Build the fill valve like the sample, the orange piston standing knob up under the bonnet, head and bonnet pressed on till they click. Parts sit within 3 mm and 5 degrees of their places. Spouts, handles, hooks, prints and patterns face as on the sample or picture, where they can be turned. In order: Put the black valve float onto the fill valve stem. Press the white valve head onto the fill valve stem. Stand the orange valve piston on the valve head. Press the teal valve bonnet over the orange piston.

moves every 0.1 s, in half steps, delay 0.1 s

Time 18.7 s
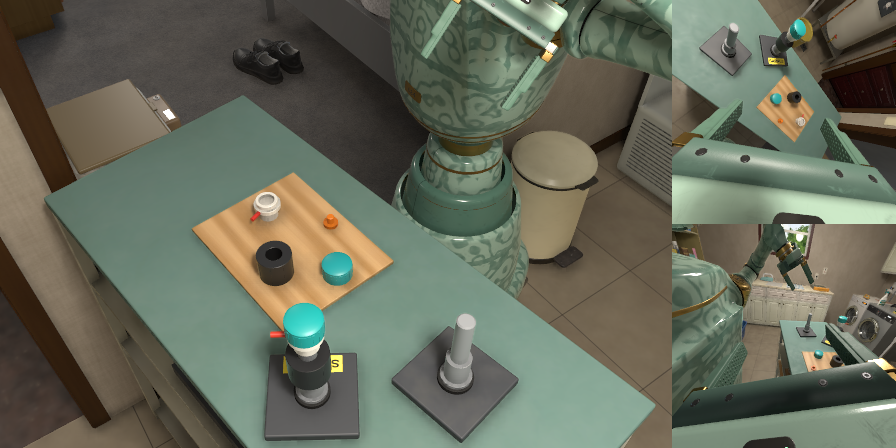C547 R498624527554512417423466446110e463675617 L539625428446577466416457534110e625621423

hold
L494506500500502498500
L482516501498506496500
L464536500498510492500
L444556499496516490500
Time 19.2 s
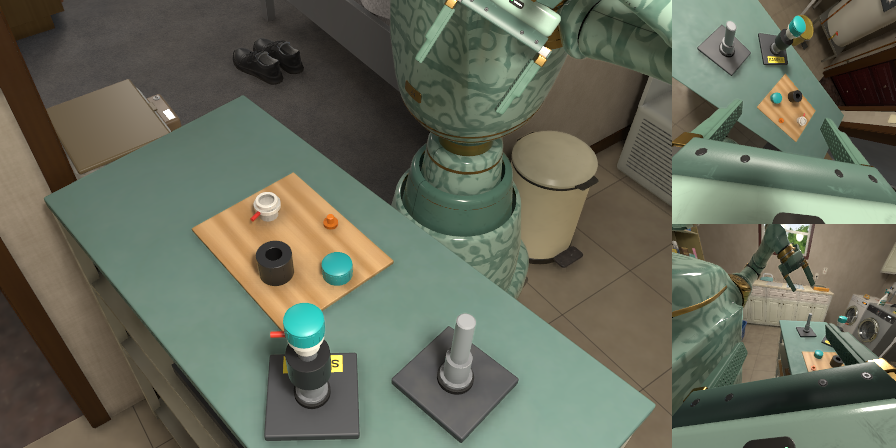C547 R498624527554512417423466446110e463675617 L537627428447578467417459537110e623622422

L432570497497520486500
L426576498497522484500
L424578498497522484500
L426576498495522484500
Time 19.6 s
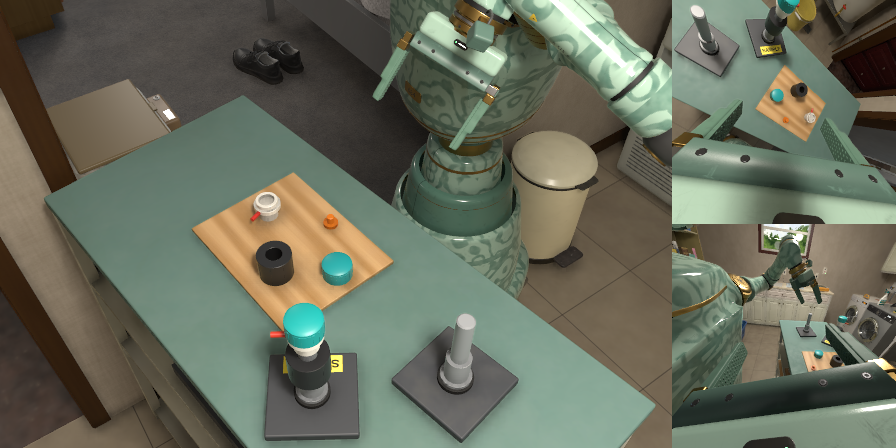C547 R498624527554512417423466446110e463675617 L520644427452583473420470551110e600636411

L428576499495522484500
L426576498495524484468
L426578496495524484500
L428576495495524486500
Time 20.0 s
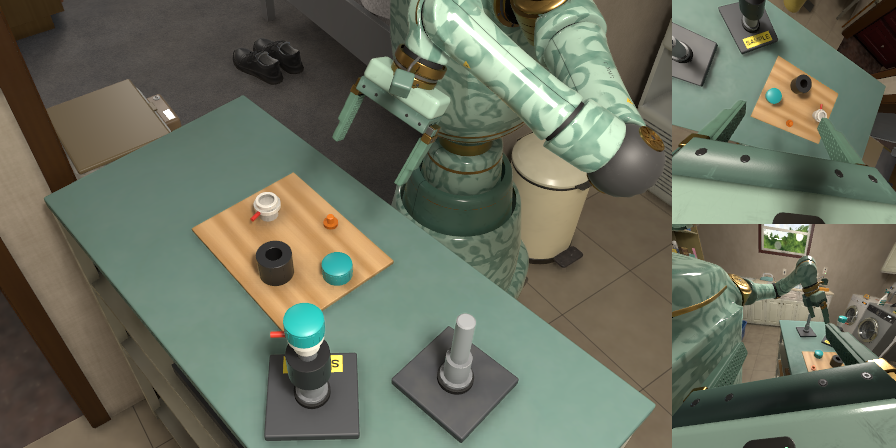C547 R498624527554512417423466446110e463675617 L505660427458588478426481565078e586645409

R502498502 L428576495495524486500e442522503
L428576495495522484500e442514503
L428574495495522484500e438508505
L428574493495524484500e435510509
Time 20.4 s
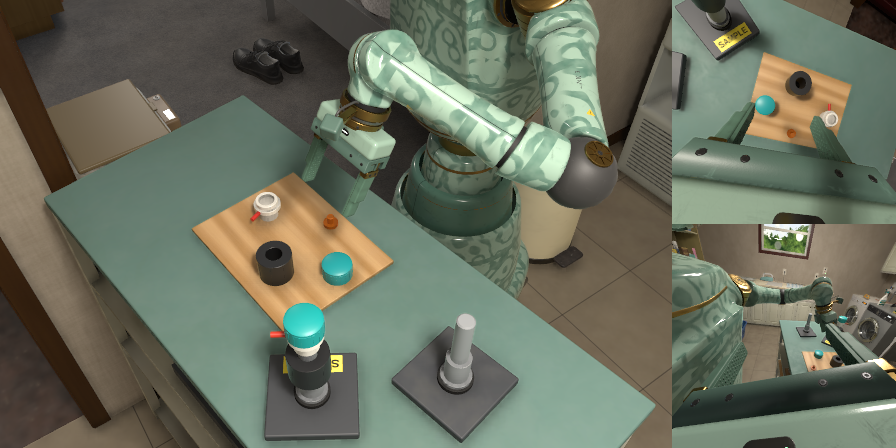C547 R498624527554512417423466446110e463675617 L492674426464592481435490575078e576648410

L430574491495524486500e439508511
L434574491495522486500e439512515
L450564492496516490500e453510514
L468548492e476506507
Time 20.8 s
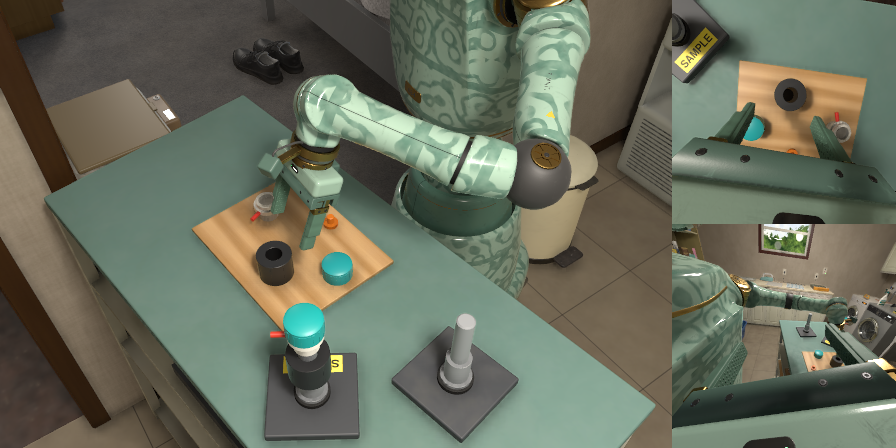C547 R498624527554512417423466446110e463675617 L477691424473595484448500586078e561651413

L486528493e494500502
L496510496
hold
hold
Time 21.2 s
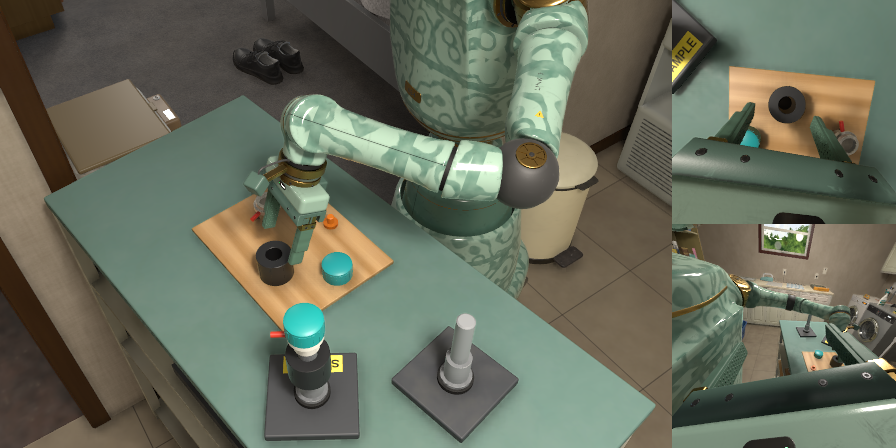C547 R498624528554512417423466446110e463675617 L475695424472595484449500586078e559651413

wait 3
L502498500
hold
L502498500
hold
hold
L492518498
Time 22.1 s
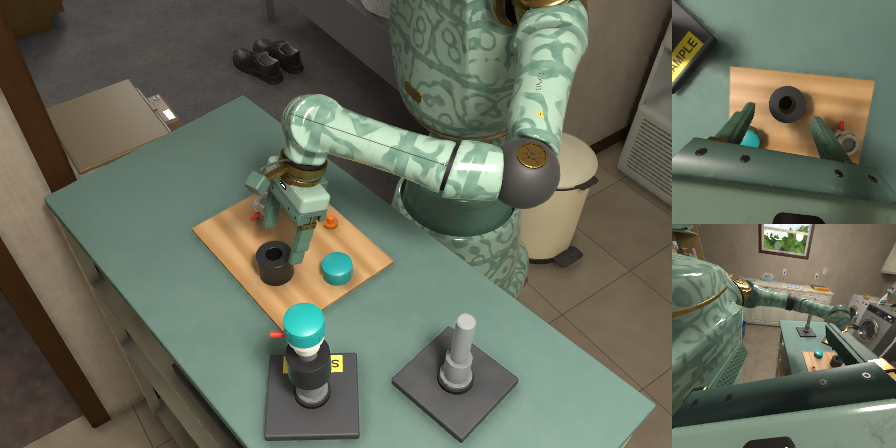C547 R498624527554512417423466445110e463675617 L475695424472595484449500586078e560651413

L484538497498500502500
L482550495
L484546495
L488536495
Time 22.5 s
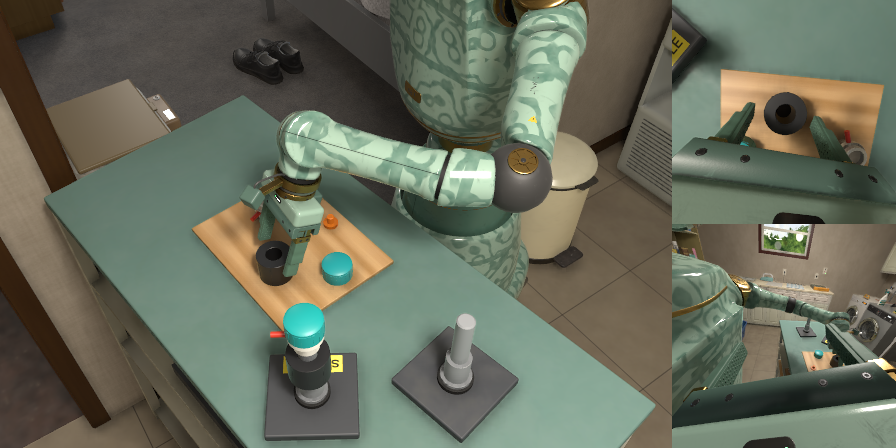C547 R498624527554512417423466446110e463675617 L472703423472594483449500586078e558654414

L494522496
L498510498
hold
hold
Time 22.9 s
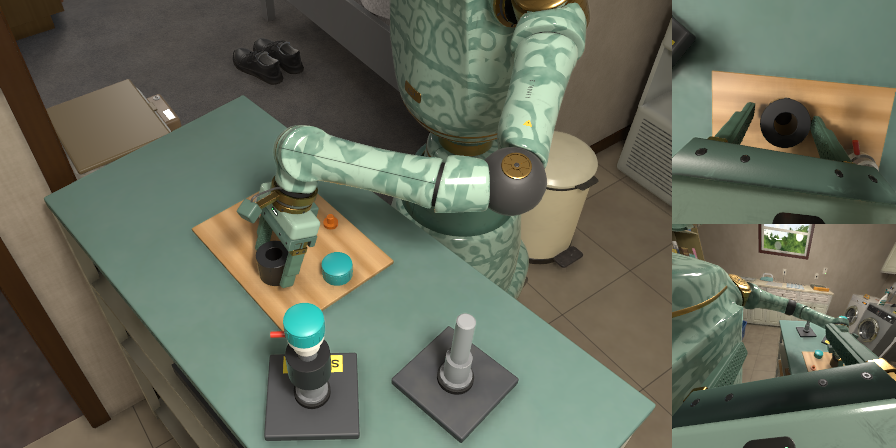C547 R498624527554512417423466446110e463675617 L470707422472594483449500586078e557657416

L500498500500500500460
L500498500500500500460
L500498500500500500460
L502498500500500500490
L502498500500500500490
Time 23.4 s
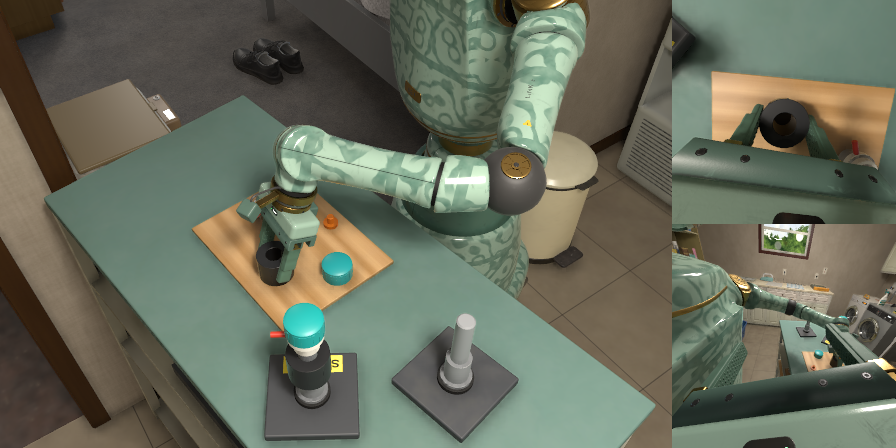C547 R498624527554512417423466445110e463675617 L470707422472594483449500586057e557657416

L502498500500500500490
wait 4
L500482500500498500500
L504462500500494500500
L514434495500486500500
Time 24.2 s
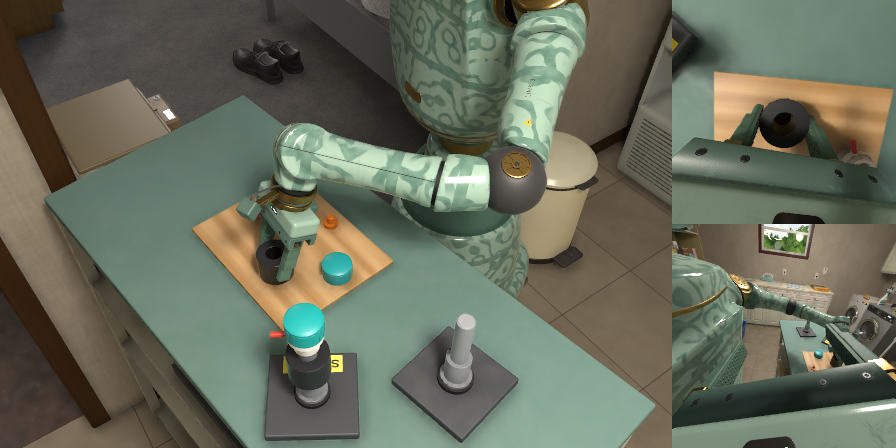C547 R498624527554512417423466445110e463675617 L470705422472594483448500585057e557656415

L531416485500482500500
L551414474500478500500
L572426465500478500500
L584440458500478500500
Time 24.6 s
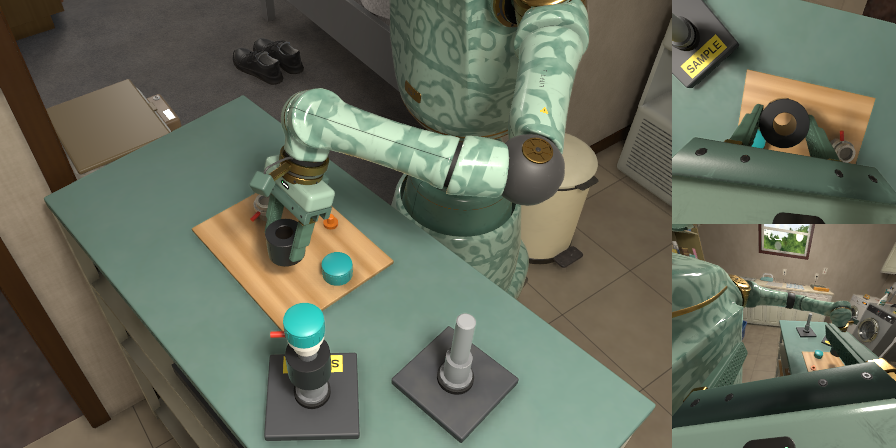C547 R498624528554512417423466445110e463675617 L478689418474594479437500578057e561649412

L590448456500478500500
L592452454500478498500
L592452454502478498500
L592454454502478500500
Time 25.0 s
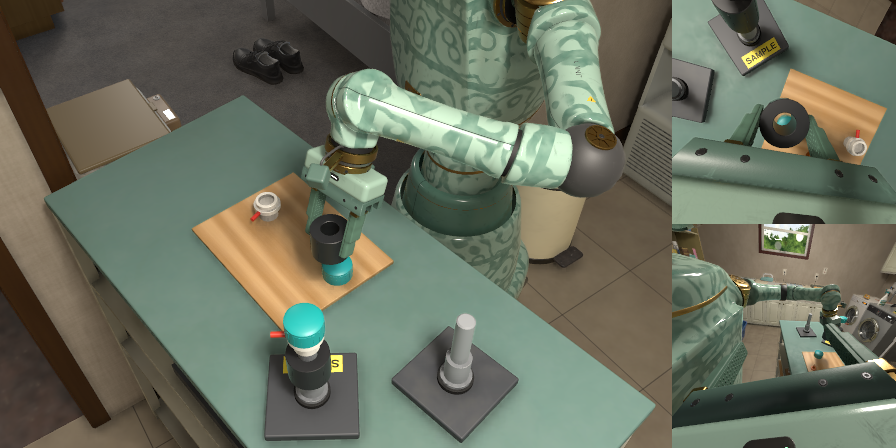C547 R498624527554512417423466445110e463675617 L499677408478594475425500566057e581640408

L592454454500478500500
L594452454500476498500
L594454454500478498500
L595462448500478500500
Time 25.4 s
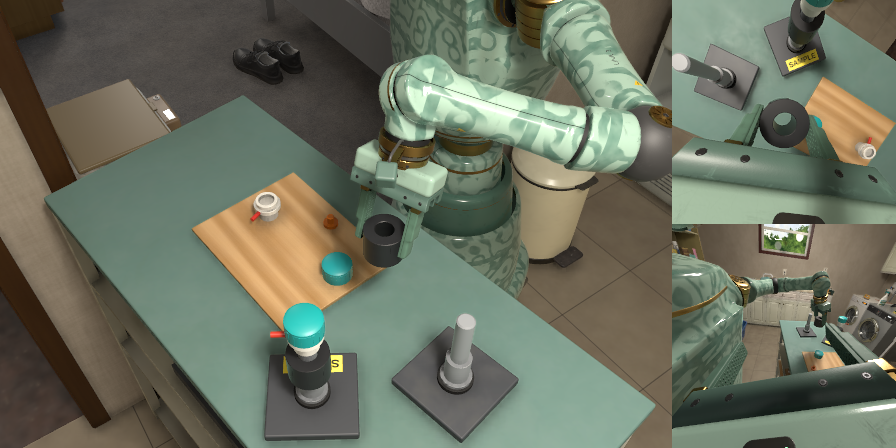C547 R498624527554512417423466445110e463675617 L515669399482594473416500554057e593636409

L593470444500478500500
L591482440500478500500
L583494440498480498500
L564502451498484498500
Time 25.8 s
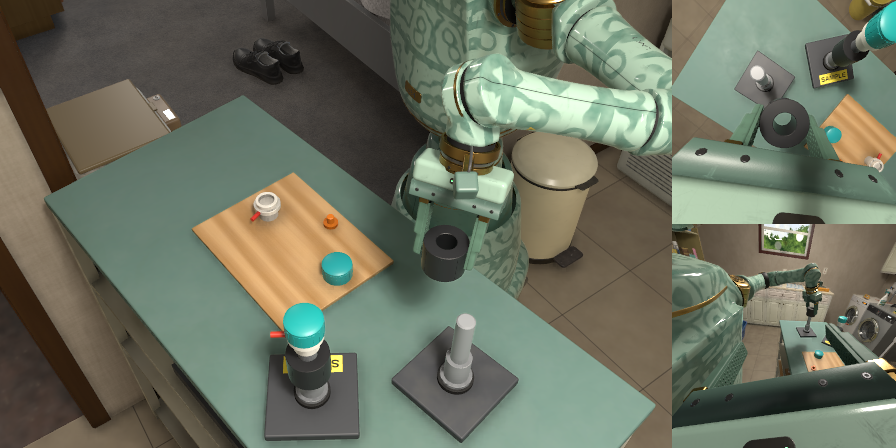C547 R498624527554512417423466445110e463675617 L536664386487594470408500540057e613630415

L540504466500488500500
L519502483500494500500
hold
hold
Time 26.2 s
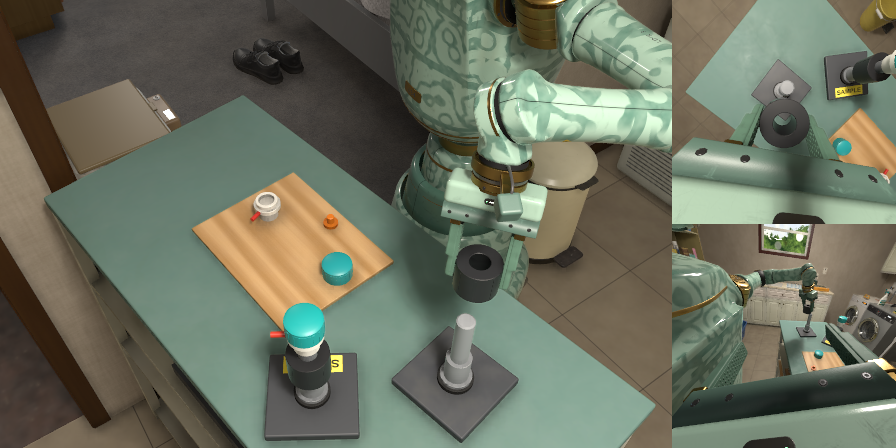C547 R498624527554512417423466445110e463675617 L541665381488594469406500535057e616629417

hold
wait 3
L495500482
L488502461
L482508451
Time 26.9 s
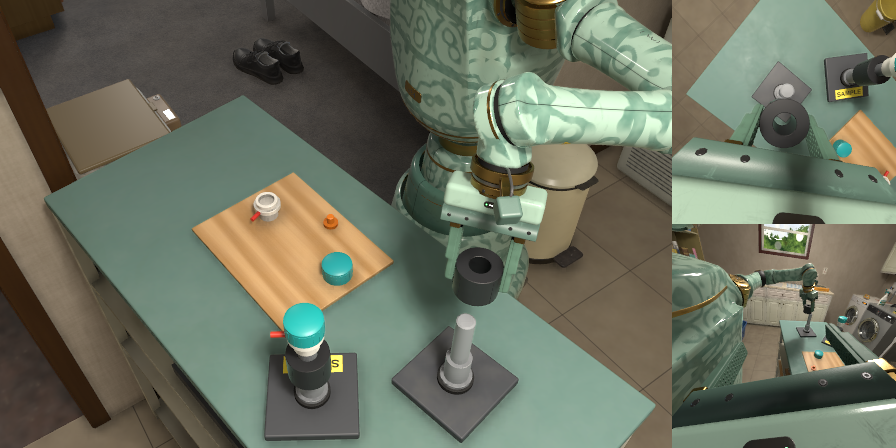C547 R498624528554512417423466446110e463675617 L540665377489595469406500535057e614630415

L482514453
L489514469
L497512488
L500514498
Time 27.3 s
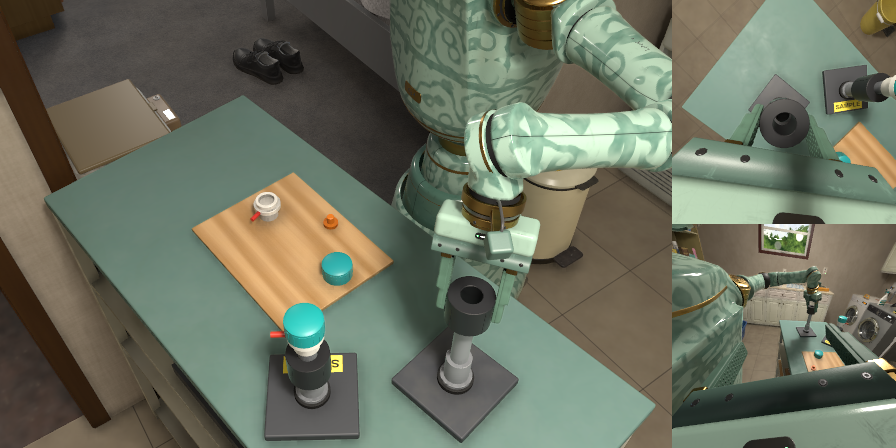C547 R498624527554512417423466445110e463675617 L537668371488594469406500535057e610632414

L500520500
L500536502
L502554502
L502568500
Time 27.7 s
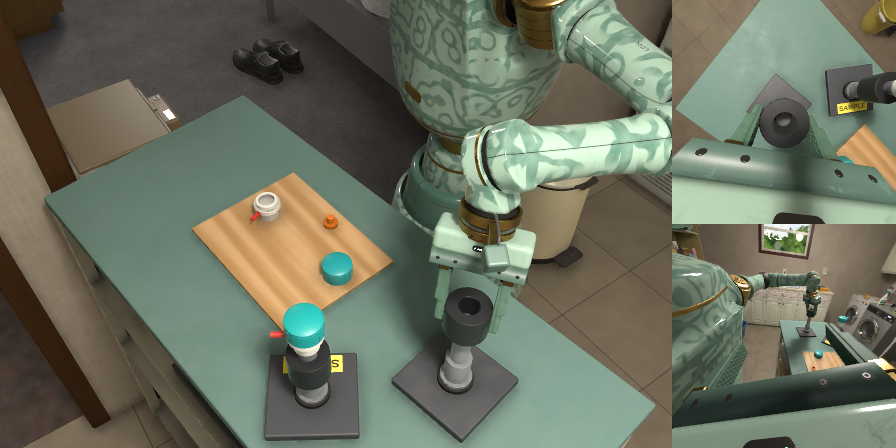C547 R498624527554512417423466445110e463675617 L537674371489594469406500535057e610632414

L500576500
L500562502
L502540502
L502520502
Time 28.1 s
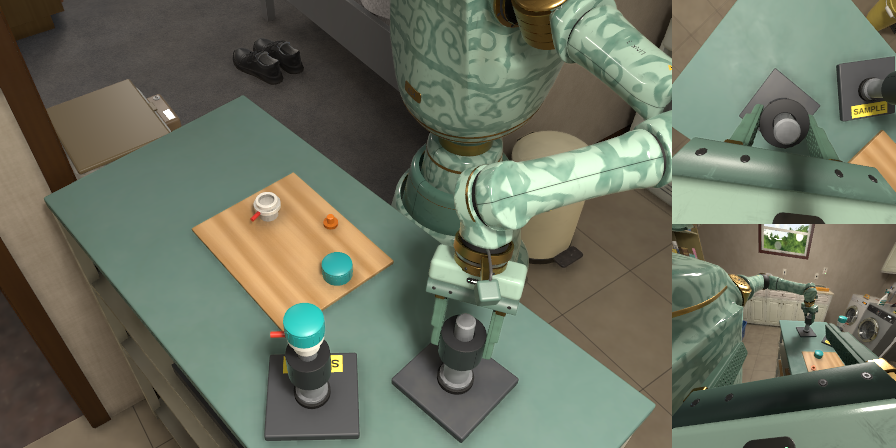C547 R498624527554512417423466445110e463675617 L537689371489595469406500535057e611633414

L500508500
L500502500
hold
hold
L502500500500500500522
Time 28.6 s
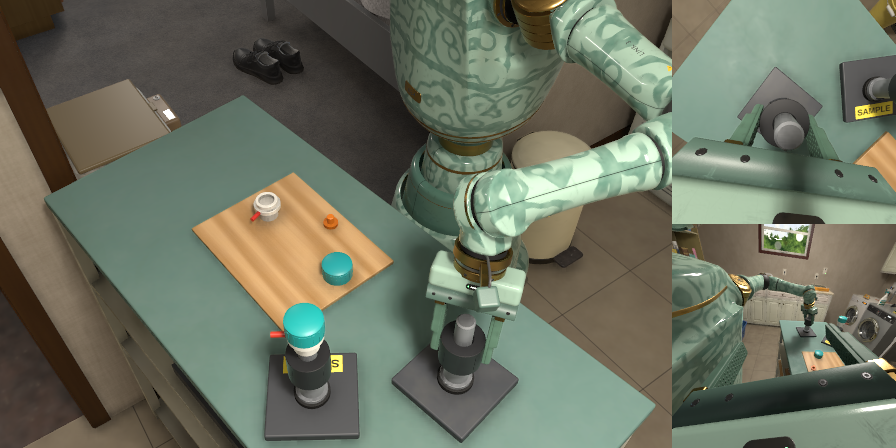C547 R498624527554512417423466445110e463675617 L537691371488594469406500535057e611633414

hold
hold
L500498502
L500496504
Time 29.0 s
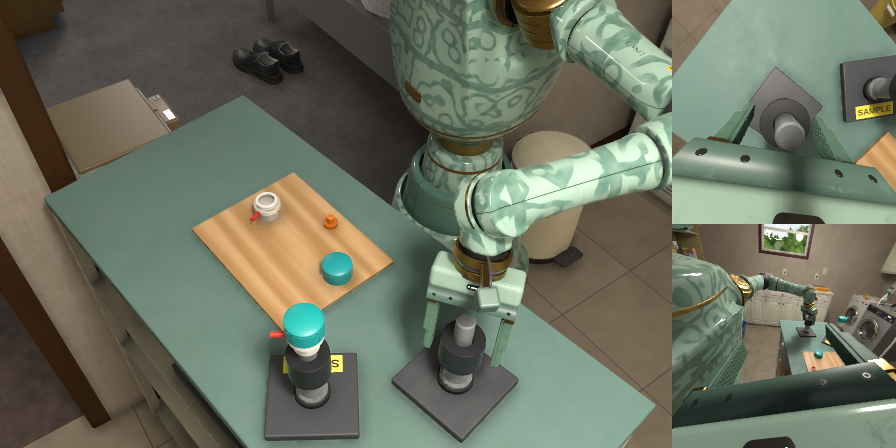C547 R498624527554512417423466445110e463675617 L537691370488594469406500535079e611633414

L503486514500498500500
L509472528500496500500
L507454554500494500500
L498444576502492500500
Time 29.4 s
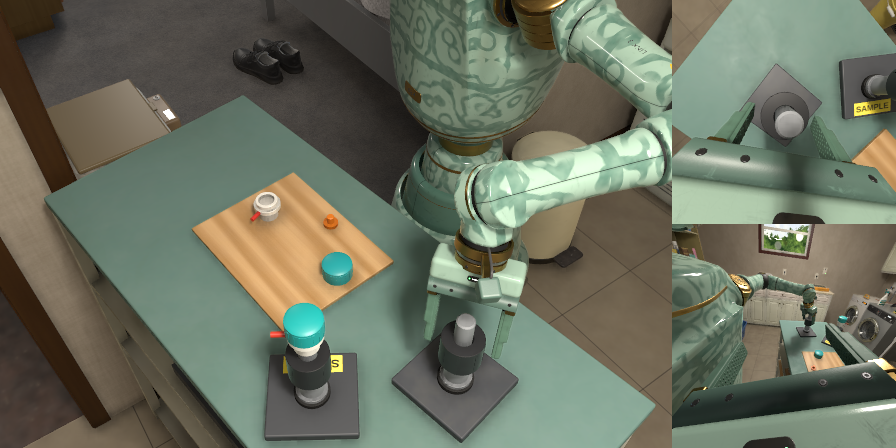C547 R498624527554512417423466445110e463675617 L538688373489594469406500533079e613632415

L480450591502490500500
L457468594502488498500
L438490591504488498500
L424506586504490500488
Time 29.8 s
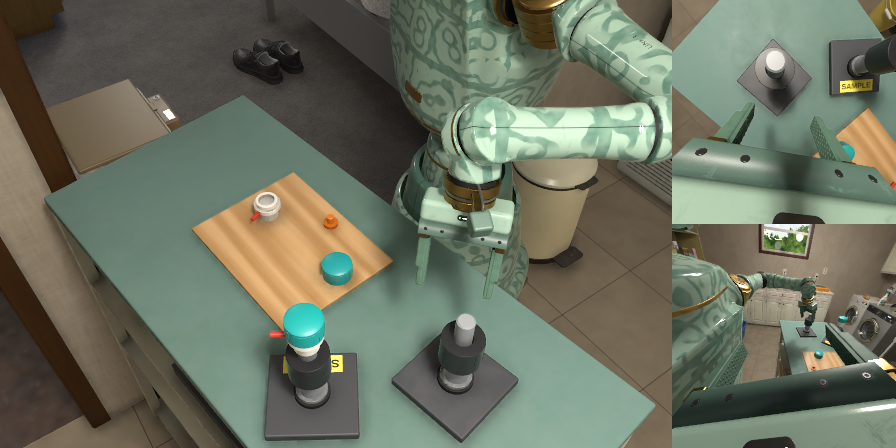C547 R498624528554512417423466445110e463675617 L535679390491595469404500527079e612632414

L420514582504490500500e407530473
L418516580502490500500
L416514580502490500500
L418516580504490500500e390514495
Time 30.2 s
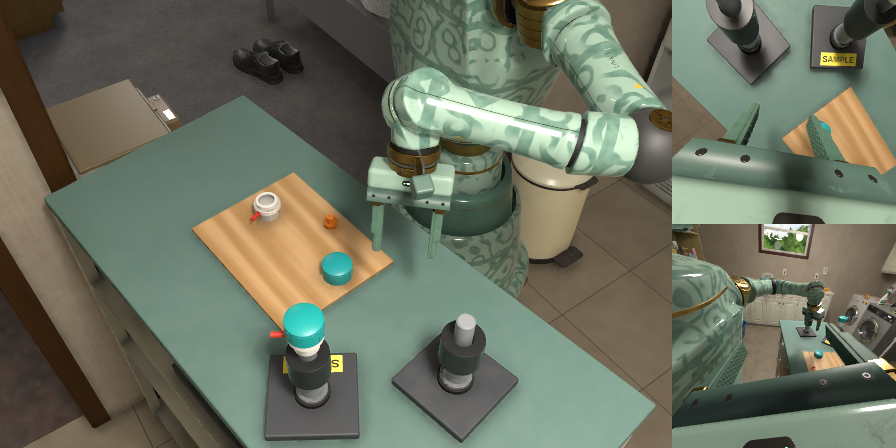C547 R498624527554512417423466445110e463676617 L519680408494595470402500519067e592638409

L420516578504490500500e388496503
L418516580502490500500e387484509
L418516580502490500500e387480517
L418516578502490500500e393478525
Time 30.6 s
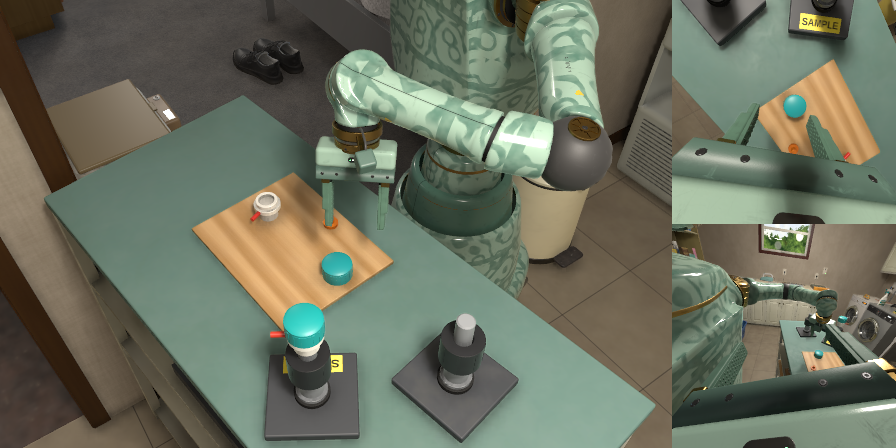C547 R498624527554512417423466446110e463675617 L500684426497596471401500511067e563637410

L418516578504490500500e392478535
L420514578504490502500e400490541
L420516580502490502500e402496549
L420518580502490502500e407498556
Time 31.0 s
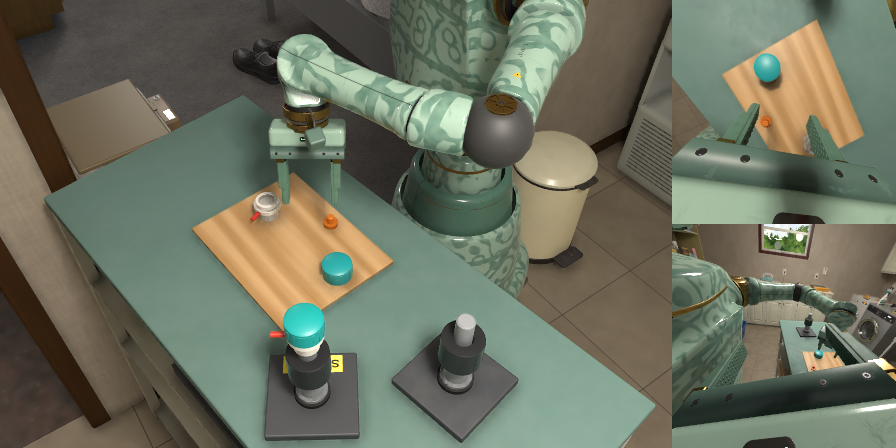C547 R498624527554512417423466446110e463675617 L483688442499596472400500503067e541634419

L420522574502492500500
L427528567504492500500
L452536540504494502500
L479536513502496502500e483514517
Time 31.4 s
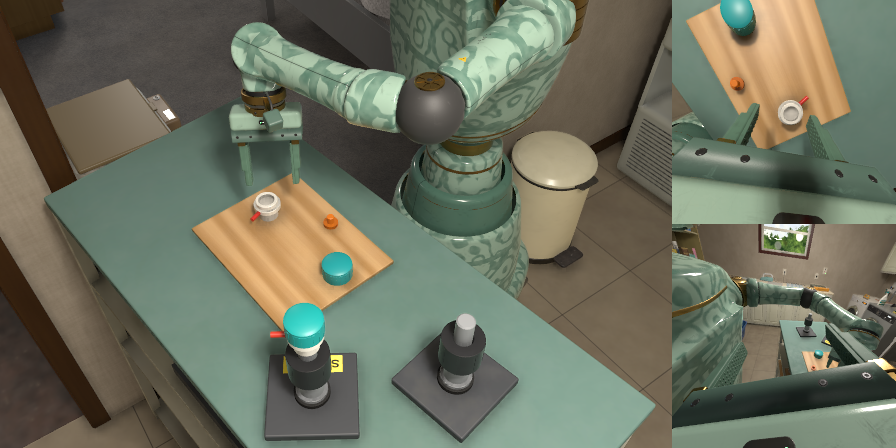C547 R498624528554512417423466446110e463675617 L468692455502596473400501497067e527635429

L498524498e498504502
L500510498e502500498
hold
hold
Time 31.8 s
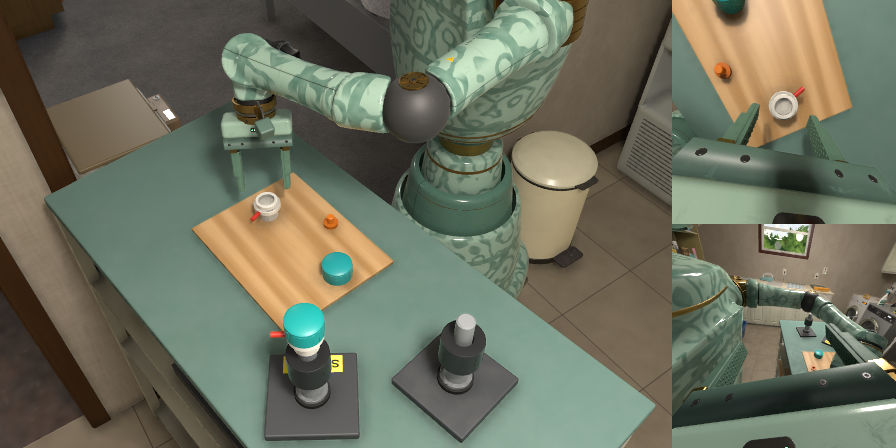C547 R498624527554512417423466445110e463675617 L466697457501596474400500495067e525637431

hold
L502516494500498500500
L503536488
L503548486
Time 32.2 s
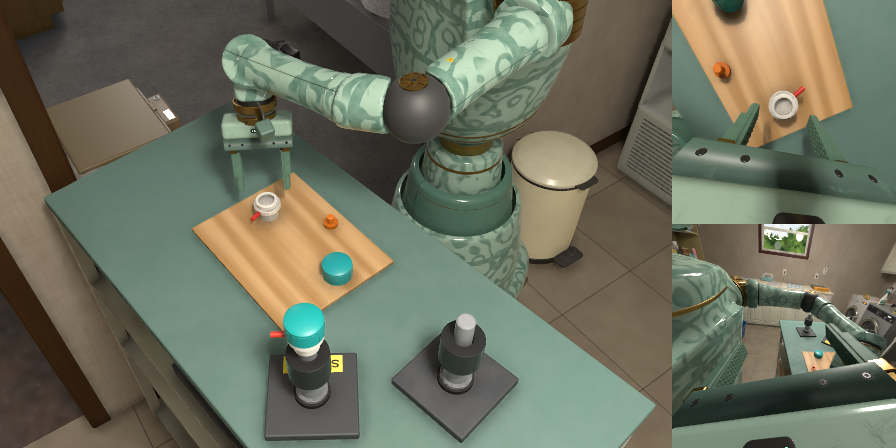C547 R498624528554512417423466446110e463675617 L466700457502596474400500494067e525640431

L505544488
L502532492
L502520494
hold
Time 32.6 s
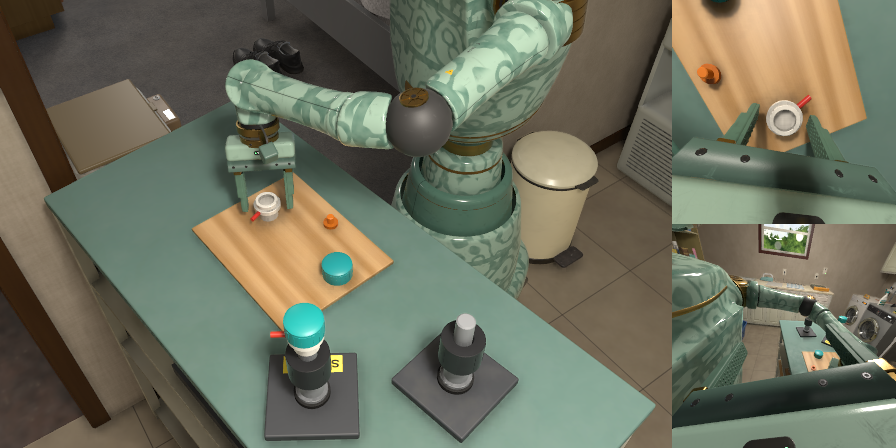C547 R498624527554512417423466445110e463675617 L466707454502596474400500494067e526643431

hold
L500500500
L500500500500500500460
L502500502500500500460
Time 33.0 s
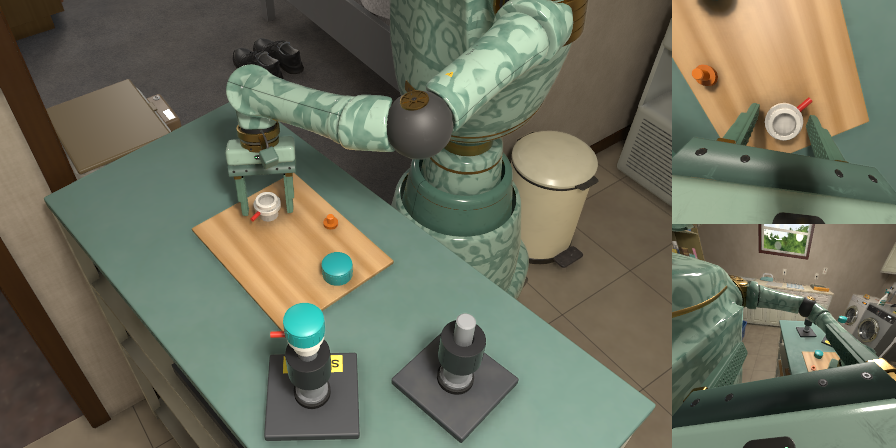C547 R498624528554512417423466446110e463675617 L466709454502596474400500494067e526644431

L502498502500500500460
L502498500500500500490
L500498500500500500490
L500498500500500500490
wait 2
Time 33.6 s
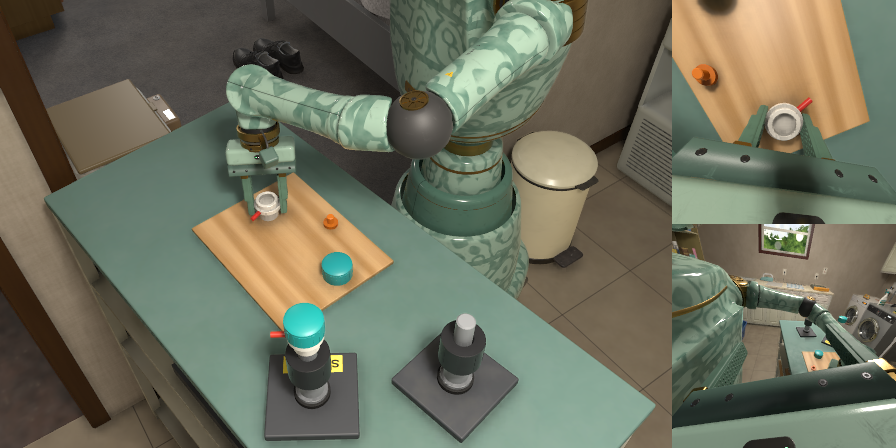C547 R498624528554512417423466445110e463675617 L466708454502596474400500494045e526644431

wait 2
L500484500500506500500
L502462498500514500500
L511436488500524500500
L521420477500532500500
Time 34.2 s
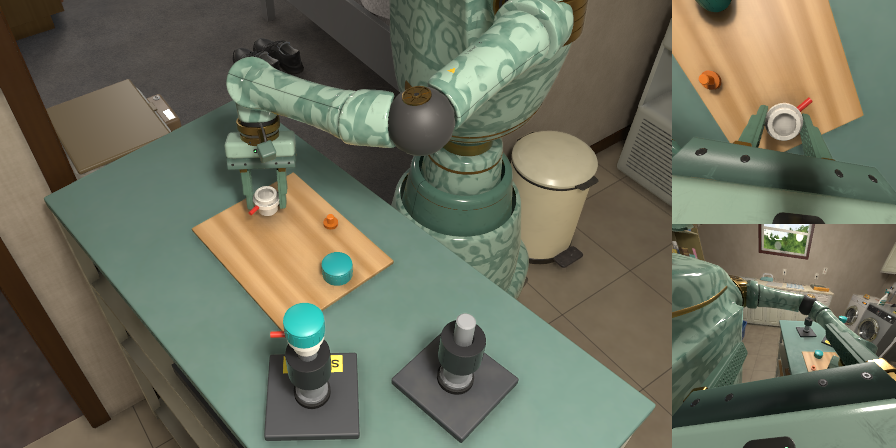C547 R498624528554512417423466445110e463675617 L467701453499596474400500504045e528639428

L536424460500538500500
L551436446500538500500
L561452437500538500500
L565462433500538498500
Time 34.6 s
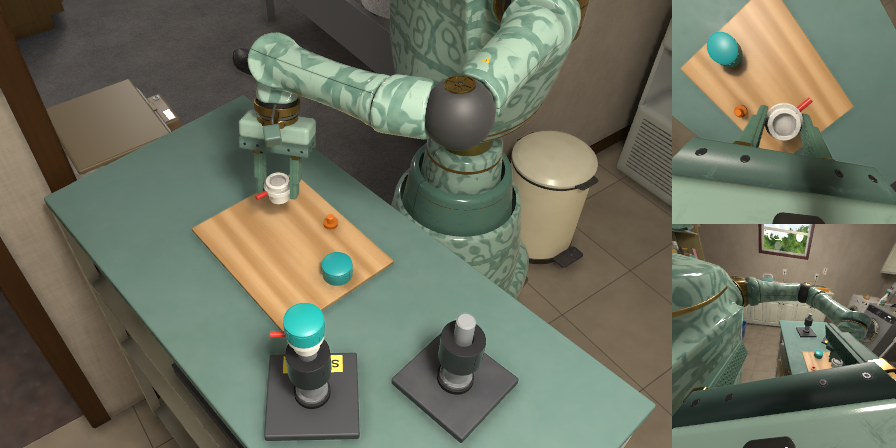C547 R498624528554511417423466445110e463675617 L474689445492596475404499527045e538632421

L567466431500538498500
L565466431500538500500
L565466431500538500500
L565466433500538500500
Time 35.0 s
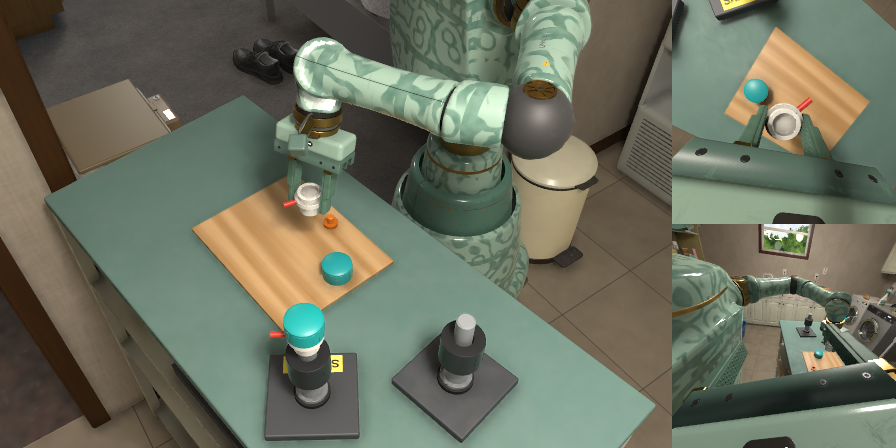C547 R498624528554512417423466445110e463675617 L490681429485596478417499556045e564627410

L567466431500538498500
L567466431498538500500
L567466431498538500500
L567466433498540500500
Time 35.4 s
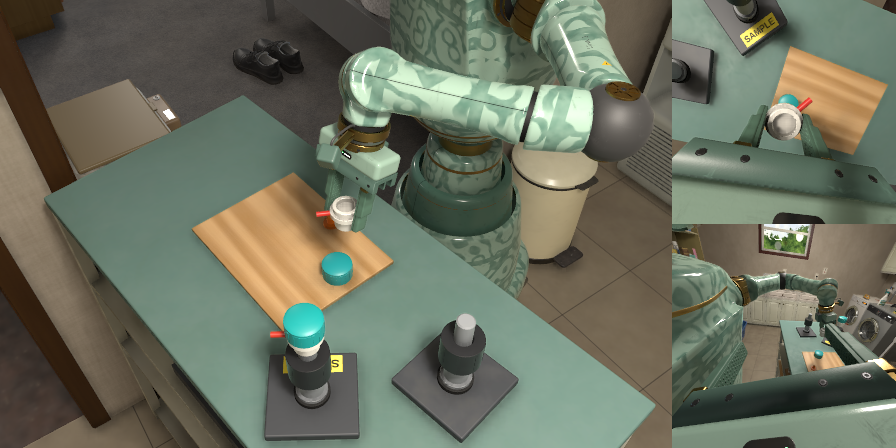C547 R498624527554512417423466445110e463675617 L502675416480596482433500574045e580627408

L567466433500540498500
L565466433500538498500
L565468433500538500500
L569470431498538500500
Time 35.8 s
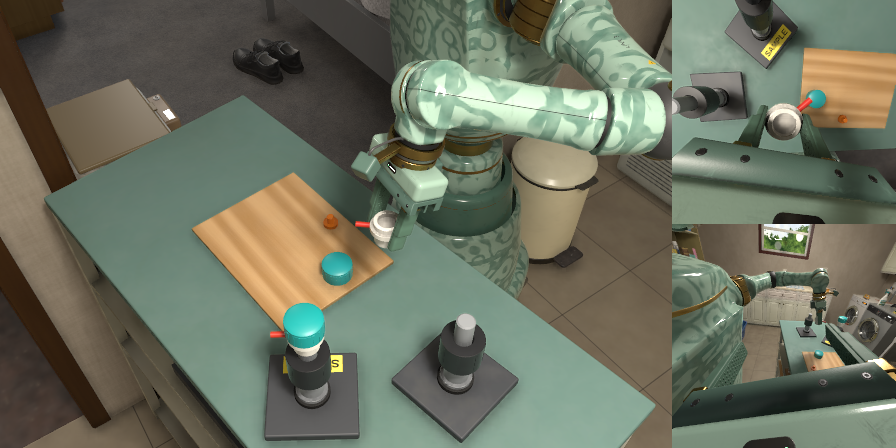C547 R498624528554512417423466445110e463675617 L517667400476596490459499591045e602629411

L569476431498538500500
L569484431498540498500
L571494429498540498500
L571502431498538498500
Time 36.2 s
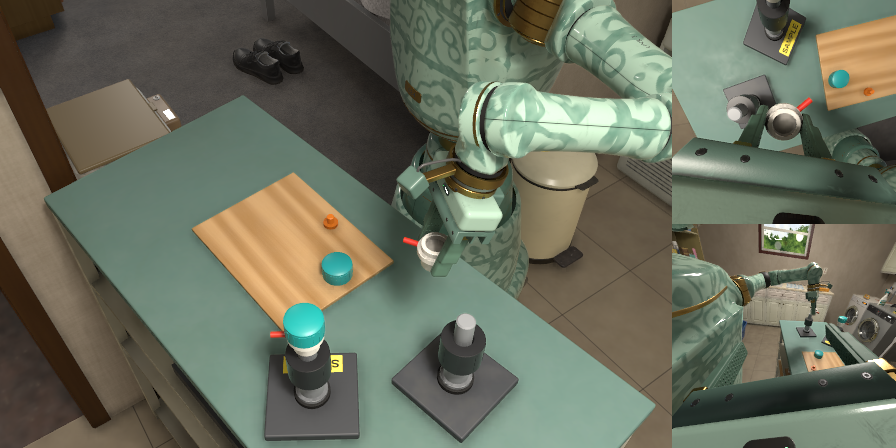C547 R498624528554512417423466446110e463675617 L529664388474596496483500599045e609630413

L571510431500538500500
L567516435500538500500
L553518448498530498500
L534514468498520498500
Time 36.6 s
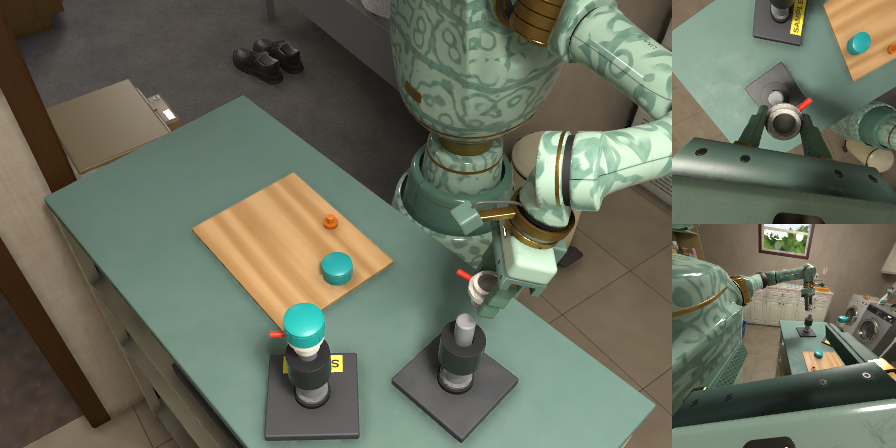C547 R498624527554512417423466446110e463675617 L544666374473596503509499600045e613632415

L517508485498510500500
hold
hold
hold
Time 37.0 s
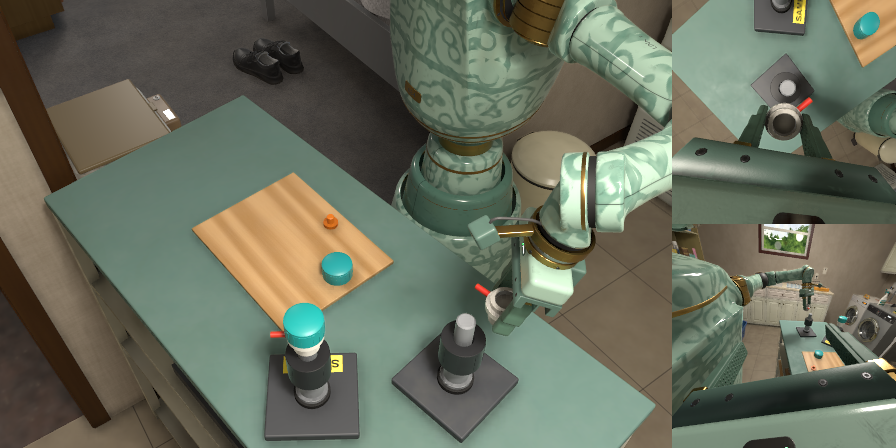C547 R498624527554512417423466445110e463675617 L547668370474596504516500599045e614632415

hold
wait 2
L482500503500502498500
L462500504
L450504506
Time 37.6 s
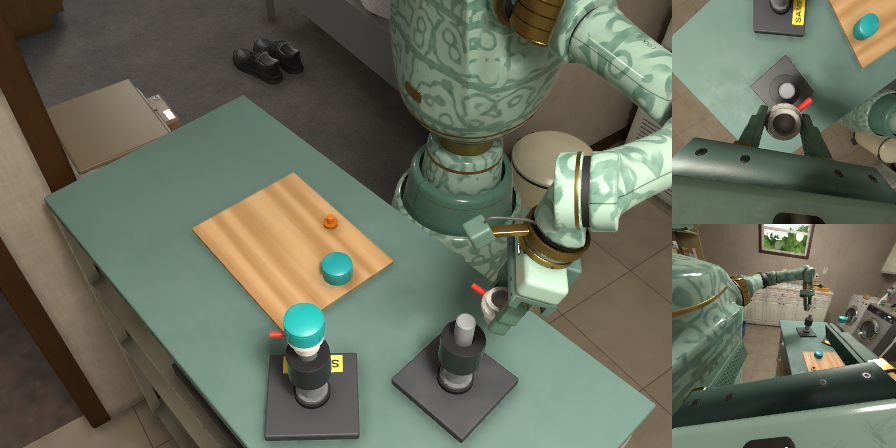C547 R499624527554512417423466446110e463675617 L544668371474597504516500599045e613632415

L456506508
L472508505
L488510503
L498516500
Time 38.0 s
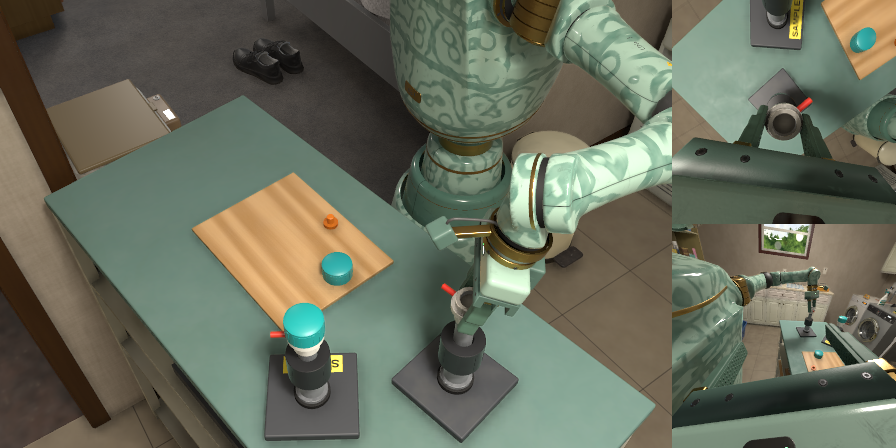C547 R498624527554512417423466445110e463675617 L536670372475597504516500599045e607631413

L500522500
L502524500
L502522502
L500524500
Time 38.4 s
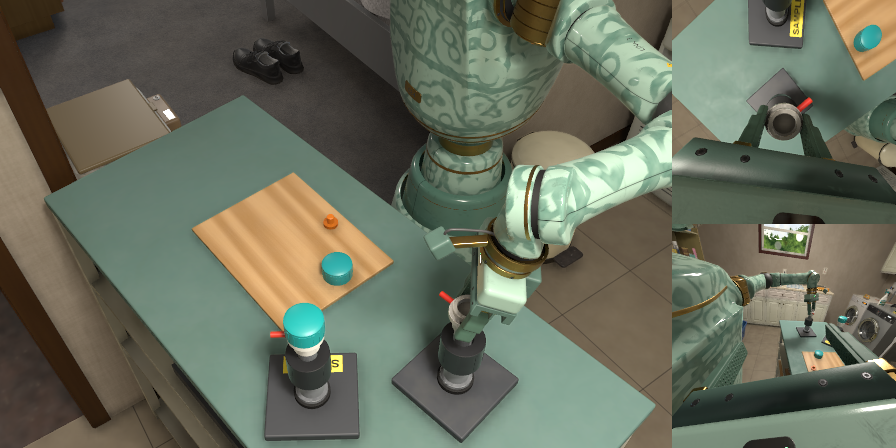C547 R498624528554512417423466446110e463675617 L536674372474597504516500599045e608631413

L500522500502500498500
L500524500
L500526500502500498500
L500532498
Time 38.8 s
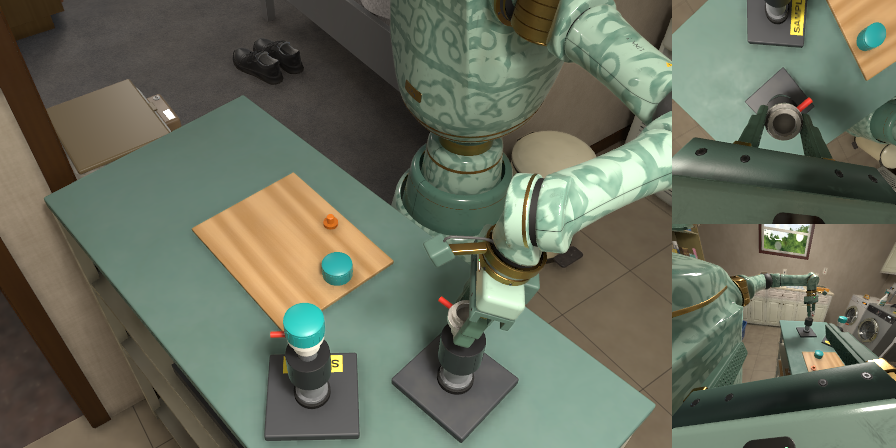C547 R499624528554511417423466446110e463675617 L536676372474597504516500599045e608632413

L500536498504500496500
L500538498
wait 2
L500522500502500498500
L502510500500500498500
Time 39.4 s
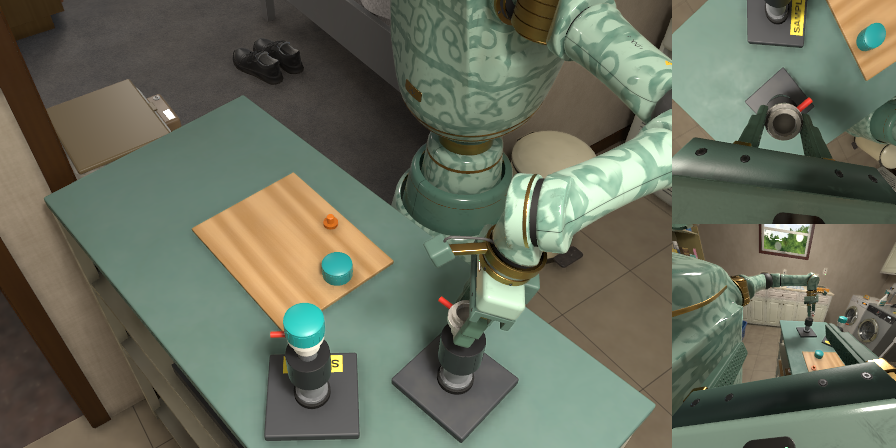C547 R499624528554511417423466446110e463675617 L536676372474597505516500599045e607632413

L500504500
L500500500500500500522
L500498500
hold
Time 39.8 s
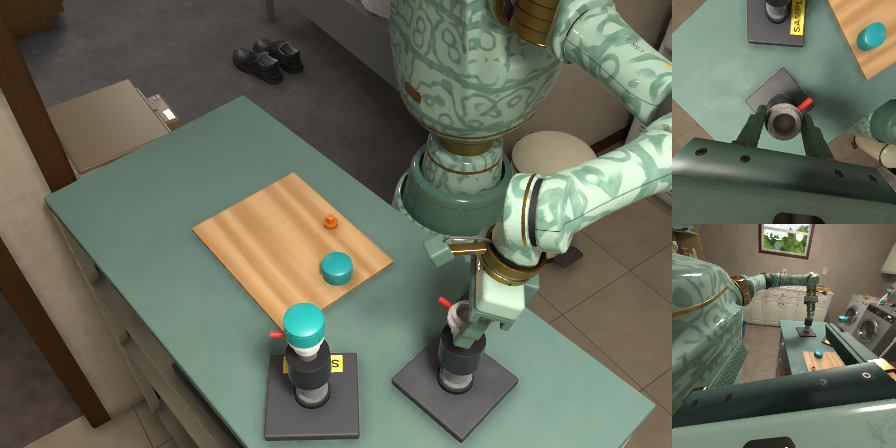C547 R498624528554512417423466446110e463675617 L536676372474597505516500599063e608632413

hold
L500496500
L500482500500498500500
L498462504500494500500
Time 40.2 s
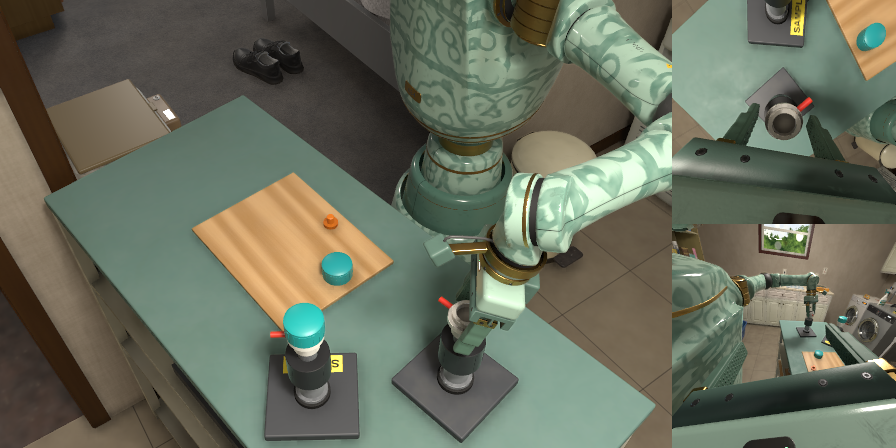C547 R498624528554512417423466446110e463675617 L536676372474597505516500599067e608632413

L493434514500490500500
L485418529500486502500
L471438557500484502500
L460474582500484500500
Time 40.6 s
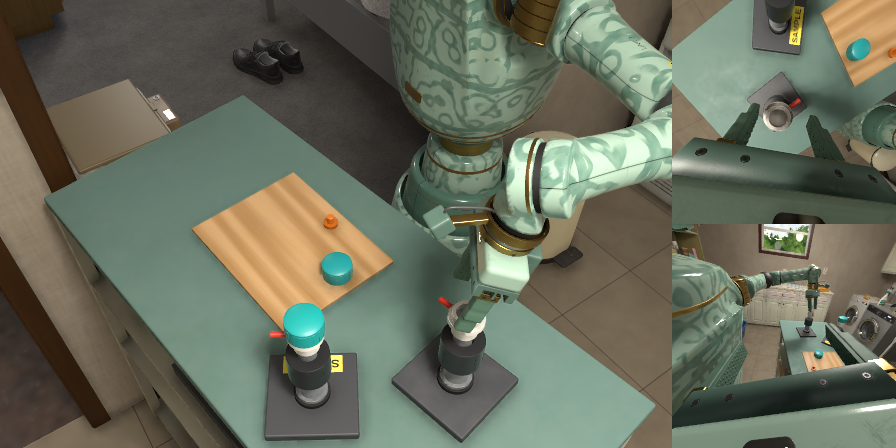C547 R498624527554512417423466445110e463675617 L534662376473596502508500600067e607630413

L454510592500484500500
L454532592500484502500
L454544592502484502500
L454546592502484502466
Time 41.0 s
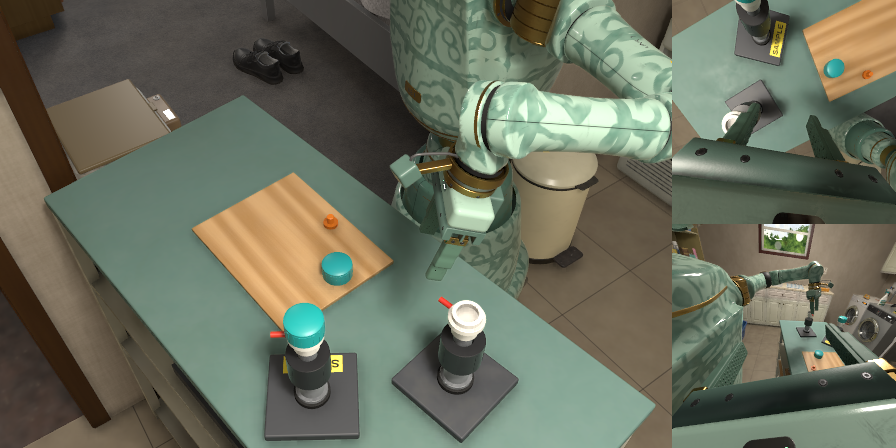C547 R498624527554512417423466445110e463675617 L525665394473596498496501600067e608631413

L453546594502484502500
L453546594502484502500
L454546592502484502500
L453548594502484502500e447498485
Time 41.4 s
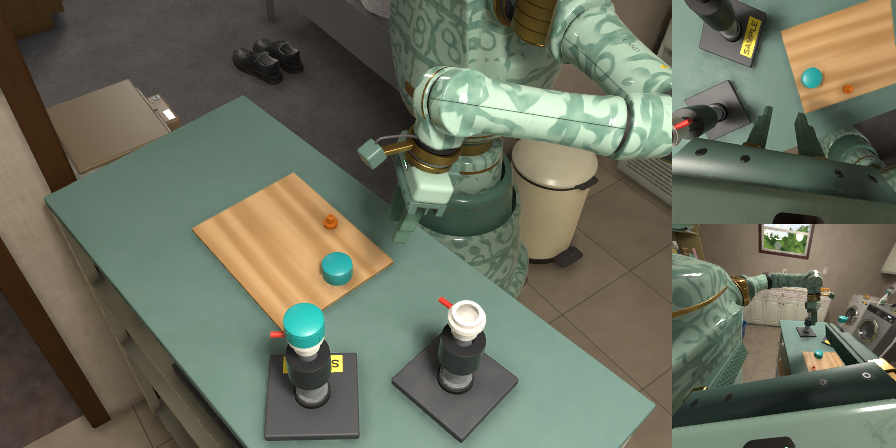C547 R498624528554512417423466445110e463675617 L515674413473596495484501599033e601631411

L453546594500484502500
L454544592500484502500
L456546592502484502500
L456546590502484502500
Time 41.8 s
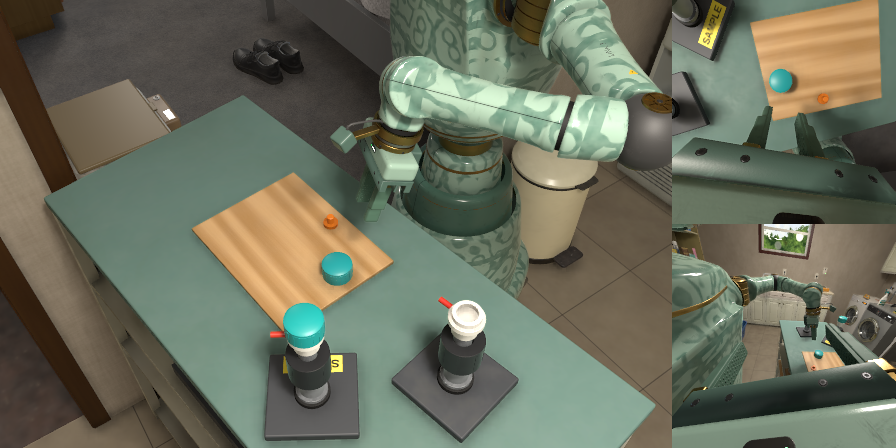C547 R498624528554512417423466445110e463675617 L506684432473596492473501596033e586632408

L456550586500484502500
L458554576500484502500
L470548547500488502500
L481538517500492502500
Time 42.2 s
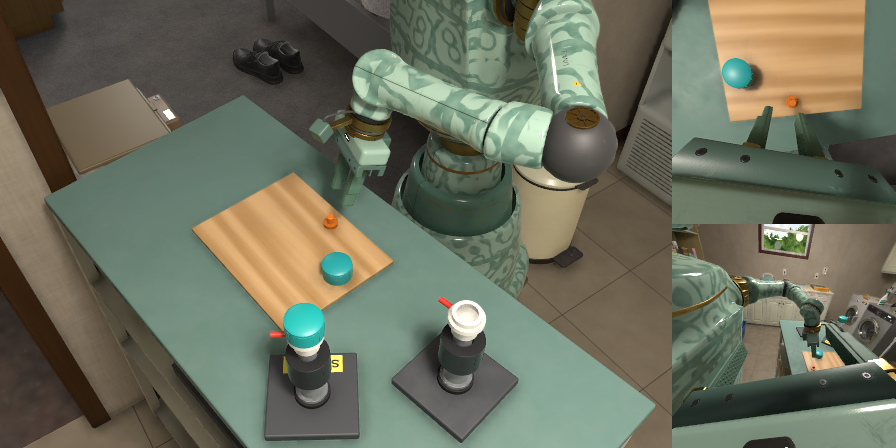C547 R498624528554512417423466446110e463675617 L497694449473596488462500592033e567637409

L492522502e490506502
L500510498e500500500
Le502498500
hold
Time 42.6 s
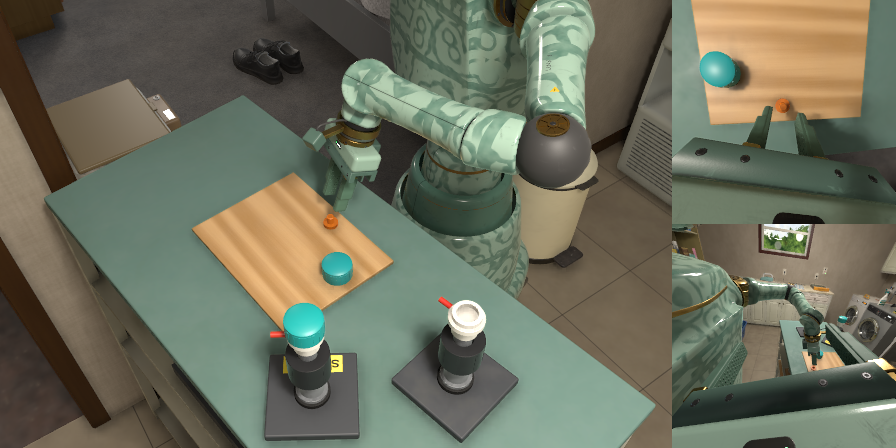C547 R498624527554512417423466445110e463675617 L495699449472595488460500592033e566638410

L500498500
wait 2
L498514498502498500500
L494530496
L494538496
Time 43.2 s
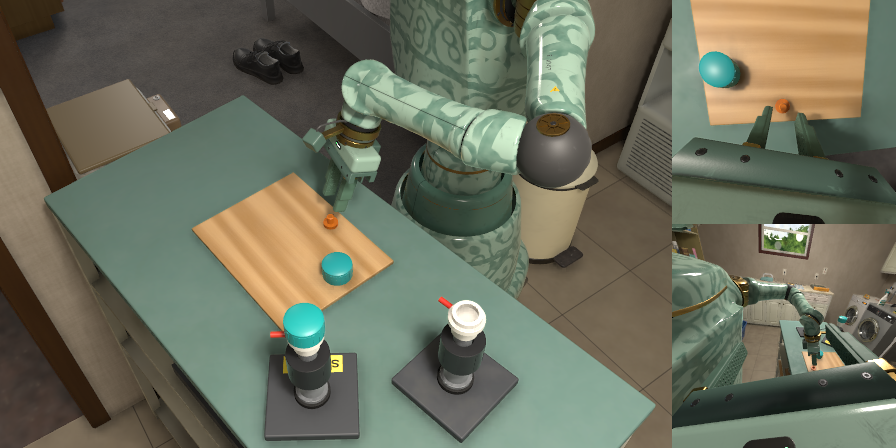C547 R498624528554512417423466446110e463675617 L495701449473595488459500591033e566640410

L492536496
L494528498
L496516500
hold
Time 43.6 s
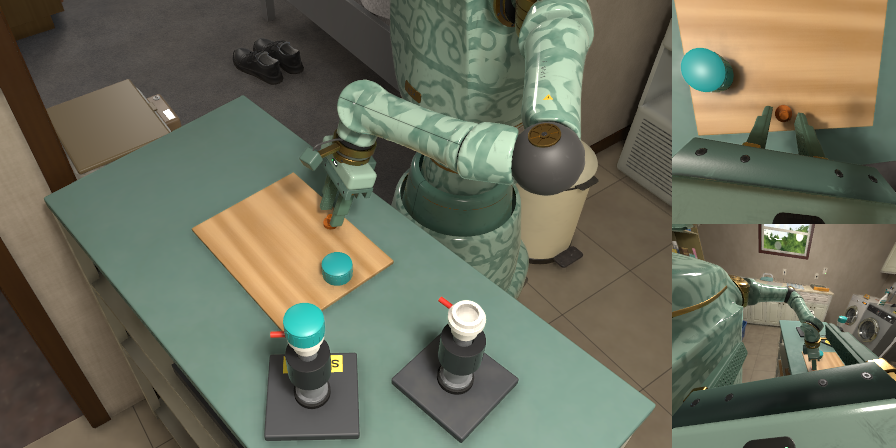C547 R498624527554512417423466445110e463675617 L494707448473595488459499591033e565643410

hold
L500498500498500500467
hold
L500500500500500500500
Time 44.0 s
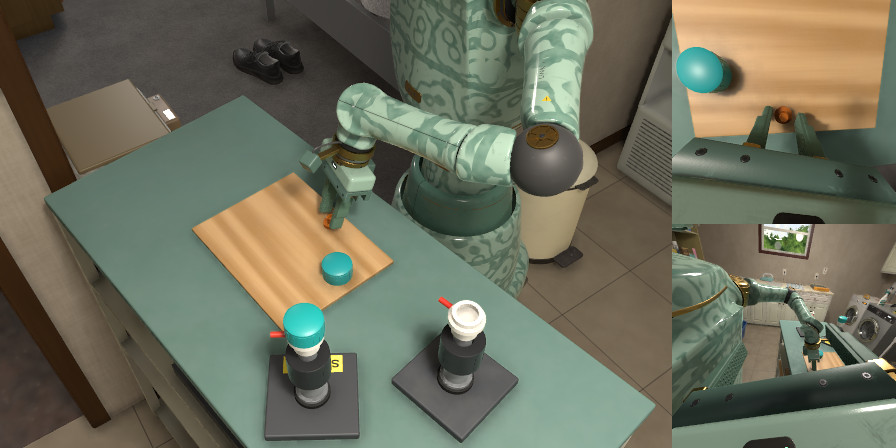C547 R498624527554512417423466445110e463675617 L493708448473595488459500591033e564643410

hold
hold
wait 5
L502484498500496500500
L504462496500492500500
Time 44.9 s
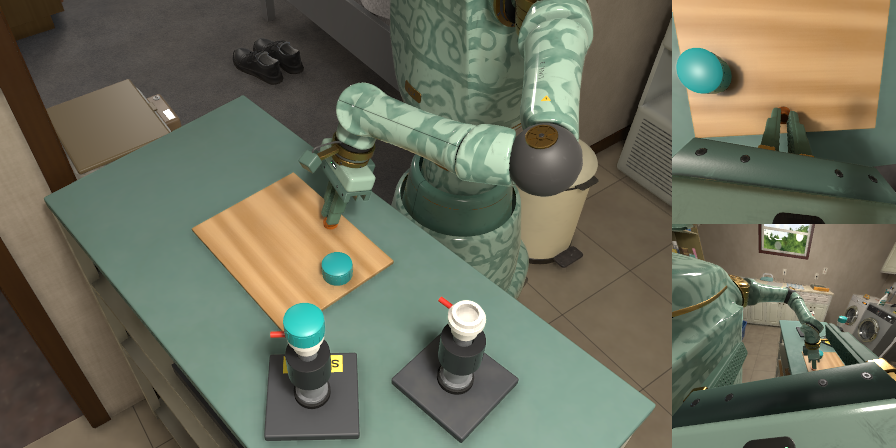C547 R498624528554512417423466445110e463675617 L493708448473595488459500591011e565643410

L511432486500484500500
L521414473500478500500
L536414452500476500500
L549424434500476498500
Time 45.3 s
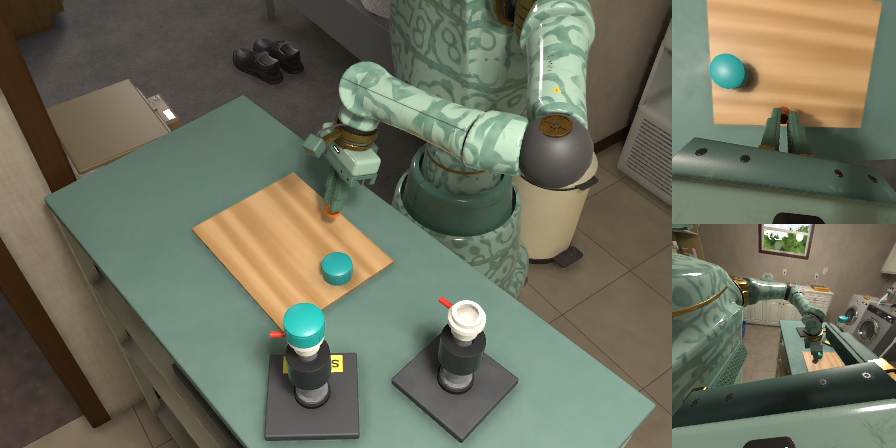C547 R498624528554512417423466445110e463675617 L496693444474595485448499585011e571635409

L558436423500474498500
L560446419500474500500
L562450417500474500500
L562448415500474498500
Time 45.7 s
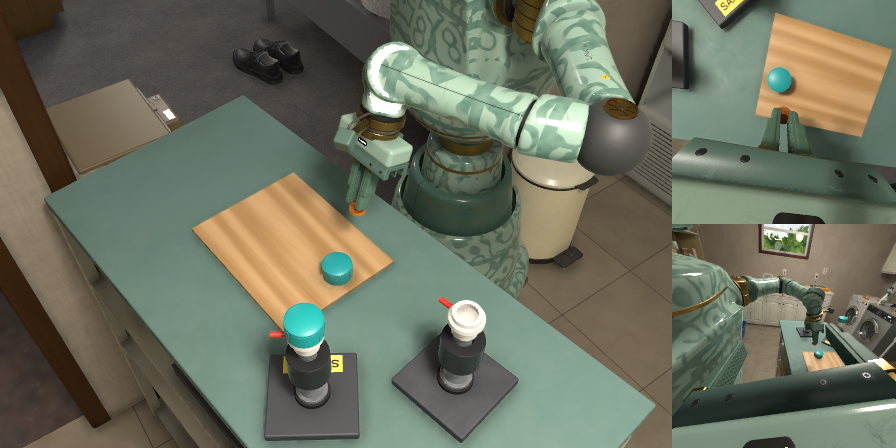C547 R498624527554512417423466445110e463675617 L506682430477595481435499576011e584632408

L562448417500474498500
L562448417498474500500
L564450417498474500500
L564452415498474498500
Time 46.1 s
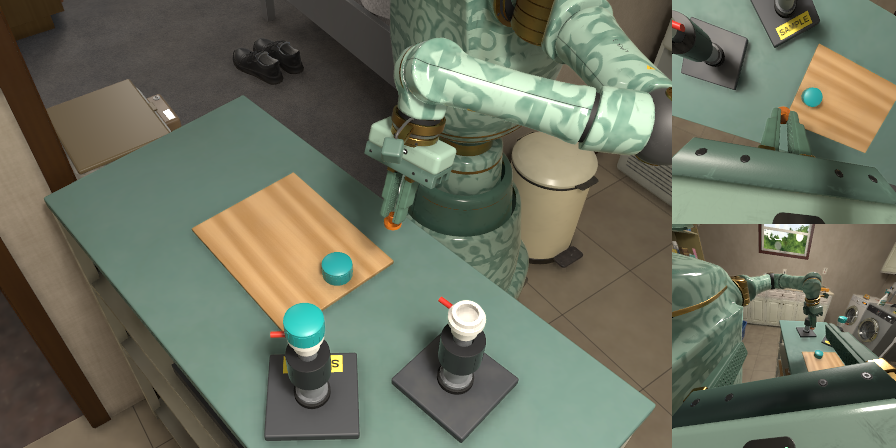C547 R498624527554512417423466445110e463675617 L520670411481595477421499561011e603630411

L562458409500474498500
L561470407500476498500
L559482403498476500500
L553494406498476500500
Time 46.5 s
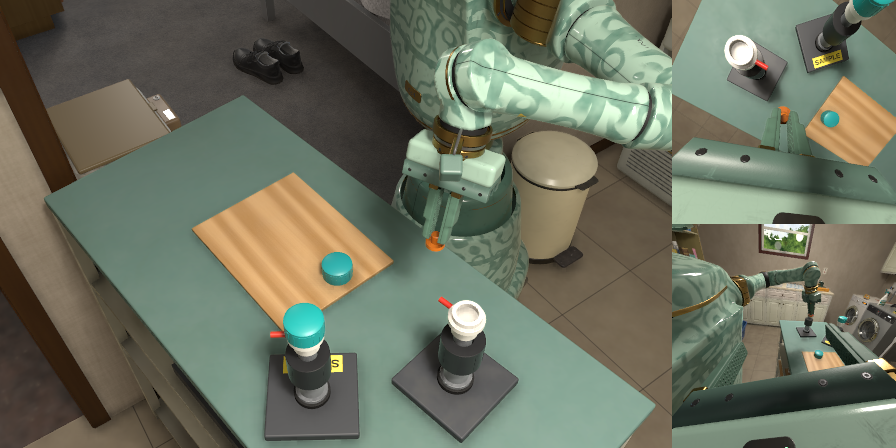C547 R498624528554512417423466446110e463675617 L531663395485596475412499548011e609630414

L538502426498480498500
L524506449498486498500
L511504475
hold
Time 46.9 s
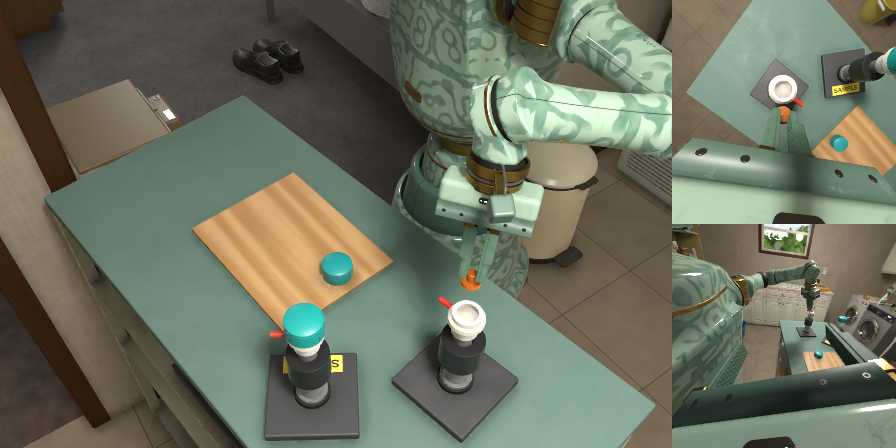C547 R498624527554512417423466446110e463675617 L540663378490596472406500535011e612631415

L502500498
hold
hold
L500498502
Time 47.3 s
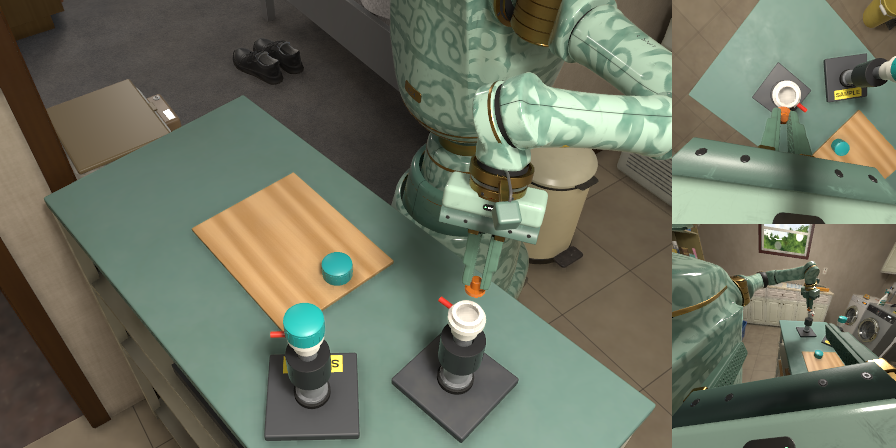C547 R498624527554512417423466445110e463675617 L540663378490595472406500535011e612631415

hold
hold
hold
L497500488
L491502476
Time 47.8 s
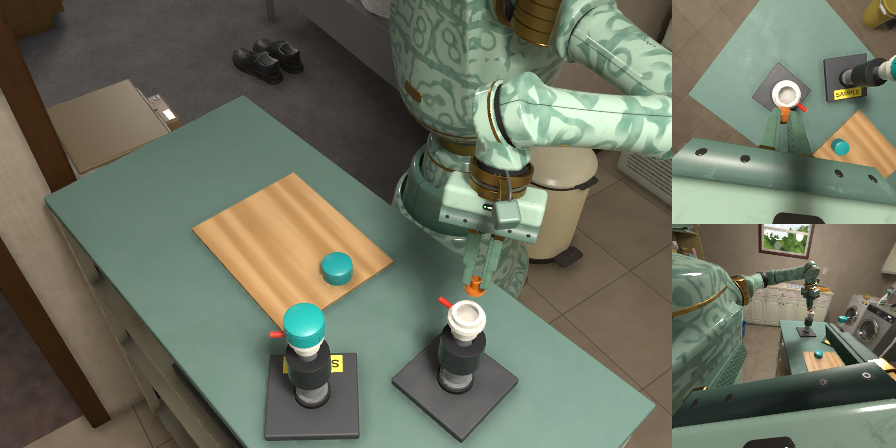C547 R498624528554512417423466445110e463675617 L540663377490595472406500535011e612631414

L487502469
L487502471
L493504482
L498510494
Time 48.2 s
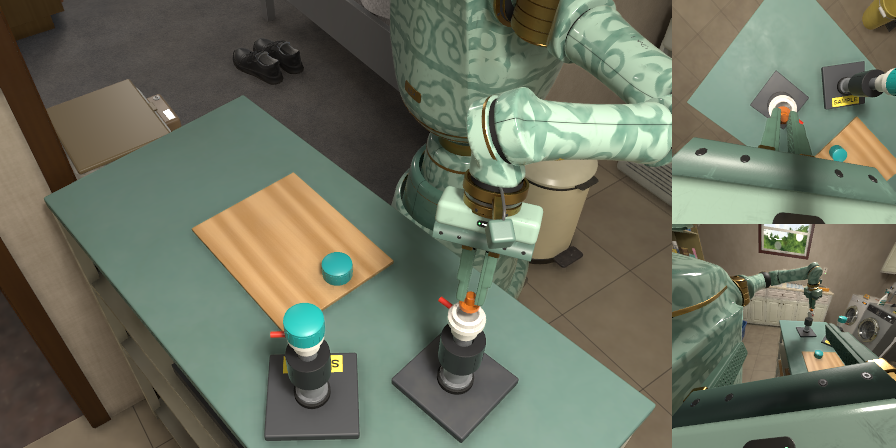C547 R498624527554512417423466446110e463675617 L537664372490596472406500535011e608631413

L500514500
L500516500
L500512500
L500510500
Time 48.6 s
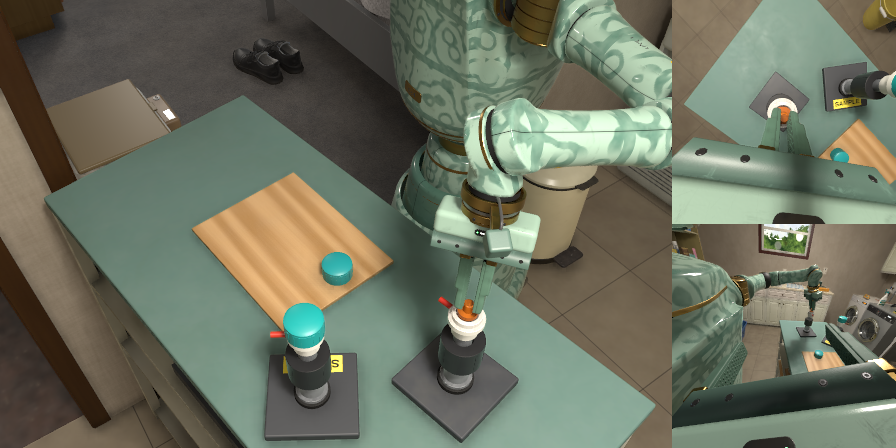C547 R498624527554512417423466445110e463675617 L537667371490595472406500535011e609631413

hold
hold
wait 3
L502498502
hold
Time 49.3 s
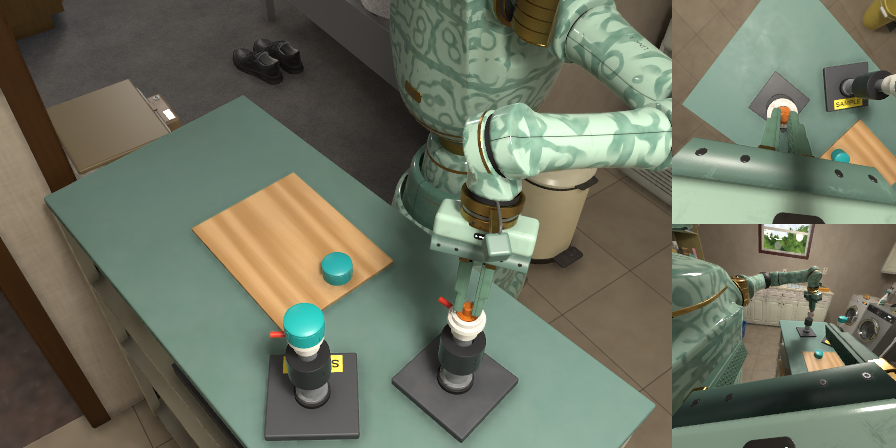C547 R498624527554512417423466445110e463675617 L537668371490595472406500535011e609631413

hold
hold
L500500500500500500516
hold
hold
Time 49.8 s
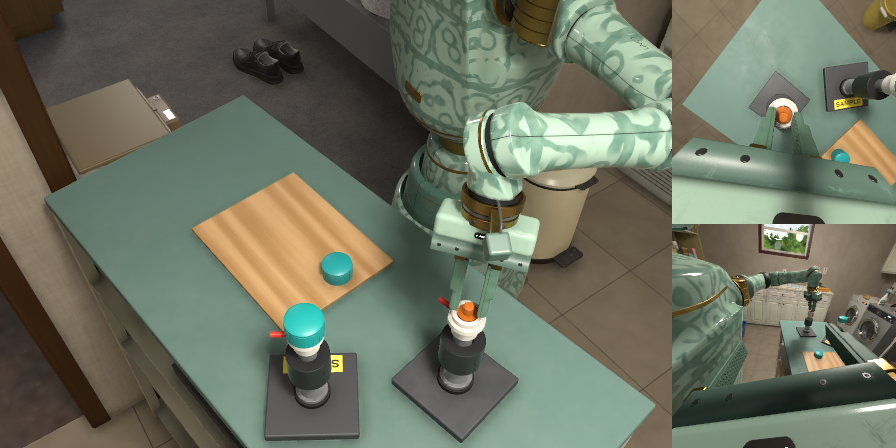C547 R498624527554512417423466445110e463675617 L537668371490595472406500535027e609631413

hold
L502490506500502500500
L503474514500506500500
L492468534500510502500
L473478561500516502500
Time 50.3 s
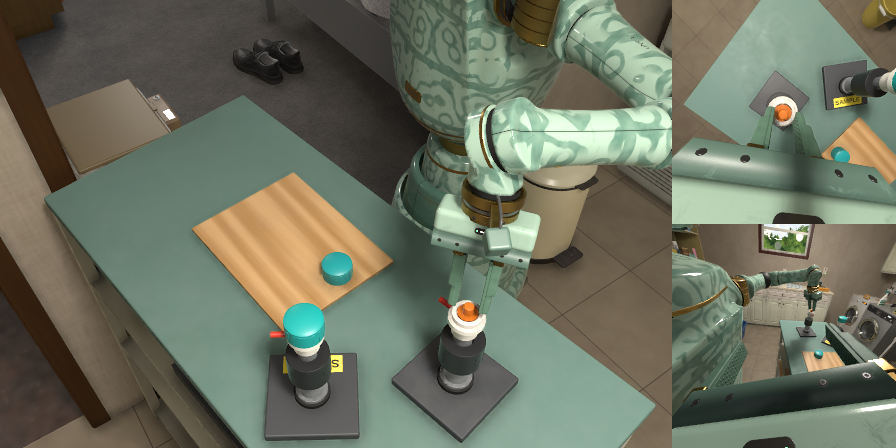C547 R498624527554512417423466445110e463675617 L537664373489595472407500538027e610631414

L452504578500520500500
L440534583500524500500
L436552581500524500500
L436558581500524500500
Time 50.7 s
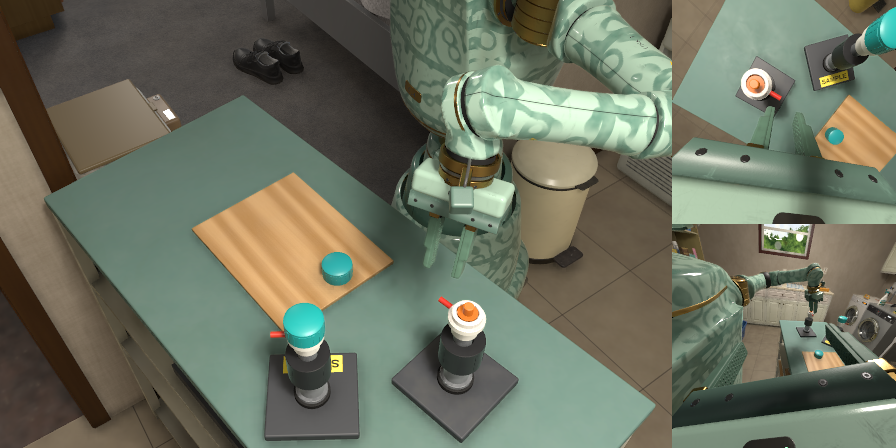C547 R498624528554512417423466445110e463675617 L529666387485595473413500549027e607631413

L436558581500522500500
L434558583500522500500
L434556581502524502540e445506487
L436556581502524502540
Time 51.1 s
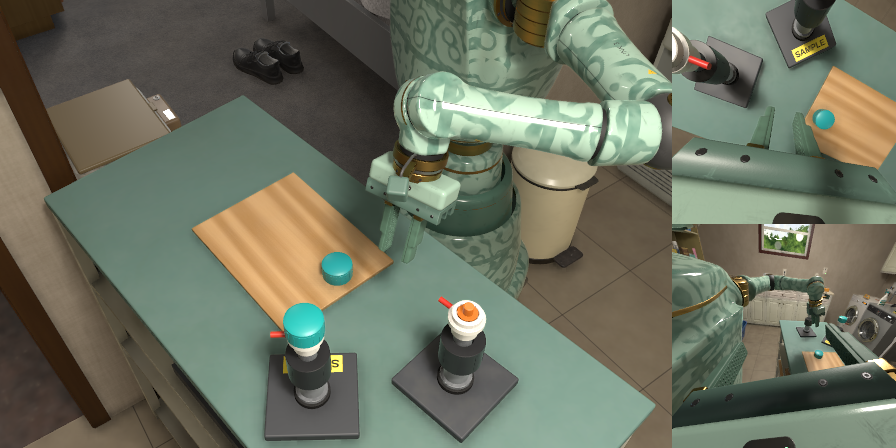C547 R498624527554512417423466445110e463675617 L516678404481595476422501562027e598633410

L436558577500522502537
L438564573500522500500
L449560552500520500500
L469550525500514502500
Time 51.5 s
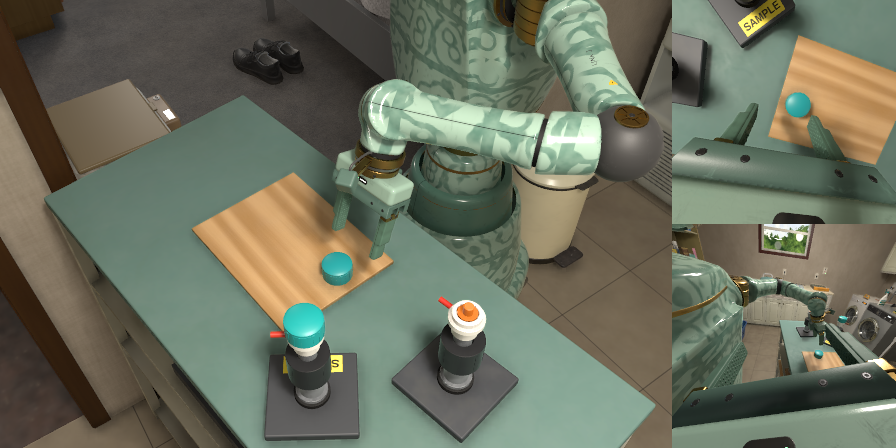C547 R498624528554512417423466446110e463675617 L503690420477595479433500574070e584636408

L488534505500508502500
L496516498
L498504498500502500500
hold
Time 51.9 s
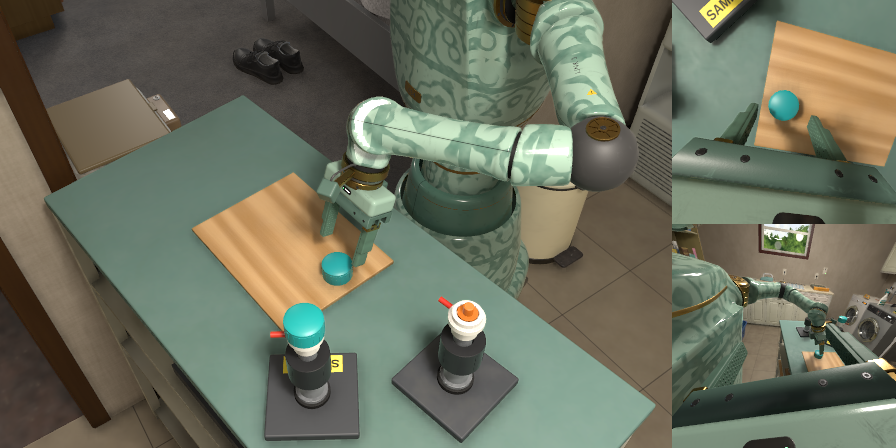C547 R498624527554512417423466445110e463675617 L498698423475595481439500579070e580639408

hold
hold
L498516498
L494534494
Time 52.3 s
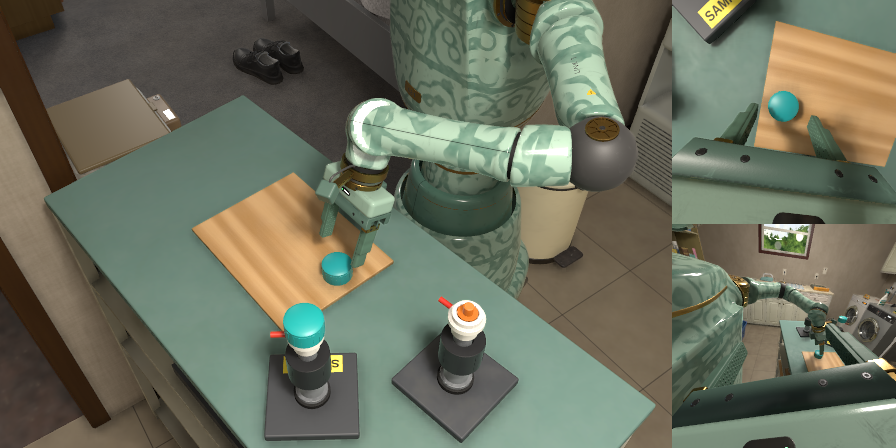C547 R498624527554512417423466445110e463675617 L498698423475595481439500579070e580639408

L490544492
L490542490
L494532494
L496518498
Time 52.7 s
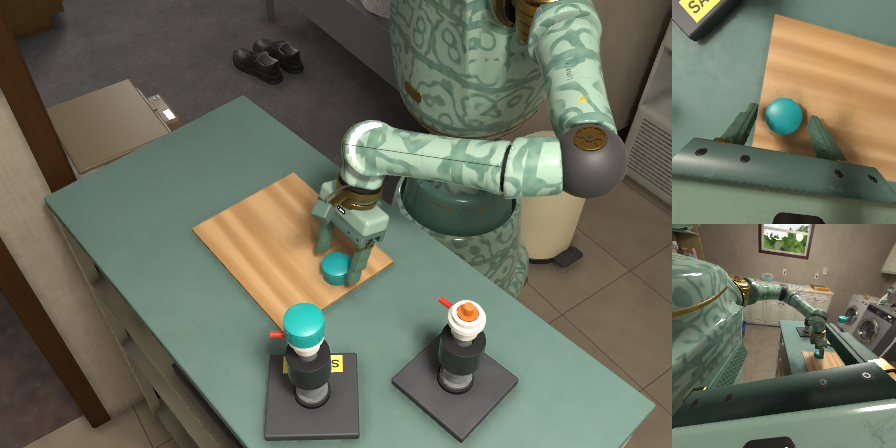C547 R498624527554512417423466445110e463675617 L496707421476595481439500579070e578642409

L498506500
L500502500
hold
L502500500500500500460
L502498500500500500460
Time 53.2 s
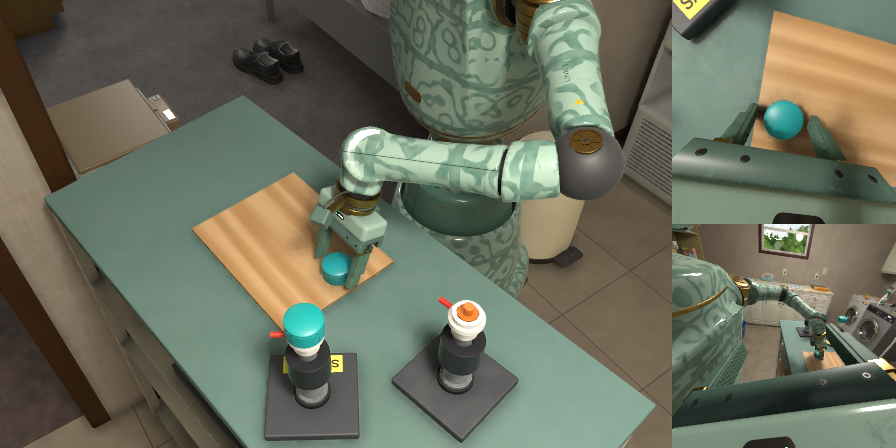C547 R498624527554512417423466445110e463675617 L496709421475595481439500579070e577643409

L500498500500500500460
L500498500500500500490
L500500500500500500490
L502500500500500500490
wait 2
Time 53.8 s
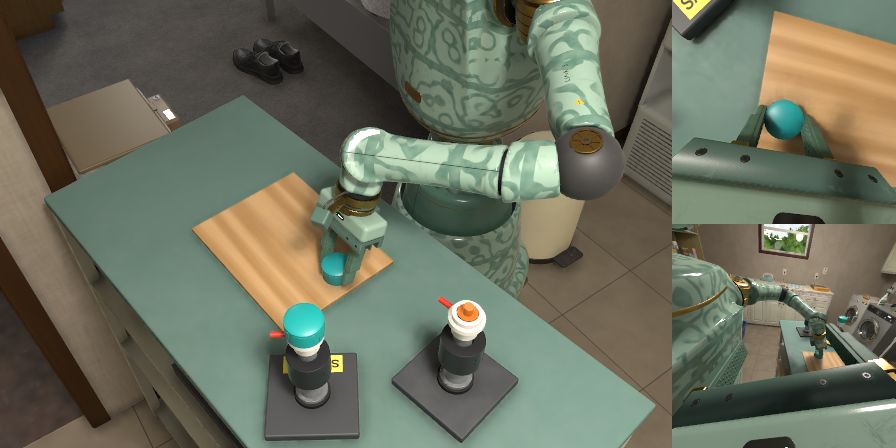C547 R498624527554512417423466445110e463675617 L496709421476595481439500579048e577643409

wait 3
L500482500500496500500
L502464500500494500500
L508436494500488500500
L519416487500484500500
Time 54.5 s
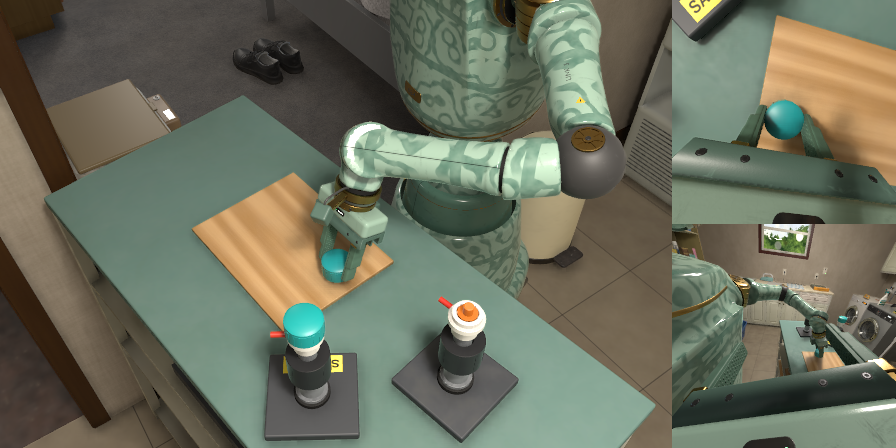C547 R498624527554512417423466445110e463675617 L496704420476595480437500577048e578641408

L533408476500480500500
L548414466500480500500
L558422457500480500500
L564430453500480500500
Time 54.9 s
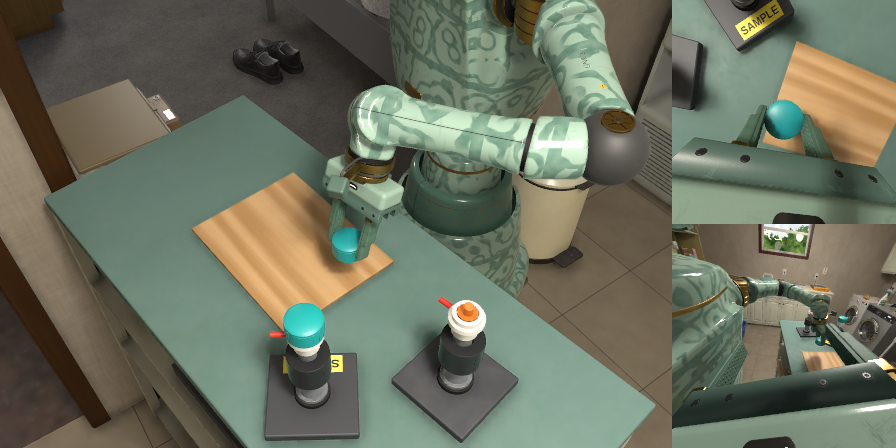C547 R498624528554512417423466445110e463675617 L504686415478595477427500568048e587634408

L568432451500480500500
L570432451500480498500
L569432449500480498500
L569434447500478500500
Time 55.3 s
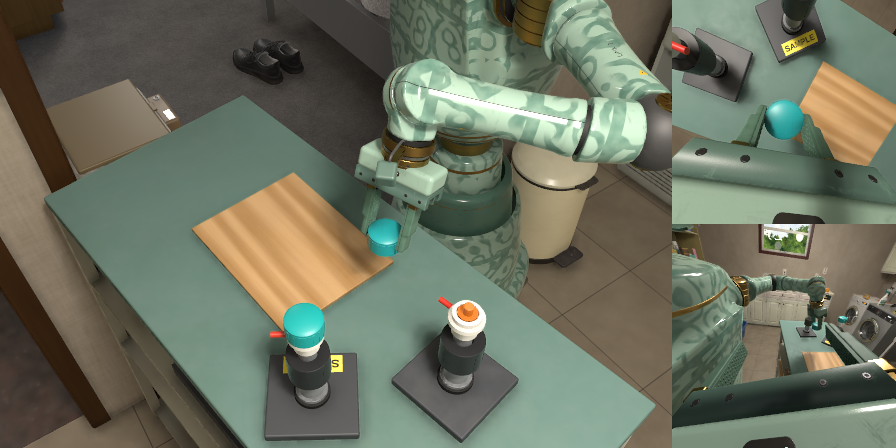C547 R498624528554512417423466445110e463675617 L517672405482595475418500557048e600631410

L571444439500478500500
L573458435500480498500
L574474427500480498500
L565488429500482500500
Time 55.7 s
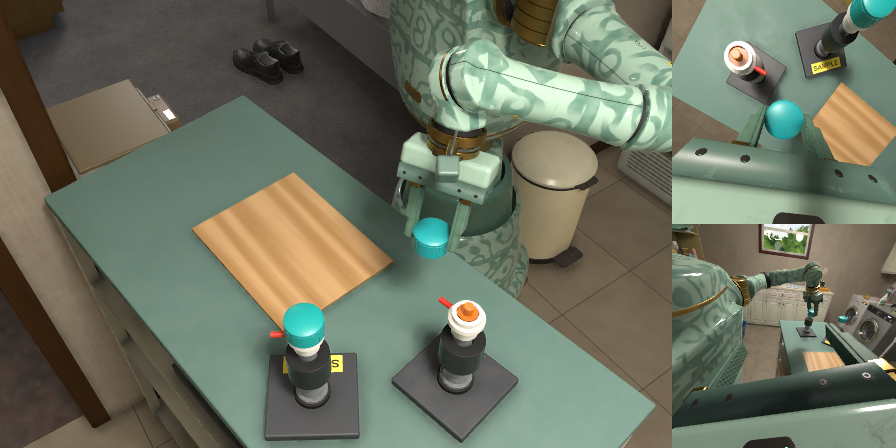C547 R498624528554512417423466445110e463675617 L532662392486595473410499544048e610631414

L551500442498484500500
L532504461498490498500
L515502481
L504500494500498500500
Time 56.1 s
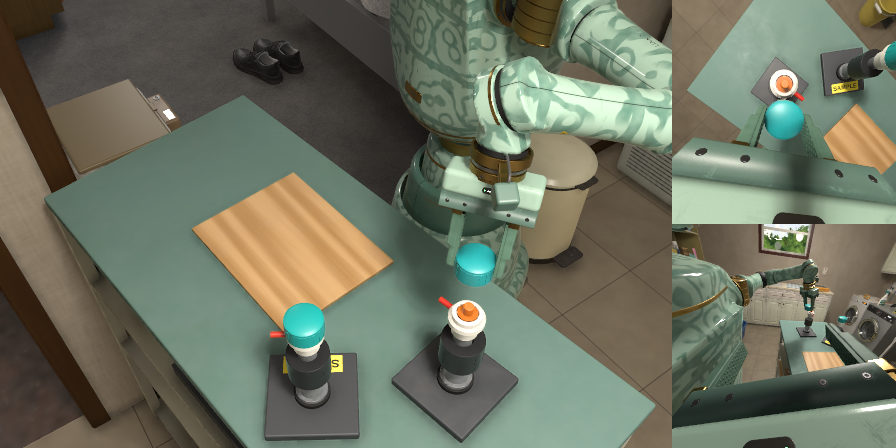C547 R498624527554512417423466445110e463675617 L541662382488595471407499536048e614631415

hold
hold
hold
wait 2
L495500482492500502500
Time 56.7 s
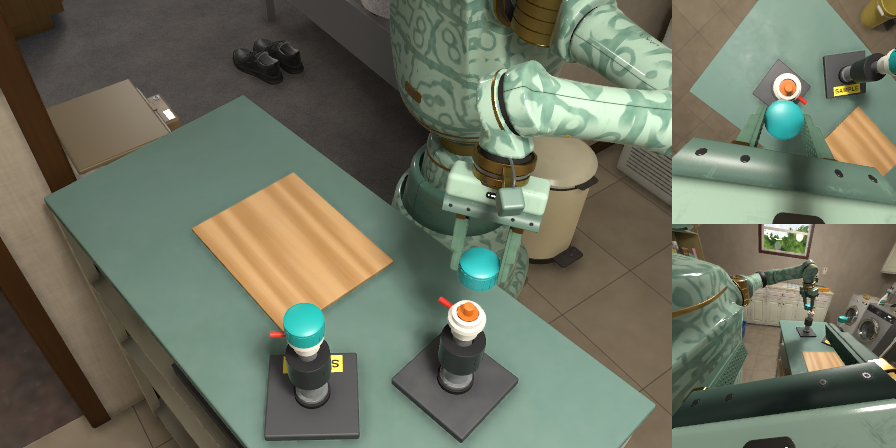C547 R498624527554512417423466445110e463675617 L541662381489595471406500535048e614631416

L488502465484500505500
L484508459482500505500
L486514463482500505500
L491518476
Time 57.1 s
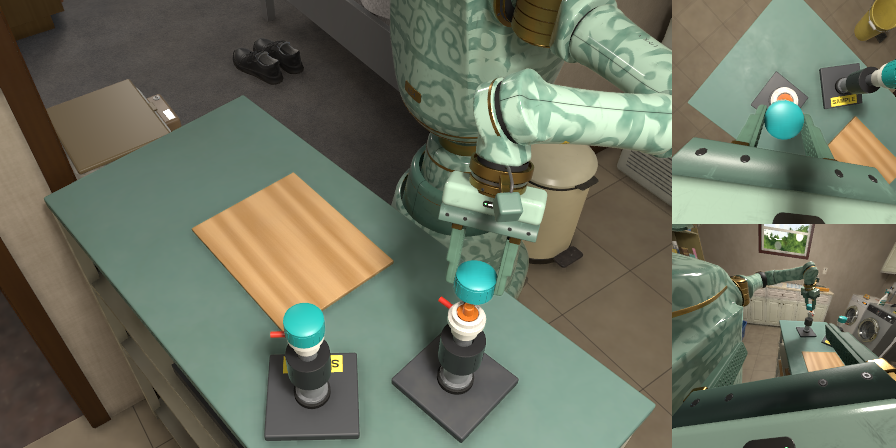C547 R498624527554512417423466445110e463675617 L539663375487592463406500535048e614631415

L498518490
L500516498498500502500
L500510500
L498504496502500500500
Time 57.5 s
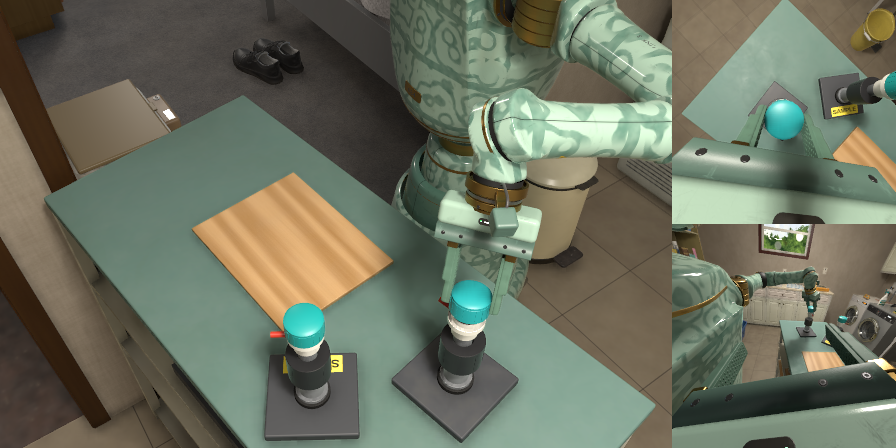C547 R498624527554512417423466445110e463675617 L538666372485590459406500535048e614631416

L498502492506500498500
L498502494510500496500
L500500498514500495500
L500502500514500495500
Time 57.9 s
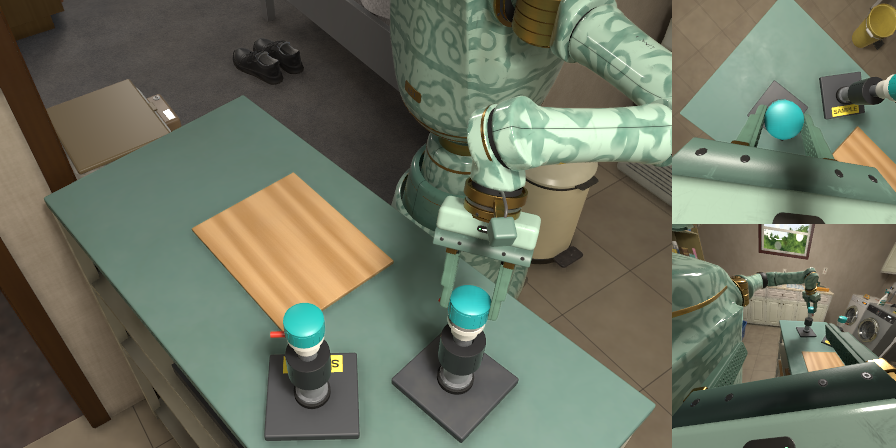C547 R498624528554512417423466446110e463675617 L537667371487592464406500535048e611631414

L500502502512500495500
L500502502508500496500
hold
hold
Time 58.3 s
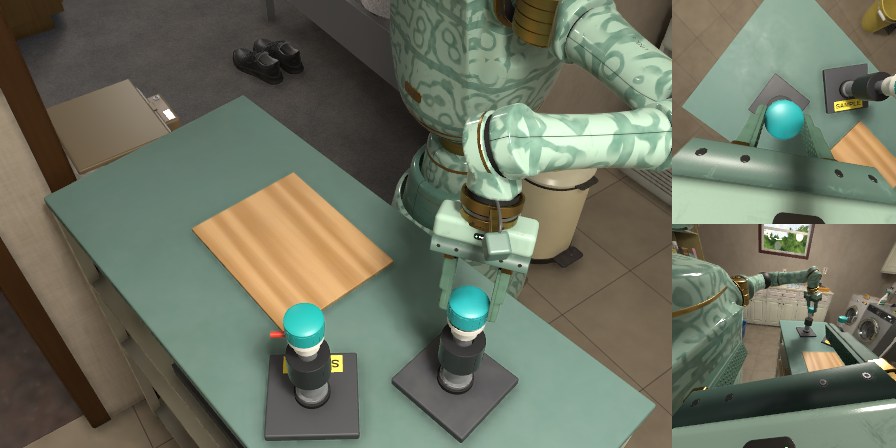C547 R498624527554512417423466446110e463675617 L537668371489595471406500535048e609631413

hold
L502508500
L502518500502500500500
L502522500504500500500
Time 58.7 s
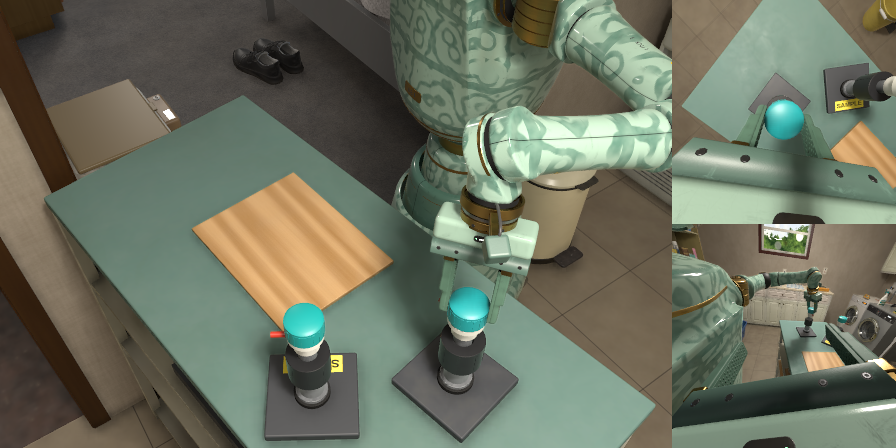C547 R498624528554512417423466446110e463675617 L537669371489595471406500535048e609631413

L500530500506500498500
L500536500
L500542498
hold
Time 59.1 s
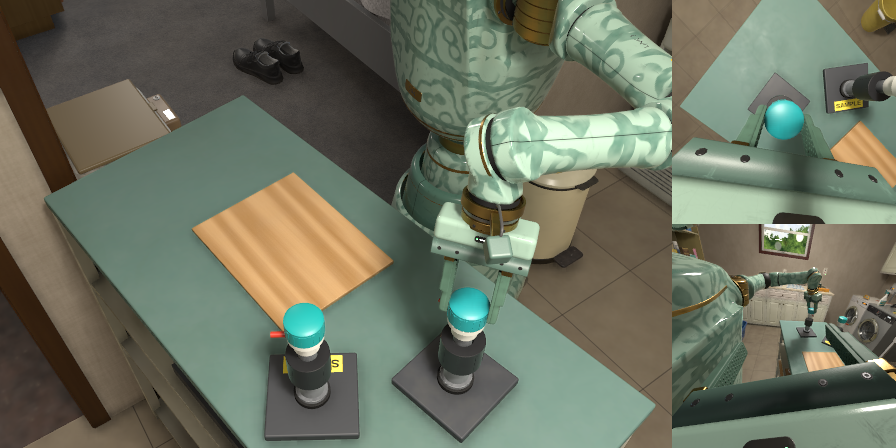C547 R499624528554511417423466446110e463675617 L537669371489595471406499535048e609631413

L502540498508500496500
hold
hold
L500526500504500498500
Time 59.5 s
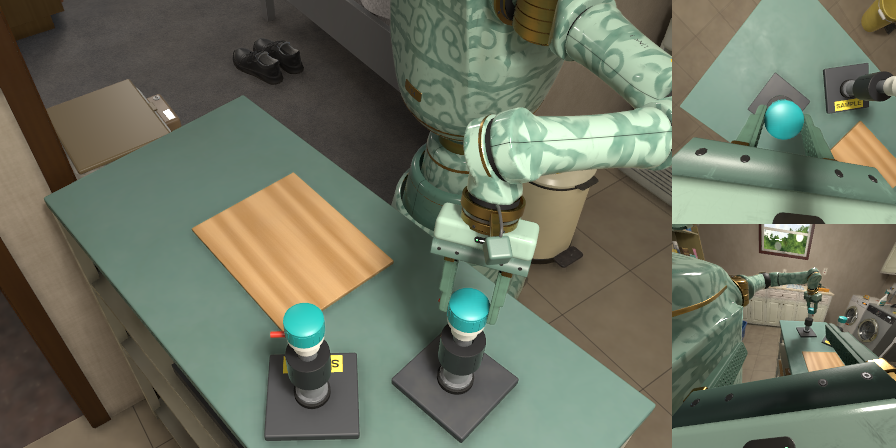C547 R498624528554511417423466446110e463675617 L537669371489595471406500535048e609631413

L500512500502500498500
L500504500502500498500
L502498500
L502496502500500500500
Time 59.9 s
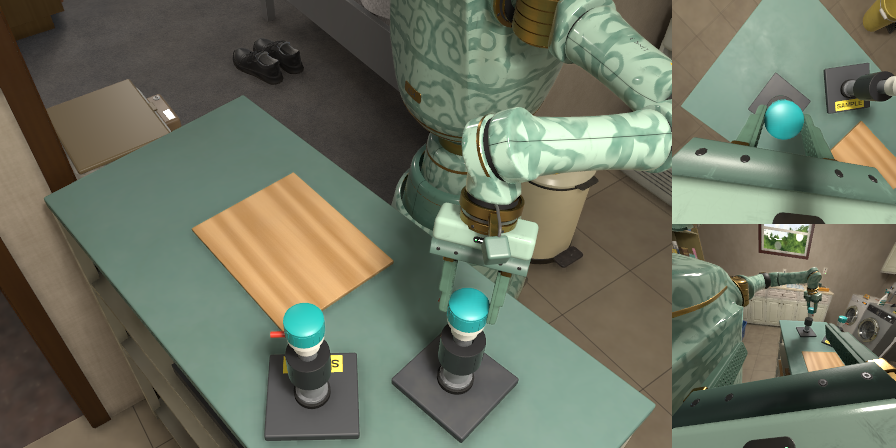C547 R498624528554512417423466446110e463676617 L537669371490595471406500535048e609632413

hold
hold
hold
L502496502500500500522
hold
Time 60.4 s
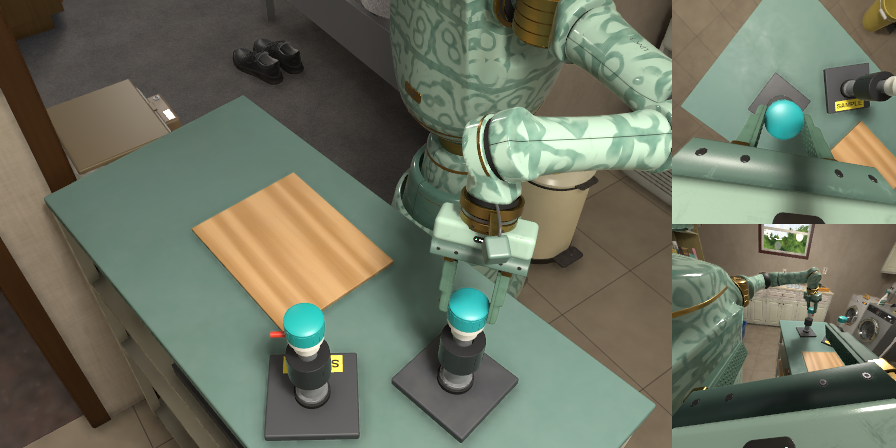C547 R498624527554512417423466445110e463675617 L537669371489595471406500535048e609631413

hold
L500500500
L500492502500500500540
L502474506
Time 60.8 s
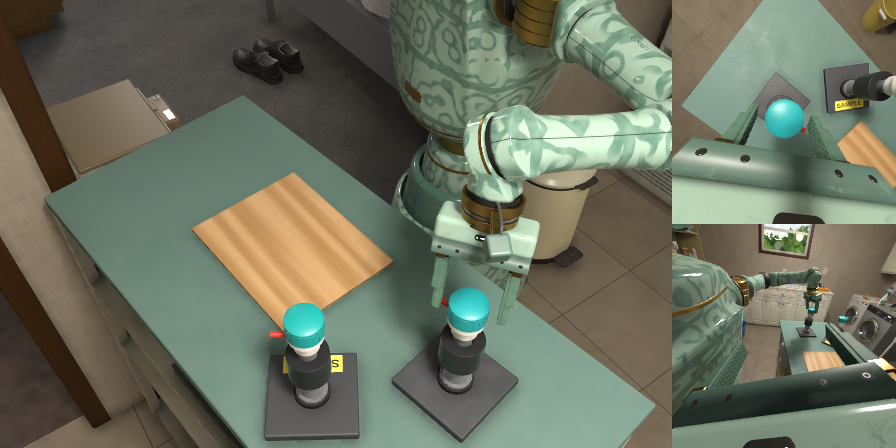C547 R498624527554512417423466445110e463675617 L537668371489595471406500535085e609631414

L507448518
L512424535
L519418555
L528432577
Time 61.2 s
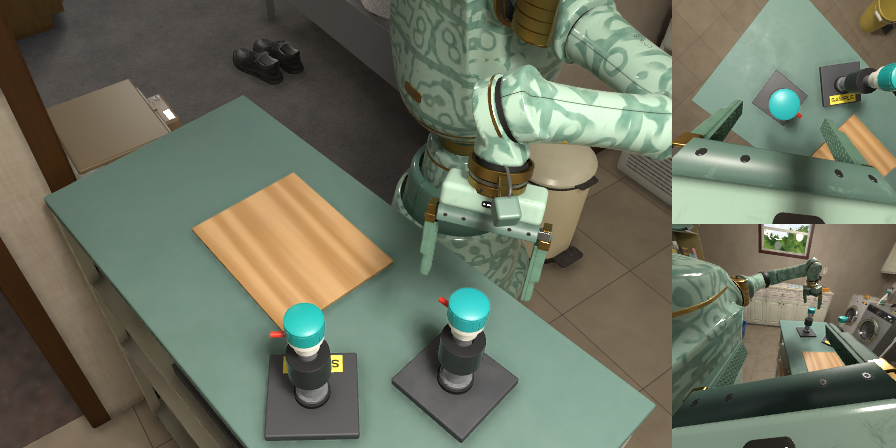C547 R498624527554512417423466445110e463675617 L540654378489595470406500535110e610630414

L530454578
L523472561
L514486537
L505494516
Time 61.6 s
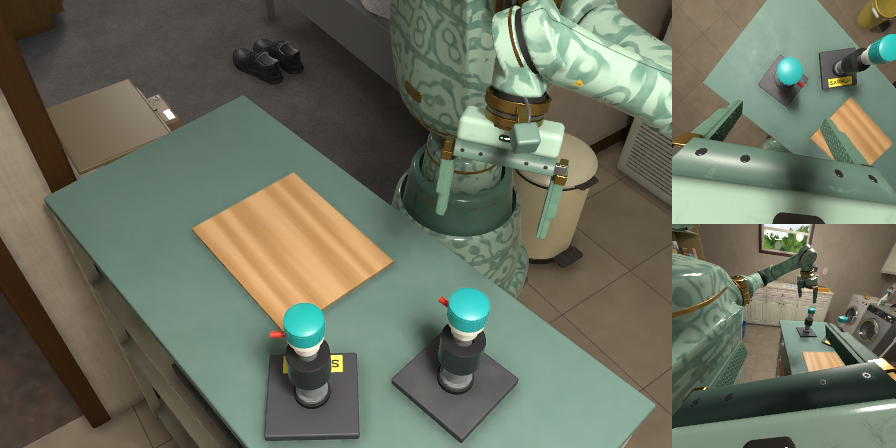C547 R498624528554512417423466445110e463675617 L545648390489595470406500535110e614630416

L502498506
hold
hold
hold
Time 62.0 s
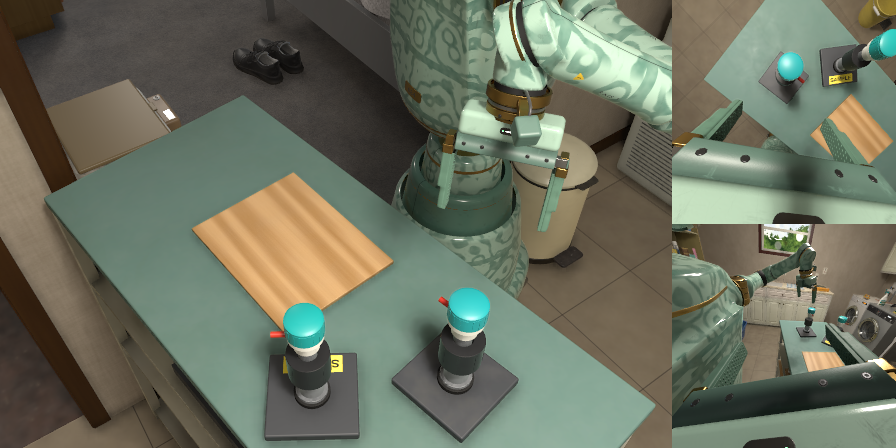C547 R498624527554512417423466445110e463675617 L545647391489595471406500535110e614630416

hold
hold
hold
hold
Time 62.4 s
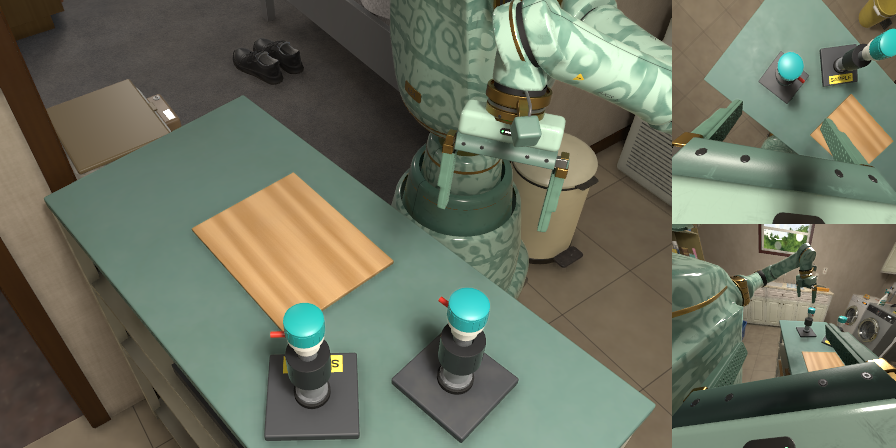C547 R498624527554512417423466445110e463675617 L545647391489595471406500535110e614630416

hold
hold
hold
hold
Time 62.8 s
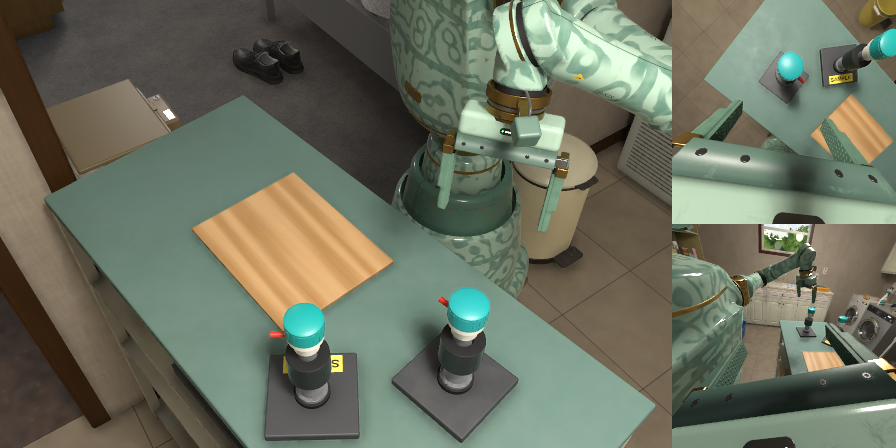C547 R498624527554512417423466445110e463675617 L545647391489595471406500535110e614630416

done
